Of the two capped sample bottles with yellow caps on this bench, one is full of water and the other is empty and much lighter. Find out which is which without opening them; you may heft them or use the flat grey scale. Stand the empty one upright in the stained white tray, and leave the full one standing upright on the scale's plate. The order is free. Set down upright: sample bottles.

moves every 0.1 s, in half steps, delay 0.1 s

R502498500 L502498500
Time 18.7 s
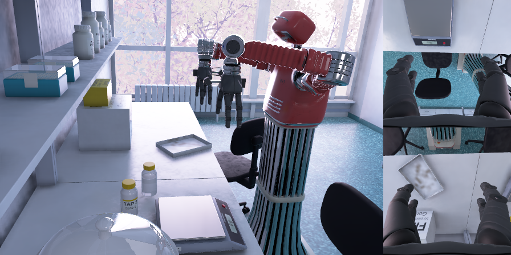C519 R520593625500600500516500401126t518426647i518574647m482574647r482426647e531546705 L538581514500600500484500599126t518574647i518426647m482426647r482574647e619535508

R502502500e498512500 L502502500e498512498
R502512500e496538497 L502512500e495538493
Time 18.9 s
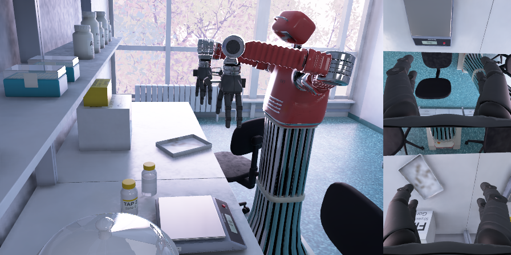C519 R520593625500600500516500401126t518426647i518574647m482574647r482426647e531547705 L538581514500600500485500599126t518574647i518426647m482426647r482574647e619536508

R502526500e495560495 L502526500e493560493
R500538500e495576493 L500538500e491574493
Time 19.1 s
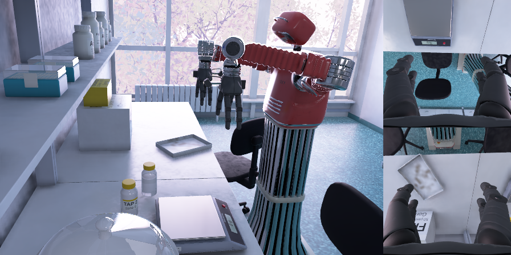C519 R520597625500600500516500401126t518426647i518574647m482574647r482426647e531553705 L538584514500600500485500599126t518574647i518426647m482426647r482574647e618542507

R500546500e495578493 L500546500e493574493
R502546500e495568495 L502546500e495566495
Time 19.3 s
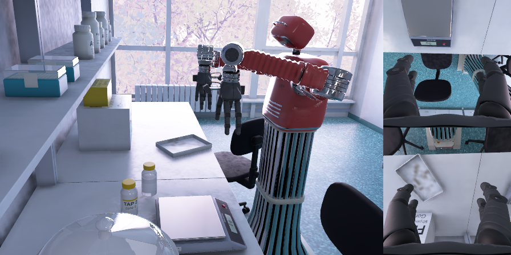C519 R519602625500600500516500401126t518426647i518574647m482574647r482426647e530562704 L538590514500600500484500599126t518574647i518426647m482426647r482574647e617550506

R504544501e497564496 L504544501e495564495
R502534500e497554496 L502534500e494554497
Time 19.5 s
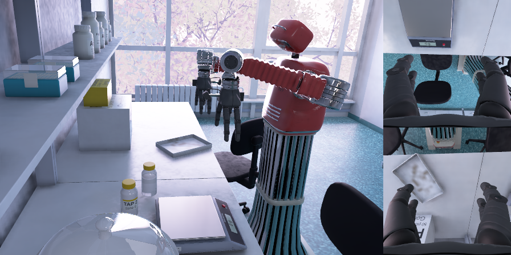C519 R520607625500600500516500401126t518426647i518574647m482574647r482426647e530569704 L538595514500600500484500599126t518574647i518426647m482426647r482574647e617557506

R500532500e497550496 L502532500e494548499
R502540500e497558496 L502540500e494558497
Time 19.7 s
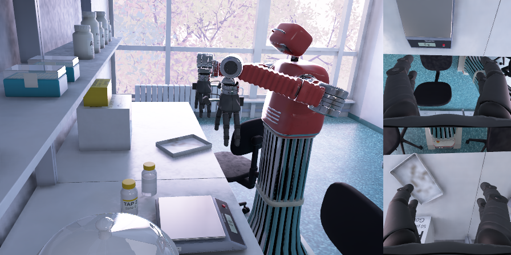C519 R519611625500600500516500401126t518426647i518574647m482574647r482426647e529574703 L538599514500600500485500599126t518574647i518426647m482426647r482574647e616563505

R502536500e497552496 L502536500e494552497
R502532500e496546497 L502532500e494546499
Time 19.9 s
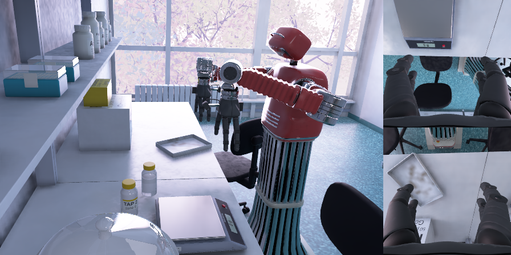C519 R519615625500600500516500401126t518426647i518574647m482574647r482426647e529580703 L538603514500600500485500599126t518574647i518426647m482426647r482574647e616569505

R504534501e495552495 L502534500e494552499
R502540500e495560493 L502540500e492562497
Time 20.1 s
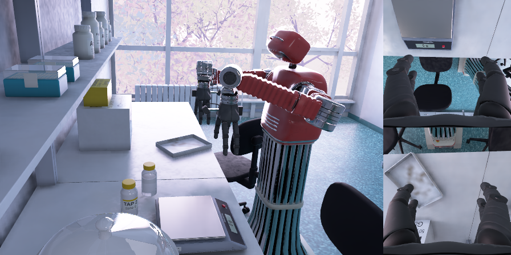C519 R520619625500600500516500401126t518426647i518574647m482574647r482426647e528585702 L538607514500600500484500599126t518574647i518426647m482426647r482574647e615574505

R500540500e495562493 L502540500e492562497
R502536500e495558493 L502536502e490560499
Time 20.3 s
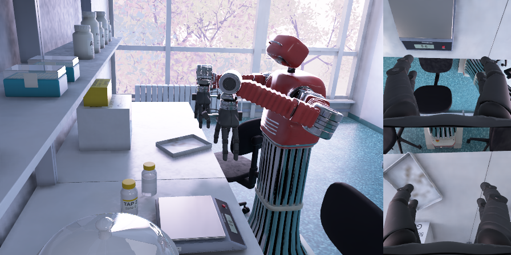C519 R519624625500600500516500401126t518426647i518574647m482574647r482426647e528592702 L538612514500600500484500599126t518574647i518426647m482426647r482574647e615581505

R504528501e495554491 L504528503e488560498
R502514500e497538492 L502514500e488544500
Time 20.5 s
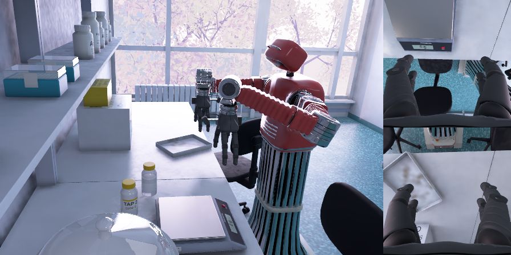C519 R520628625500600500516500401126t518426647i518574647m482574647r482426647e527598701 L538615514500600500484500599126t518574647i518426647m482426647r482574647e613587504

R502500500e499516492 Le494520501
Re501504496
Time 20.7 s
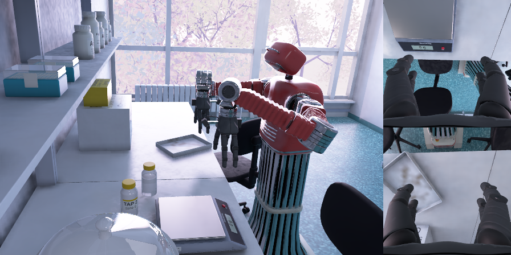C519 R519628625500600500516500401126t518426647i518574647m482574647r482426647e527600700 L538616514500600500484500599126t518574647i518426647m482426647r482574647e613590504

hold
R502500500
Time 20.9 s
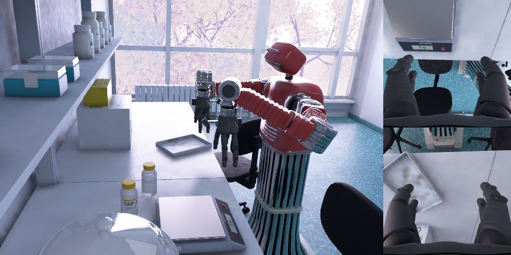C519 R520628625500600500516500401126t518426647i518574647m482574647r482426647e527600700 L538616514500600500484500599126t518574647i518426647m482426647r482574647e613590504

hold
R499498508 L496498503t500497500i500503500m500503500r500497500
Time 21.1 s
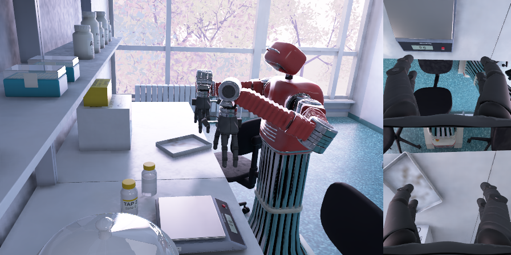C519 R519628625500600500516500401126t518426647i518574647m482574647r482426647e527600700 L538616514500600500484500599126t518574647i518426647m482426647r482574647e613590504

R497498524e496484528 L485500508t500493500i500507500m500507500r500493500
R491498549e494468558 L462508515499500504500t500491500i500510500m500510500r500490500
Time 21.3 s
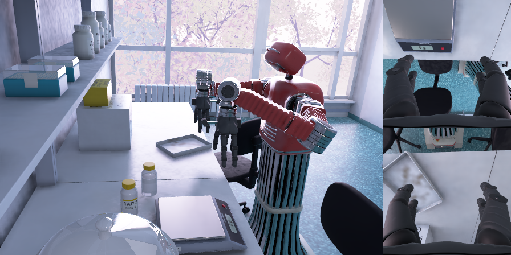C519 R519628627500600500516500401126t518426647i518574647m482574647r482426647e527599703 L536616514500600500484500599125t518571647i518429647m482429647r482571647e611590505

R483498580e498456593 L436514526499500508500t500490500i500510500m500510500r500490500
R478498602e505450612 L417518533499500510500t500491500i500510500m500510500r500490500
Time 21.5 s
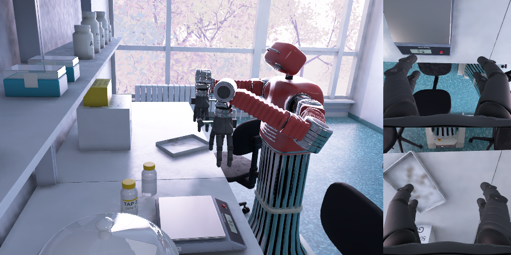C519 R517628635500600500516500401126t518426647i518574647m482574647r482426647e526595712 L530618517498600500484500599112t518564647i518436647m482436647r482564647e606590506

R477498610e516440619 L408520536496500512500t500493500i500510500m500510500r500490500
R477498608e524454610 L411522534496500512500t500495500i500511500m500511500r500489500
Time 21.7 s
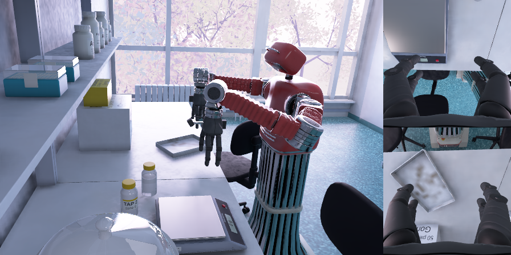C519 R514628647500600500516500401126t518426647i518574647m482574647r482426647e528588726 L519620521494600499485500599100t518559647i518442647m482442647r482558647e599590509

R480496606e527486600 L411522534498500512500t500495500i500511500m500511500r500489500
R479498612e530506595 L406522536498500514500t500494500i500510500m500510500r500490500
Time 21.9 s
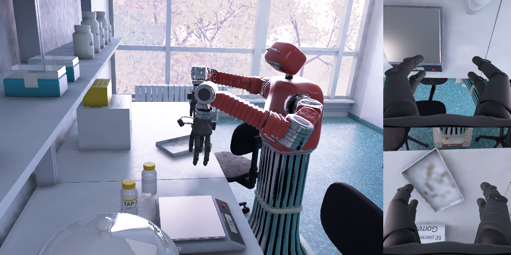C519 R512628658500600500516500401126t518426647i518574647m482574647r482426647e531586737 L509623524490600499484500599091t518556647i518449647m482449647r482551647e592591512

R477498612e534506589 L404520538498500514500t500492500i500504500m500504500r500496500
R477498608 L408520536498500514500t500492500i500504500m500504500r500496500
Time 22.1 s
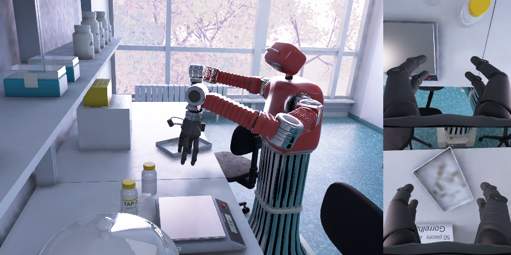C519 R510629670500600500516499401126t518426647i518574647m482574647r482426647e535587747 L499626528486599498485500599082t518551647i518454647m482454647r482546647e585591517

R477496610 L407520534496500516500t500499500i500503500m500503500r500497500
R479502610 L411522534496500514500t500492500i500520498m500520498r500480498
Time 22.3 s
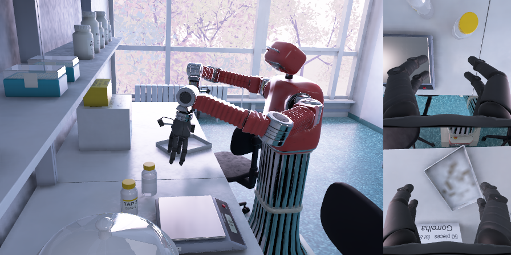C519 R507628682500600500516500401126t518426647i518574647m482574647r482426647e539588756 L488628532481598497484500599077t518548647i518455647m482455647r482545647e578591522

R477498608 L415518533498500512500t500501500i500501500m500501500r500499500
R477496610 L428516527499500510500t500498500
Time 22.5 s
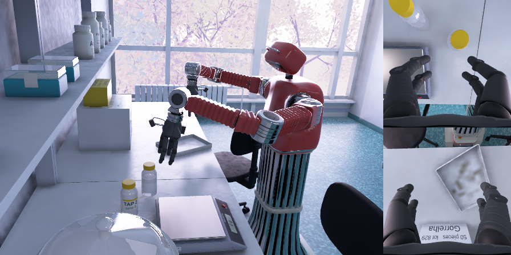C519 R504629694500600499516499401126t518426647i518574647m482574647r482426647e544589763 L479631536477597497485500599064t518545647i518465646m482465646r482535646e571592528

R477498608 L451508518t500498499i500493500m500493500r500507500
R480498606e546500551 L474502511t500498500i500496500m500496500r500504500
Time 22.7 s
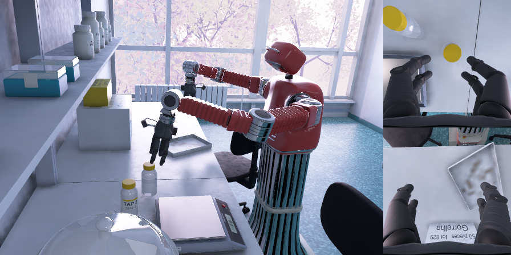C519 R501629706500600499516499401126t518426647i518574647m482574647r482426647e550590770 L473632538476597496485500599071t518545647i518458647m482458647r482542647e567592532

R480498600e544496544
R483496584e532502531 L500498500
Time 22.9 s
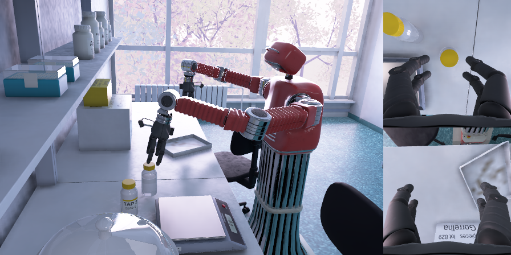C519 R499629717500600499516499401126t518426647i518574647m482574647r482426647e555590775 L471633538476597496485500599071t518544647i518457647m482457647r482543647e566592534

R488496561
R495498534 L502500500500500502500
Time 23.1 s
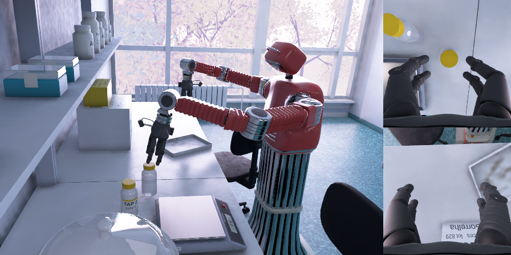C519 R498629725500600500516499401126t518426647i518574647m482574647r482426647e557590777 L471632538475597496485500599072t518544647i518457647m482457647r482543647e566592534

R498498514
hold
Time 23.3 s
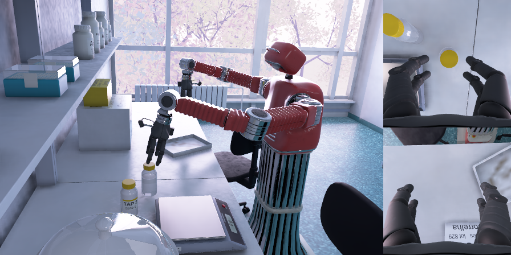C519 R497629726500600500516500401126t518426647i518574647m482574647r482426647e558590778 L471633538474597496485500599072t518544647i518457647m482457647r482543647e566592533

hold
hold
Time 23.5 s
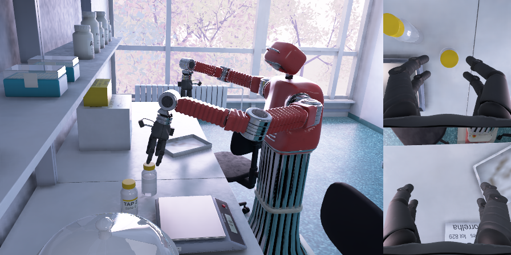C519 R497629726500600500516500401126t518426647i518574647m482574647r482426647e558590778 L471632538474597496485500599072t518544647i518457647m482457647r482543647e566592533

L502496500
R502494498 L502494500
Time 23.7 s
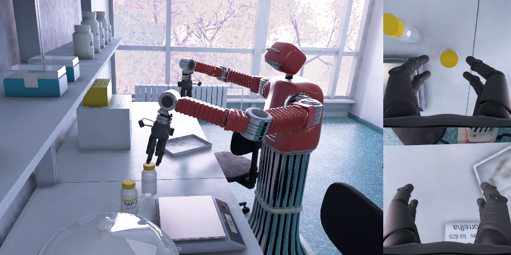C519 R497629726500600500516500401126t518426647i518574647m482574647r482426647e558590778 L471633538474597496484500599072t518544647i518457647m482457647r482543647e566592533

L504492501
hold
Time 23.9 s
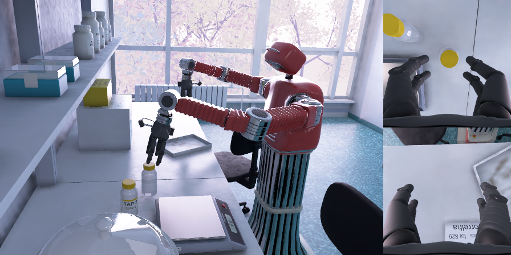C519 R497629726500600500516500401126t518426647i518574647m482574647r482426647e558590778 L471632538474597496485500599072t518544647i518457647m482457647r482543647e566592533

L502496500
hold
L502498500
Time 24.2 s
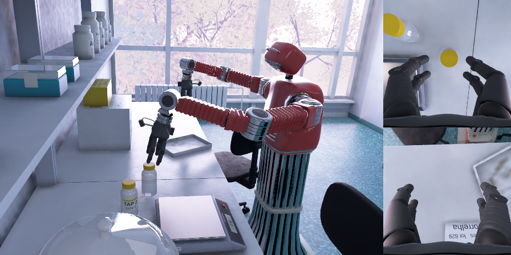C519 R497629726500600500516500401126t518426647i518574647m482574647r482426647e558590778 L471632538474597496484500599072t518544647i518457647m482457647r482543647e566592533

R504496501 L500512502
L498530502
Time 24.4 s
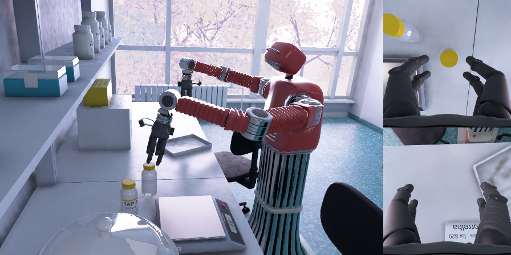C519 R497628726500600500516500401126t518426647i518574647m482574647r482426647e558590778 L471633538474597496484500599072t518544647i518456647m482456647r482543647e566593533

L494556503
L489578505t500499500i500501500m500501500r500499500
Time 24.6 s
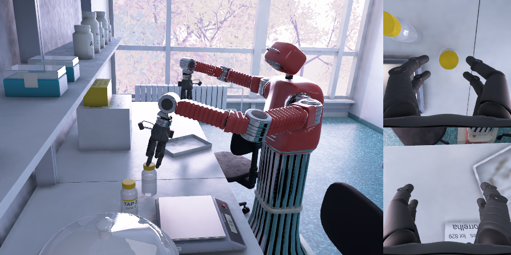C519 R497628726500600500516500401126t518426647i518574647m482574647r482426647e558590778 L470639539474597496484500599072t518544647i518456647m482456647r482543647e566595533

L489578505t500496500i500505500m500505500r500495500
L494566503t500495500
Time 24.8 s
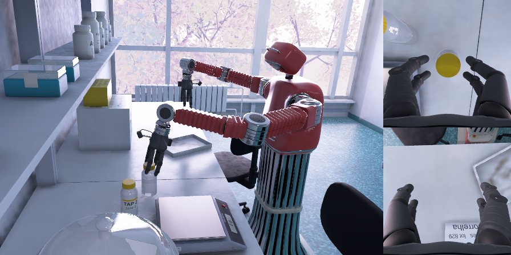C519 R497628726500600500516500401126t518426647i518574647m482574647r482426647e558590778 L469648539475597496485500599070t518543647i518458647m482458647r482542647e565599534

L496542501t500495500i500505500m500505500r500495500
L498526502t500495500i500505500m500505500r500495500
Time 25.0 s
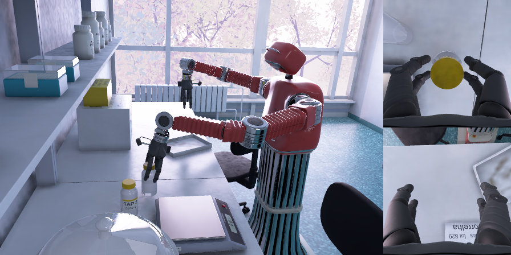C519 R497628726500600500516500401126t518426647i518574647m482574647r482426647e558590778 L468654539475597496484500599063t518540647i518461647m482461647r482539647e565602535

L500510502t500495500i500505500m500505500r500495500
Lt500495500i500505500m500505500r500495500
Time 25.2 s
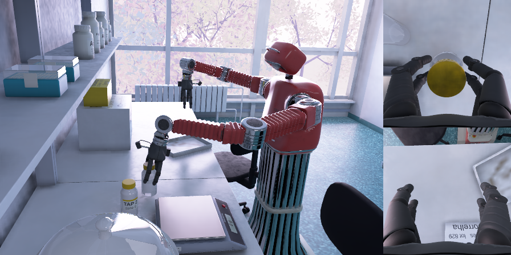C519 R497628726500600500516500401126t518426647i518574647m482574647r482426647e558590778 L468656539475597496484500599057t518537647i518464647m482464647r482536647e565603535

R502498500 Lt500495500i500505500m500505500r500495500
Lt500494500i500505500m500505500r500495500
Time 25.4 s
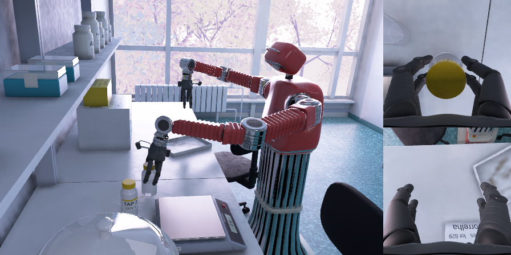C519 R497628726500600500516500401126t518426647i518574647m482574647r482426647e558590778 L468656539474597496484500599052t518534647i518466647m482466647r482534647e565603535

Lt500494500i500505500m500505500r500495500
Lt500499500i500500499m500501500r500495500
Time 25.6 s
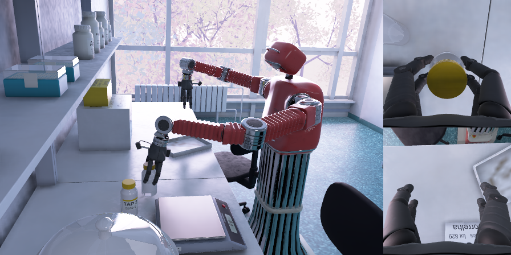C519 R497628726500600500516500401126t518426647i518574647m482574647r482426647e558590778 L468655539474597496484500599049t518532647i518467647m482467647r482531647e565603535

Lt500494498i500508498m500508498r500493498
L502492500t500484495i500522494m500522494r500480494
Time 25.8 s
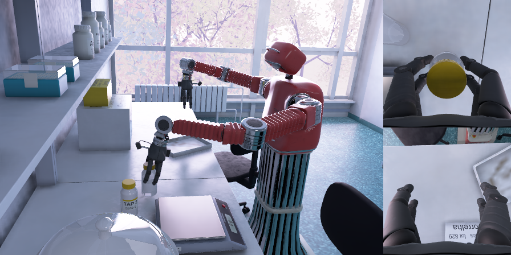C519 R497629726500600500516500401126t518426647i518574647m482574647r482426647e558590778 L468655540474597496485500599049t518532647i518467647m482467647r482530647e565603535

L502476500t500476492i500534488m500534488r500468488
L502452500500500500500t500474491i500537486m500537486r500466486
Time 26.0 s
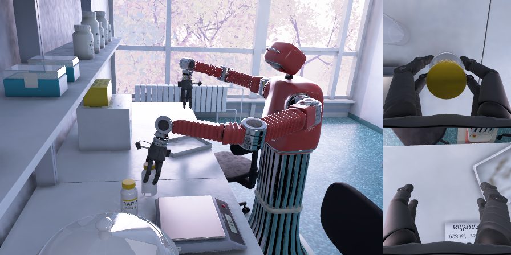C519 R497629726500600500516500401126t518426647i518574647m482574647r482426647e558590778 L468654539475597496484500599046t519530646i518469646m482469646r482529646e565602535

L502424500i500536487m500536486r500466487
L502408502i500535487
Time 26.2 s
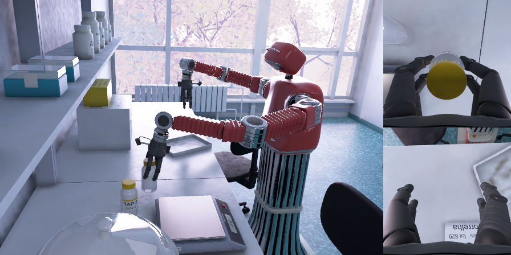C519 R497629726500600500516500401126t518426647i518574647m482574647r482426647e558590778 L468647539475597496484500599045t519530646i518469646m482469646r482529646e564599535

L502418502
L504446501
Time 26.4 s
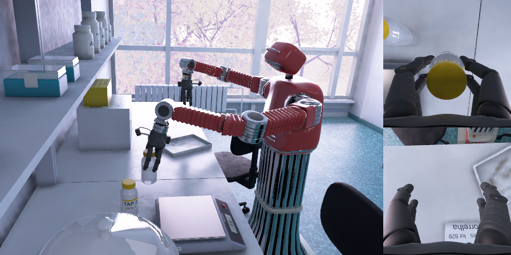C519 R497628726500600500516500401126t518426647i518574647m482574647r482426647e558590778 L468638540474597496485500599045t519530646i518469646m482469646r482529646e564594536

L502472498
hold
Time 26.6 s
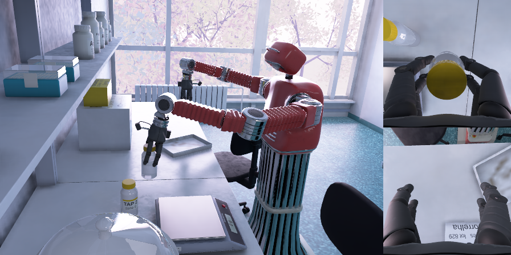C519 R497628726500600500516500401126t518426647i518574647m482574647r482426647e558590778 L468635539475597496485500599045t519530646i518469646m482469646r482529646e564593536

hold
L504494499
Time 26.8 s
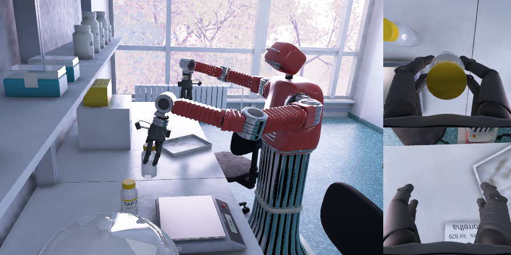C519 R497629726500600500516500401126t518426647i518574647m482574647r482426647e558590778 L468635540475597496485500599045t519530646i518469646m482469646r482529646e564593537

L514494488
L524492471
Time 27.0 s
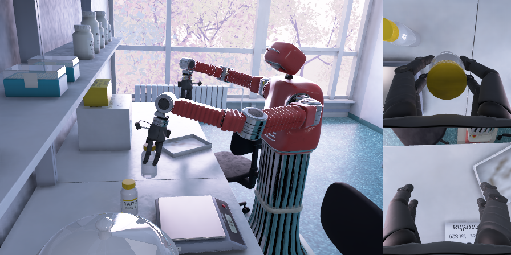C519 R497629726500600500516500401126t518426647i518574647m482574647r482426647e558590778 L469635539475597496485500599045t519530646i518469646m482469646r482529646e564593535

L542490445
L557486425
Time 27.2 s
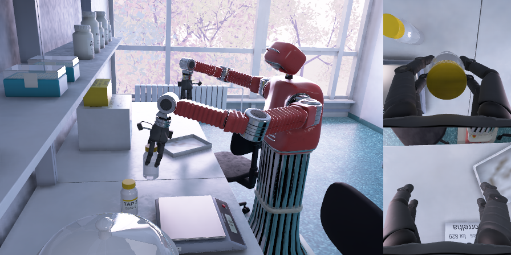C519 R497629726500600500516500401126t518426647i518574647m482574647r482426647e558590778 L472635533475597496485500599045t519530646i518469646m482469646r482529646e568593531

L564486412
L564486412
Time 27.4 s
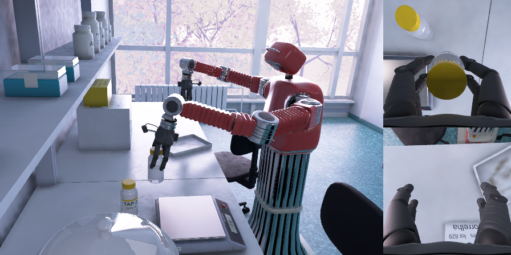C519 R497628726500600500516500401126t518426647i518574647m482574647r482426647e558590778 L479633524474597496484500599045t519530646i518469646m482469646r482529646e575593525

L567484408
L566484412
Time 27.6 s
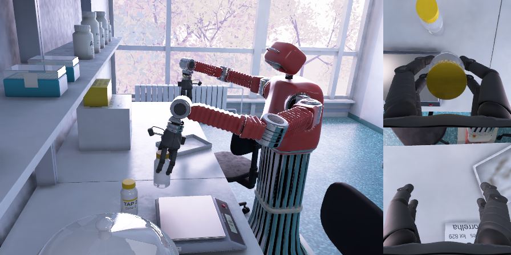C519 R497629726500600500516500401126t518426647i518574647m482574647r482426647e558590778 L486632514474597496485500599045t519530646i518469646m482469646r482529646e581594519

L567484408500500498500
L567486408
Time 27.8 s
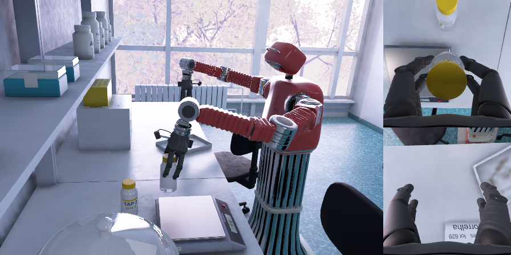C519 R497628726500600500516500401126t518426647i518574647m482574647r482426647e558590778 L493631504475597496485500599045t519530646i518469646m482469646r482529646e587593515

L564490412
L562498417
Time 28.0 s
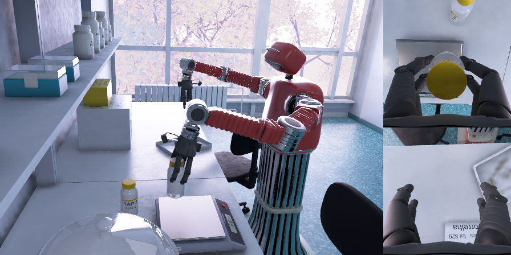C519 R497628726500600500516500401126t518426647i518574647m482574647r482426647e558590778 L500631494475597496485500599045t519530646i518469646m482469646r482529646e593593512

L554512427
L544524439
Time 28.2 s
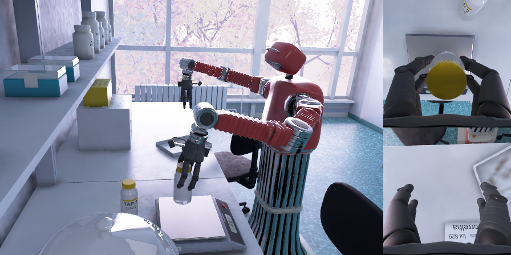C519 R497628726500600500516500401126t518426647i518574647m482574647r482426647e558590778 L506632485475597496485500599045t519530646i518469646m482469646r482529646e598594509

L527534465
L514536484
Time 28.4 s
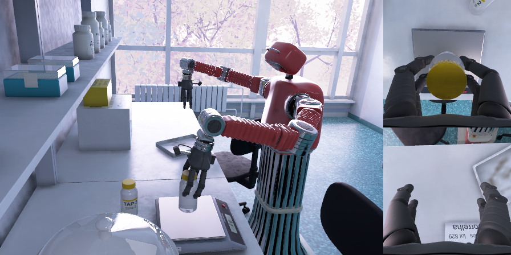C519 R497628726500600500516500401126t518426647i518574647m482574647r482426647e558590778 L509636481475597496485500599045t519530646i518469646m482469646r482529646e600595508

L504526497
L502518500t500481494i500527491m500527491r500474491
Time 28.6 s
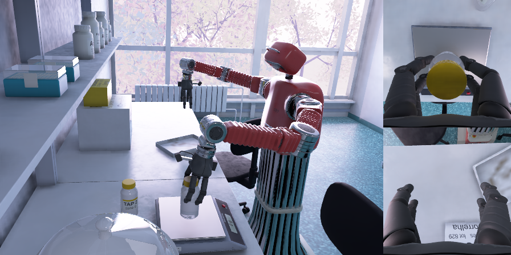C519 R497629726500600500516500401126t518426647i518574647m482574647r482426647e558590778 L509640480475597496485500599045t519530646i518469646m482469646r482529646e601597508

L502508500t500493498i500510498m500510498r500491498
Lt500501500i500500501m500500501r500500501
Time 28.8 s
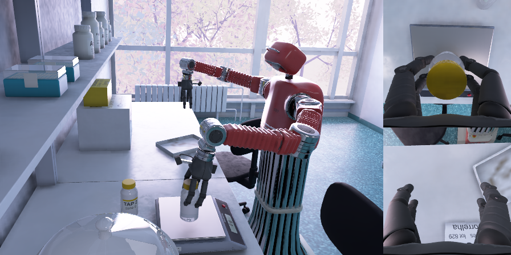C519 R497628726500600500516500401126t518426647i518574647m482574647r482426647e558590778 L509641481475597496485500599046t519530646i518469646m482469646r482529646e601597508

Li500499500m500499500r500501500
hold
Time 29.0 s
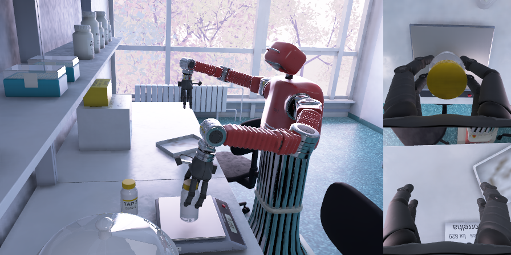C519 R497628726500600500516500401126t518426647i518574647m482574647r482426647e558590778 L509641481475597496485500599049t519532647i518467647m482468647r482531647e601597508

Lt500500499i500500499m500499500
Lt500502500i500498500m500497500r500502500
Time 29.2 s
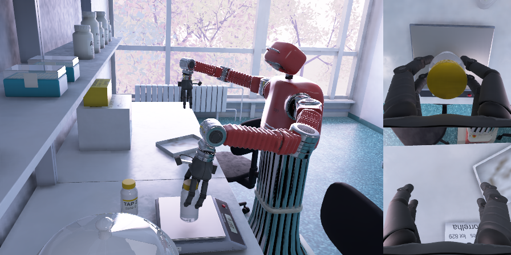C519 R497629726500600500516500401126t518426647i518574647m482574647r482426647e558590778 L509641481475597496485500599050t519532646i518467646m482467647r482532647e601597508

Lt500507500i500493500m500493500r500507500
Lt499511500i500489500m500491500r500512500
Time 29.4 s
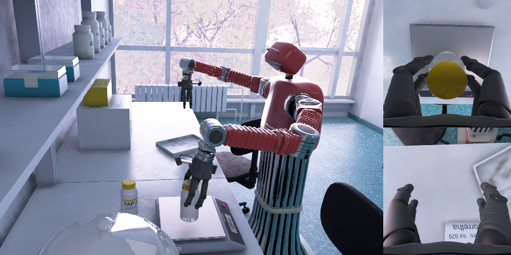C519 R497629726500600500516500401126t518426647i518574647m482574647r482426647e558590778 L509641480475597496485500599054t519535646i518465646m482465647r482533647e601597508

Lm500491500r500511500
L502492500i500495500
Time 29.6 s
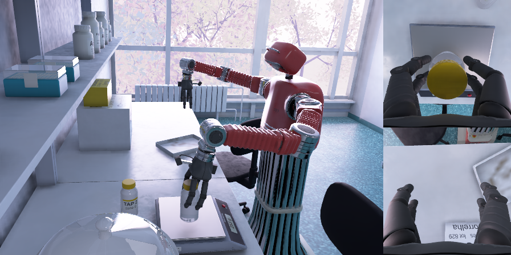C519 R497629726500600500516500401126t518426647i518574647m482574647r482426647e558590778 L509641480475597496485500599069t518542646i518458646m482459647r482541647e601597508

L506478501r500503500
L508454503
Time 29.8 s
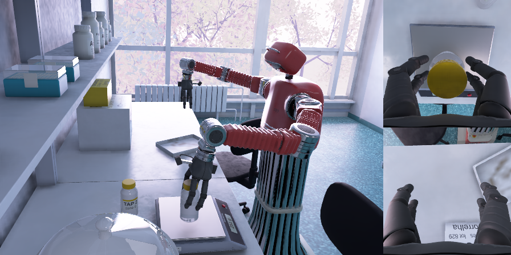C519 R497629726500600500516500401126t518426647i518574647m482574647r482426647e558590778 L510640480475597496485500599071t518544646i518456646m482456647r482544647e601597508

L512424504
L507402507500498502500
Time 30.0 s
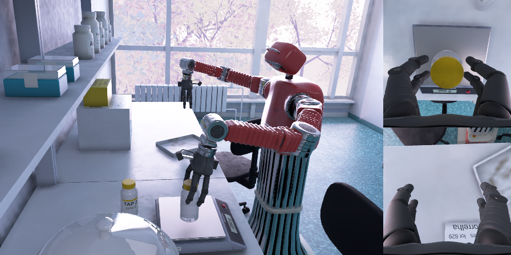C519 R497628726500600500516500401126t518426647i518574647m482574647r482426647e558590778 L511632481475597496485500599072t518544646i518456646m482456647r482544647e601594508

L485402518499496508500
L458420531496496514500
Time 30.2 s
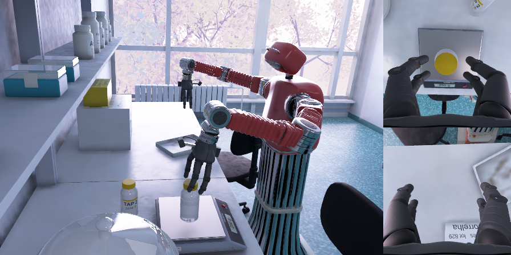C519 R497628726500600500516500401126t518426647i518574647m482574647r482426647e558590778 L510622482473596495483500599072t518544646i518456646m482456647r482544647e600591509

L428450541493494521500
L411480547492490527500
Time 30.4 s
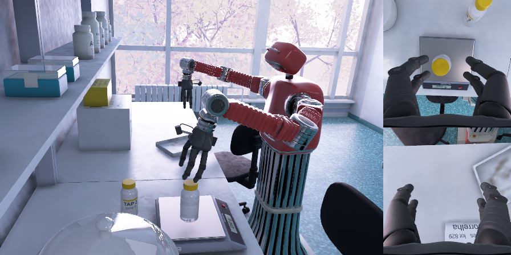C519 R497628726500600500516500401126t518426647i518574647m482574647r482426647e558590778 L502616486466594493481501598072t518544646i518456646m482456647r482544647e597589510

L405504550494490531500
L407518548494490531500
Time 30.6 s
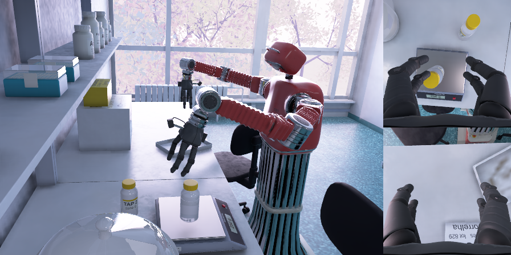C519 R497629726500600500516500401126t518426647i518574647m482574647r482426647e558590778 L491616492456589489477501597072t518544646i518456646m482456647r482544647e593591512

L409536546492490531500
L413548545492490531500
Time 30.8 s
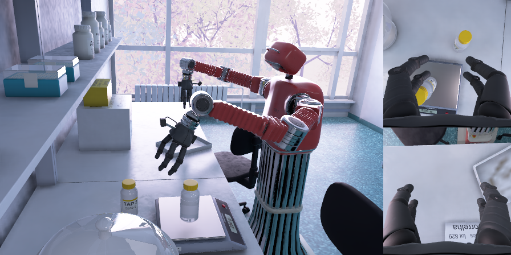C519 R497628726500600500516500401126t518426647i518574647m482574647r482426647e558590778 L481620497447583484473501596072t518544646i518456646m482456647r482544647e590594513

L424556538492490529500
L435556534495492525500
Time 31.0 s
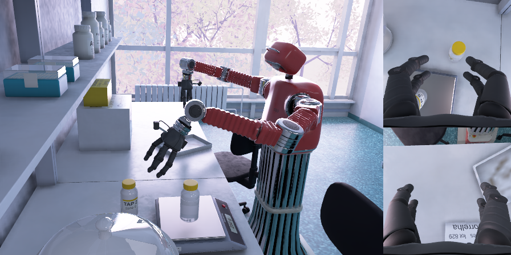C519 R497629726500600500516500401126t518426647i518574647m482574647r482426647e558590778 L472626501440577480469501595072t518544646i518456646m482456647r482544647e588598515

L454542524496496516500
L474526515497498508500
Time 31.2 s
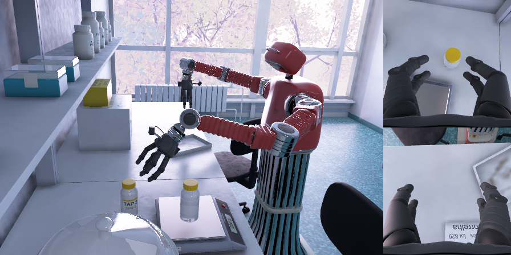C519 R497629726500600500516500401126t518426647i518574647m482574647r482426647e558590778 L466631504435573478468500595072t518544646i518456646m482456647r482544647e585601516

L491510507
hold
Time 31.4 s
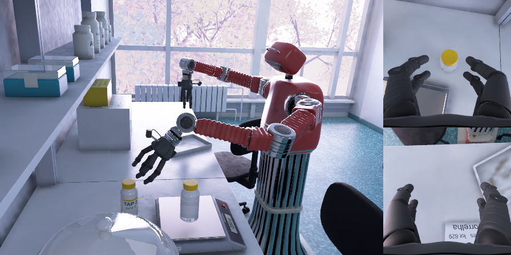C519 R497629726500600500516500401126t518426647i518574647m482574647r482426647e558590778 L465632504435572477467500594072t518544646i518456646m482456647r482544647e585602517

hold
L496506503
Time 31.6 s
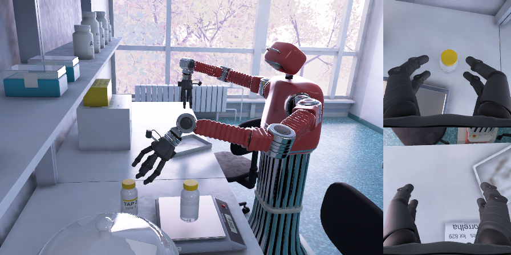C519 R497628726500600500516500401126t518426647i518574647m482574647r482426647e558590778 L465632504434572477467500594072t518544646i518456646m482456647r482544647e585602517

L489518509
L479540509
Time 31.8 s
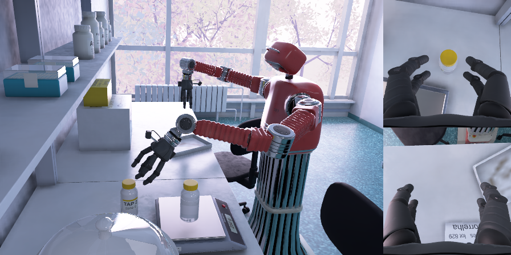C519 R497628726500600500516500401126t518426647i518574647m482574647r482426647e558590778 L463634505434572477467500594072t518544646i518456646m482456647r482544647e583602518

L471560504
L470566498
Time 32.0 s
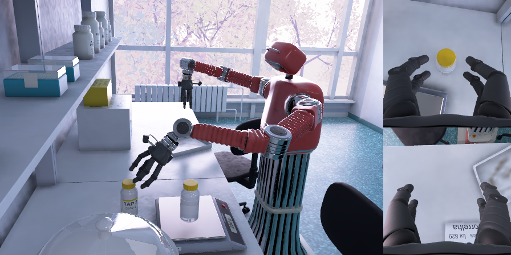C519 R497628726500600500516500401126t518426647i518574647m482574647r482426647e558590778 L460641506435572477467500594072t518544646i518456646m482456647r482544647e580605520

L475566493
L479556491500502502500
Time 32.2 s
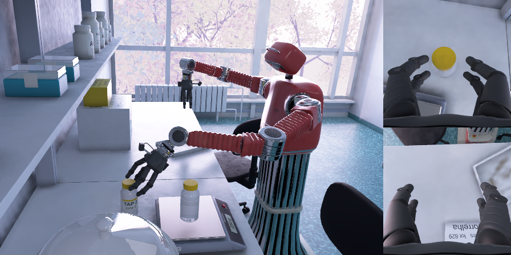C519 R497629726500600500516500401126t518426647i518574647m482574647r482426647e558590778 L457649505435572477467500594072t518544646i518456646m482456647r482544647e578608523

L485542494t500498500i500502500m500501500r500498500
L490526497t500495500i500505500m500505500r500495500
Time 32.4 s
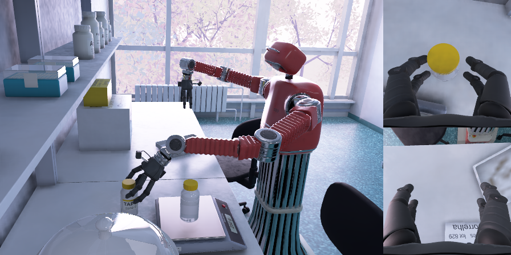C519 R497629726500600500516500401126t518426647i518574647m482574647r482426647e558590778 L455654504434572478468500595071t518544646i518456646m482456647r482544647e576610525

L494516499t500495500
Lt500495500i500505500m500505500r500495500
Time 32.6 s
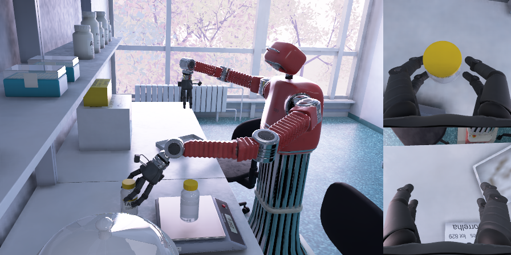C519 R497629726500600500516500401126t518426647i518574647m482574647r482426647e558590778 L454656504434572478468500595064t518540646i518460646m482459647r482541647e575611526

Lt500495500i500505500m500505500r500495500
Lt500495500i500505500m500505500r500495500
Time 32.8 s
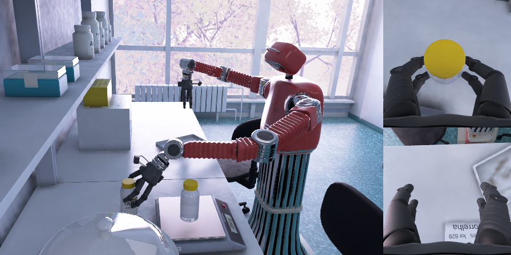C519 R497629726500600500516500401126t518426647i518574647m482574647r482426647e558590778 L454656504434572478468500595059t518537646i518462646m482461647r482538647e574611526

L502496500t500495500i500505500m500505500r500495500
Lt500495500i500505500m500505500r500495500
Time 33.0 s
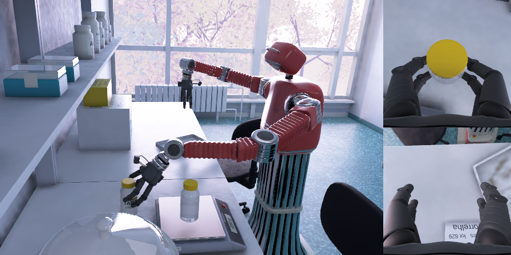C519 R497628726500600500516500401126t518426647i518574647m482574647r482426647e558590778 L454656504434572478468500595053t518534646i518465646m482464647r482536647e575611526

Lt500496500i500505500m500501500r500495500
Lt500499500i500501500m500502500r500498500
Lt500493499i500511498m500513498r500489498
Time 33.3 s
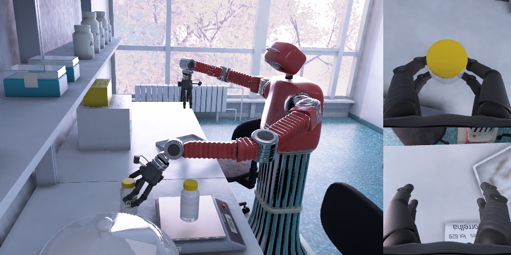C519 R497629726500600500516500401126t518426647i518574647m482574647r482426647e558590778 L454656504434572478468500595051t518533647i518466647m482464647r482534647e575611526

Lt500486497i500521495m500523495r500479495
Lt500482495i500526492m500528492r500473492
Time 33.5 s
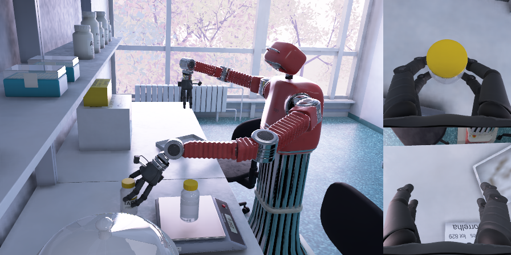C519 R497629726500600500516500401126t518426647i518574647m482574647r482426647e558590778 L454656504434572478468500595048t518532647i518468646m482465647r482534647e575611526

Li500524493
L502494500
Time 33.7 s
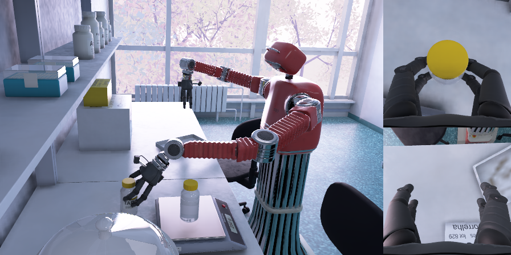C519 R497629726500600500516500401126t518426647i518574647m482574647r482426647e558590778 L454656504434572478468500595046t518531646i518469646m482466647r482533646e575611526

L502482500500498500500
L502466500
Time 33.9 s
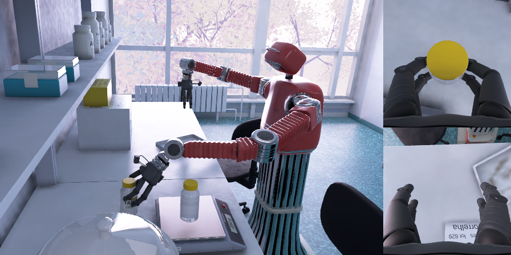C519 R497629726500600500516500401126t518426647i518574647m482574647r482426647e558590778 L454655504434572477468500595046t518531646i518469646m482466647r482533646e575610526

L502446500
L502438500
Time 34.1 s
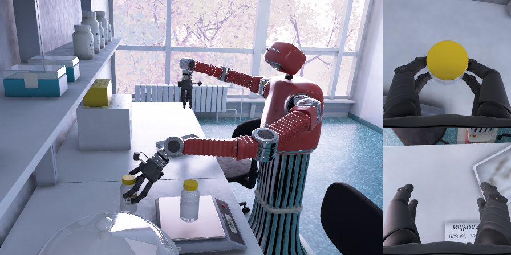C519 R497629726500600500516500401126t518426647i518574647m482574647r482426647e558590778 L454650504434572477467500594046t518531646i518469646m482466647r482533646e575608526

L502446500
L502464500
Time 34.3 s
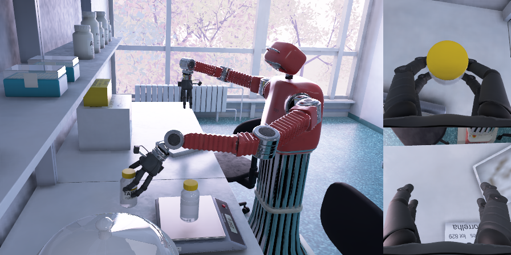C519 R497628726500600500516500401126t518426647i518574647m482574647r482426647e558590778 L454644504434572477467500594046t518531646i518469646m482466647r482533646e575606525

L502482500
hold
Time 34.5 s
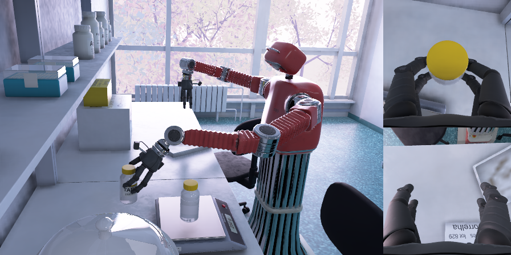C519 R497629726500600500516500401126t518426647i518574647m482574647r482426647e558590778 L454643504434572477467500594046t518531646i518469646m482466647r482533646e574605525

L502496500
hold
L503496504
L508496519
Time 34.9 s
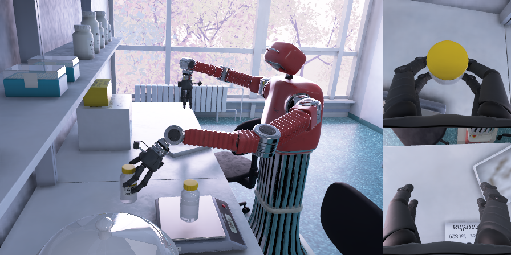C519 R497629726500600500516500401126t518426647i518574647m482574647r482426647e558590778 L454643504434572477467500594046t518531646i518469646m482466647r482533646e575605525

L513496540500502500500
L521496569502504500500
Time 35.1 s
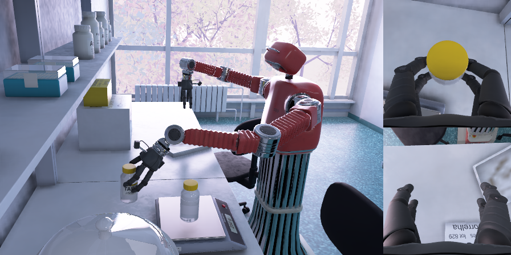C519 R497629726500600500516500401126t518426647i518574647m482574647r482426647e558590778 L455642507434572477467500595046t518531646i518469646m482466647r482533646e576605524

L526496588500506498500e521498483
L531498601500508498500
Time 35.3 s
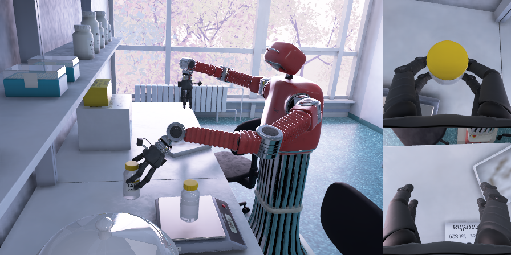C519 R497629726500600500516500401126t518426647i518574647m482574647r482426647e558591778 L457642515434572479469500595046t518531646i518469646m482466647r482533646e578605522

L531496603500510498500
L530496607501512496500
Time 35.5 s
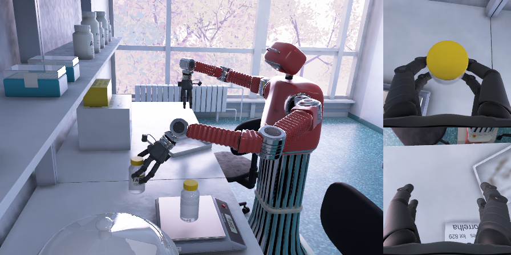C519 R497629726500600500516500401126t518426647i518574647m482574647r482426647e558591778 L460642526434572481472500596046t518531646i518469646m482466647r482533646e580606521

L530496605501512496500
L530496607503512496500
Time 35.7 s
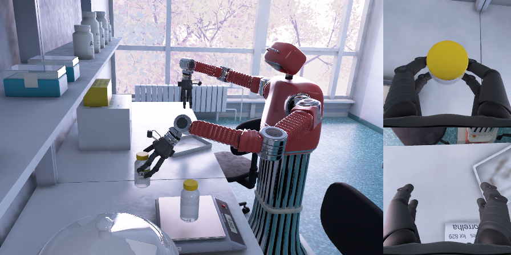C519 R497628726500600500516500401126t518426647i518574647m482574647r482426647e558591778 L463642538434573483476501597046t518531646i518469646m482466647r482533646e580606521

L531496603503512496500
L531496603500512498500
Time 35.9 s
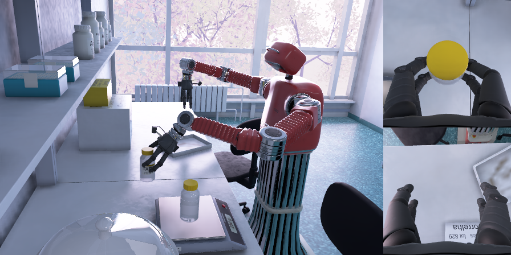C519 R497629726500600500516500401126t518426647i518574647m482574647r482426647e558591778 L467642549434574487480500598046t518531646i518469646m482466647r482533646e579606522

L530498607500512498500
L530496607501510496500
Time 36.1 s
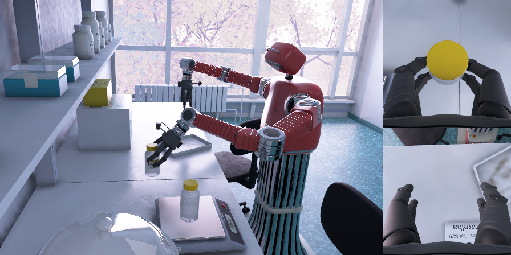C519 R497628726500600500516500401126t518426647i518574647m482574647r482426647e558591778 L470642561434574490485500599046t518531646i518469646m482466647r482533646e577607523

L530496607501512496500
L530496605500512498500e470498528
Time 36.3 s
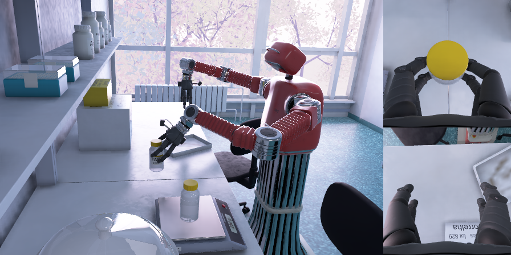C519 R497628726500600500516500401126t518426647i518574647m482574647r482426647e558591778 L473642573435575492489500599046t518531646i518469646m482466647r482533646e574607526

L531496601500510498500e467496532
L530496605501512496500e465498536
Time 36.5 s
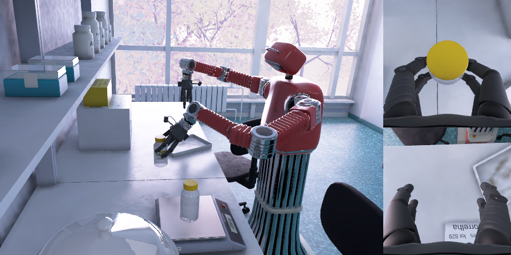C519 R497628726500600500516500401126t518426647i518574647m482574647r482426647e558590778 L476642584435576495493501600046t518531646i518469646m482466647r482533646e571607529

L530498607501512496500
L530496605500512498500
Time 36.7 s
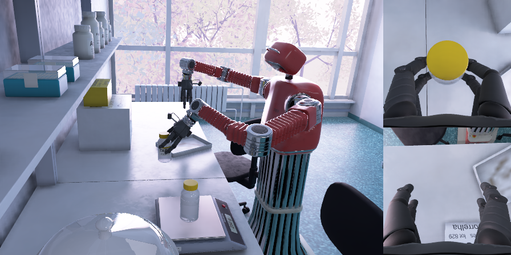C519 R497629726500600500516500401126t518426647i518574647m482574647r482426647e558591778 L479642595436577498498500600046t518531646i518469646m482466647r482533646e567607534

L531494603500512498500
L532496605501512496500
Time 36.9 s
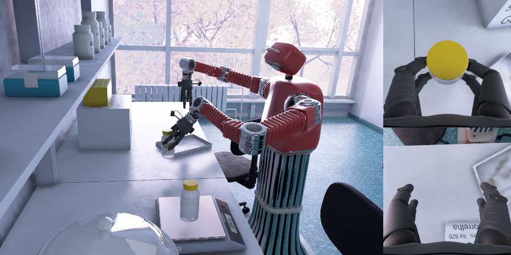C519 R497629726500600500516500401126t518426647i518574647m482574647r482426647e558591778 L482642606436577501502501600046t518531646i518469646m482466647r482533646e563607539

L530496607501512496500
L530496605500510498500
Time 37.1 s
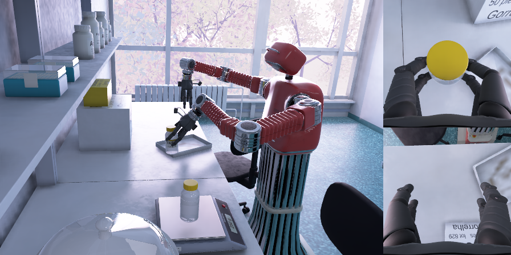C519 R497628726500600500516500401126t518426647i518574647m482574647r482426647e558591778 L486642618438578503506501600046t518531646i518469646m482466647r482533646e558607545

L530496605500510498500
L530498605502512498500
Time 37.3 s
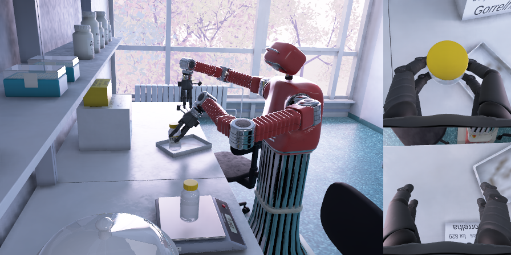C519 R497629726500600500516500401126t518426647i518574647m482574647r482426647e558591778 L489642630438578506510500600046t518531646i518469646m482466647r482533646e554608553

L531500603500512498500
L531504601500510498500
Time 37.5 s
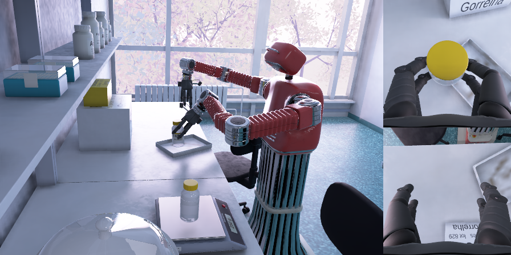C519 R497629726500600500516500401126t518426647i518574647m482574647r482426647e558591778 L492642641439579509514500599046t518531646i518469646m482466647r482533646e551608561

L528510595500508498500
L524524580
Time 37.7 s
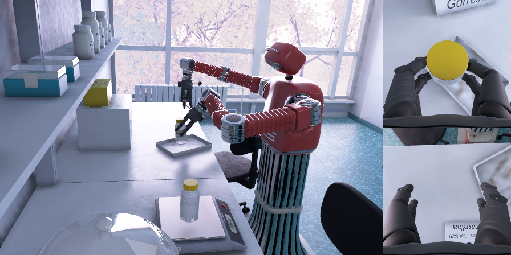C519 R497629726500600500516500401126t518426647i518574647m482574647r482426647e558591778 L495643652440579511518500598046t518531646i518469646m482466647r482533646e549608569

L518536559
L512540534
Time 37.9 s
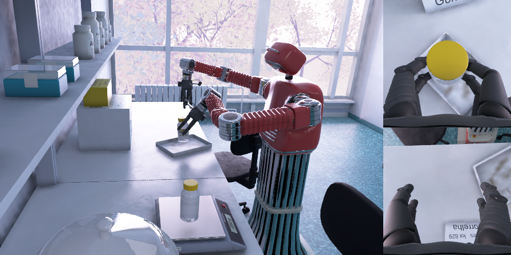C519 R497629726500600500516500401126t518426647i518574647m482574647r482426647e558591778 L497647660441580511519500598046t518531646i518469646m482466647r482533646e548610575

L506536513
L503526504
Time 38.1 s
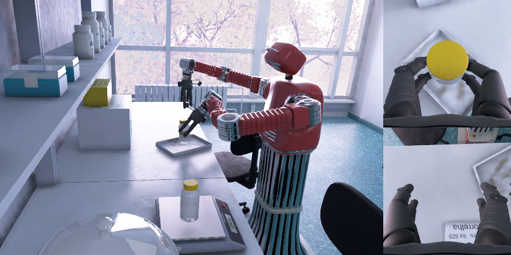C519 R497629726500600500516500401126t518426647i518574647m482574647r482426647e558591778 L498651663441580511519500598046t518531646i518469646m482466647r482533646e548613576

L502514502t500489497i500515496m500517496r500483496
L502506500t500497500i500504500m500504500r500496500
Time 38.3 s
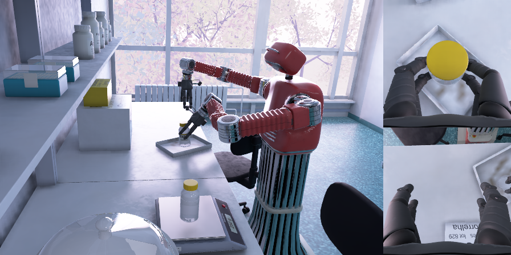C519 R497628726500600500516500401126t518426647i518574647m482574647r482426647e558591778 L498654663441580511519500598046t518531646i518469646m482466647r482533646e548614576

Lt500501500i500499500m500499500r500501500
hold
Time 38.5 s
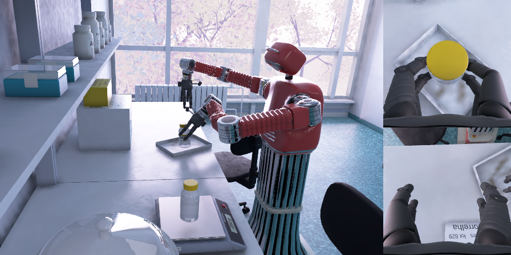C519 R497628726500600500516500401126t518426647i518574647m482574647r482426647e558591778 L498655663441580512519500598048t518532646i518468646m482465647r482534647e548614576

Lt500501500
Li500499500m500499500r500501500
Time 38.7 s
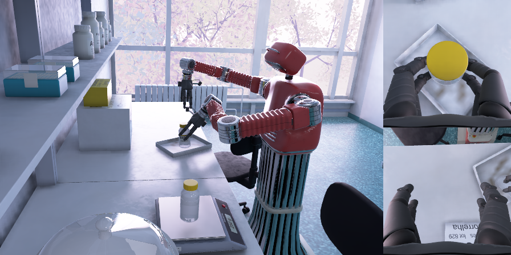C519 R497628726500600500516500401126t518426647i518574647m482574647r482426647e558591778 L498655663441580512519500598050t518533646i518467646m482464647r482535647e548614576

Lt500503500i500497500m500497500r500503500
Lt500508500i500491500m500492500r500508500
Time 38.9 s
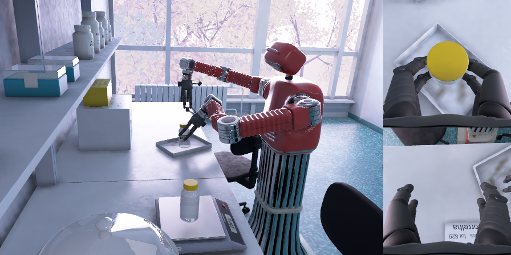C519 R497629726500600500516500401126t518426647i518574647m482574647r482426647e558591778 L498655663441580512519500598051t518534647i518467646m482464647r482536647e548614576

Lt500510500i500490500m500491500r500509500
Lm500494500r500506500
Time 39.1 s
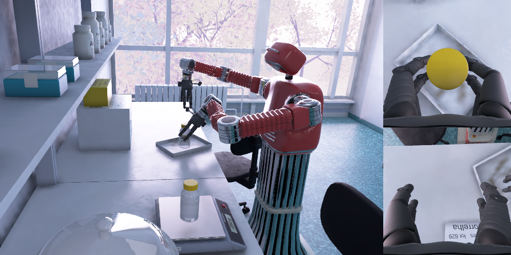C519 R497629726500600500516500401126t518426647i518574647m482574647r482426647e558591778 L498655663441580512519500598061t518539647i518462646m482459647r482540647e548614576

L504490501t500501500i500499500m500501500r500499500
L508476499t500501500i500498500m500499500r500501500
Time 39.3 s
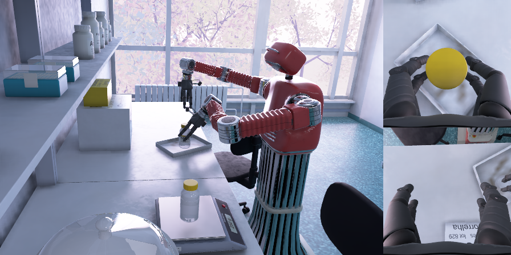C519 R497629726500600500516500401126t518426647i518574647m482574647r482426647e558591778 L498655663441580512519500598070t518543647i518457646m482456647r482543647e548614576

L519452496t500505500i500495500m500496500r500505500
L527426494t500506500i500493500m500494500r500507500
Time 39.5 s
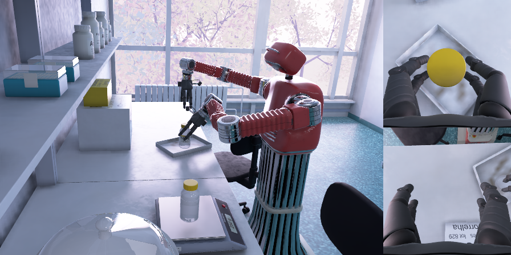C519 R497629726500600500516500401126t518426647i518574647m482574647r482426647e558591778 L499652663441580512519500598070t518543647i518457646m482456647r482543647e548611575

L533408494i500495500r500505500
L537398495
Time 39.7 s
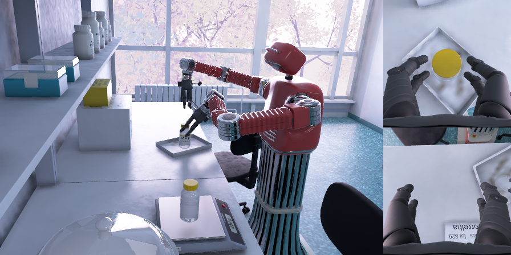C519 R497629726500600500516500401126t518426647i518574647m482574647r482426647e558591778 L502643662441580512519500598079t518548647i518453646m482452647r482548647e547606575

L535402493
L533406492
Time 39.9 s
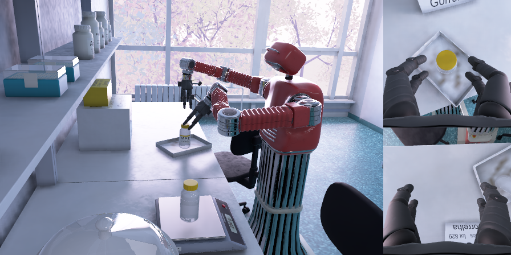C519 R497628726500600500516500401126t518426647i518574647m482574647r482426647e558591778 L506632661440579512519500598081t518549647i518452646m482451647r482548647e547601574

L529422494
L520448499
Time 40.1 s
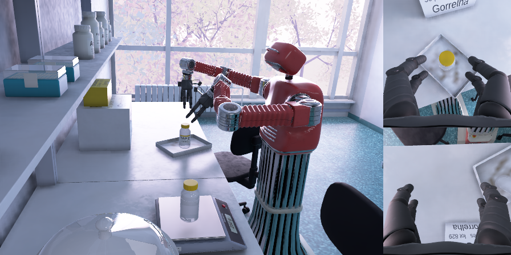C519 R497628726500600500516500401126t518426647i518574647m482574647r482426647e558591778 L510623660440579512519499598081t518549647i518452646m482451647r482549647e547596574

L512468500
hold
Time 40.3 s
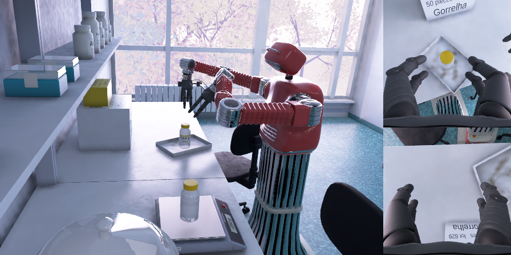C519 R497628726500600500516500401126t518426647i518574647m482574647r482426647e558591778 L511618660441580512519500598081t518549647i518452646m482451647r482549647e547594575

hold
hold
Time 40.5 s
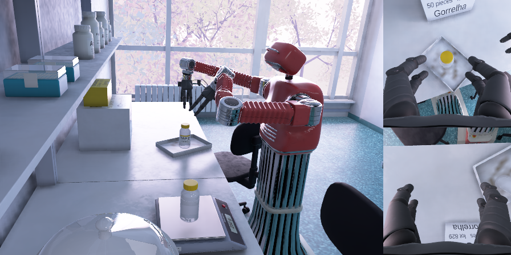C519 R497629726500600500516500401126t518426647i518574647m482574647r482426647e558591778 L512617660441580512519500598081t518549647i518452646m482451647r482549647e547593575

hold
hold
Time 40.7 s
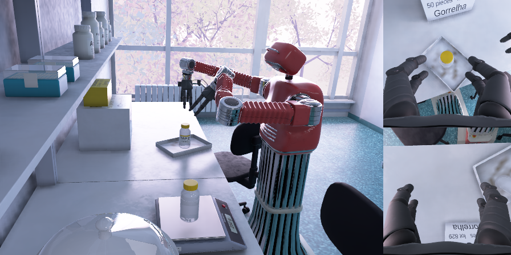C519 R497629726500600500516500401126t518426647i518574647m482574647r482426647e558591778 L512617660441580512519500598081t518549647i518452646m482451647r482549647e547593575

hold
hold
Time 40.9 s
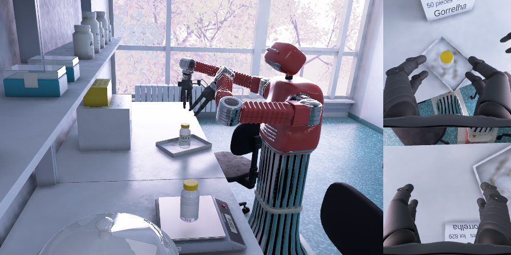C519 R497629726500600500516500401126t518426647i518574647m482574647r482426647e558591778 L512618660441580512519500598081t518549647i518452646m482451647r482549647e547593575

hold
hold
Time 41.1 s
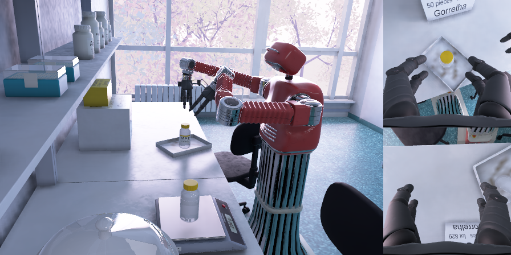C519 R497629726500600500516500401126t518426647i518574647m482574647r482426647e558591778 L512618660441580512519500598081t518549647i518452646m482451647r482549647e547593575

hold
hold
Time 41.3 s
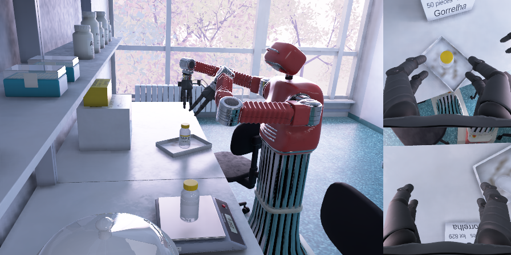C519 R497629726500600500516500401126t518426647i518574647m482574647r482426647e558591778 L512618660441580512519500598081t518549647i518452646m482451647r482549647e547593575

done
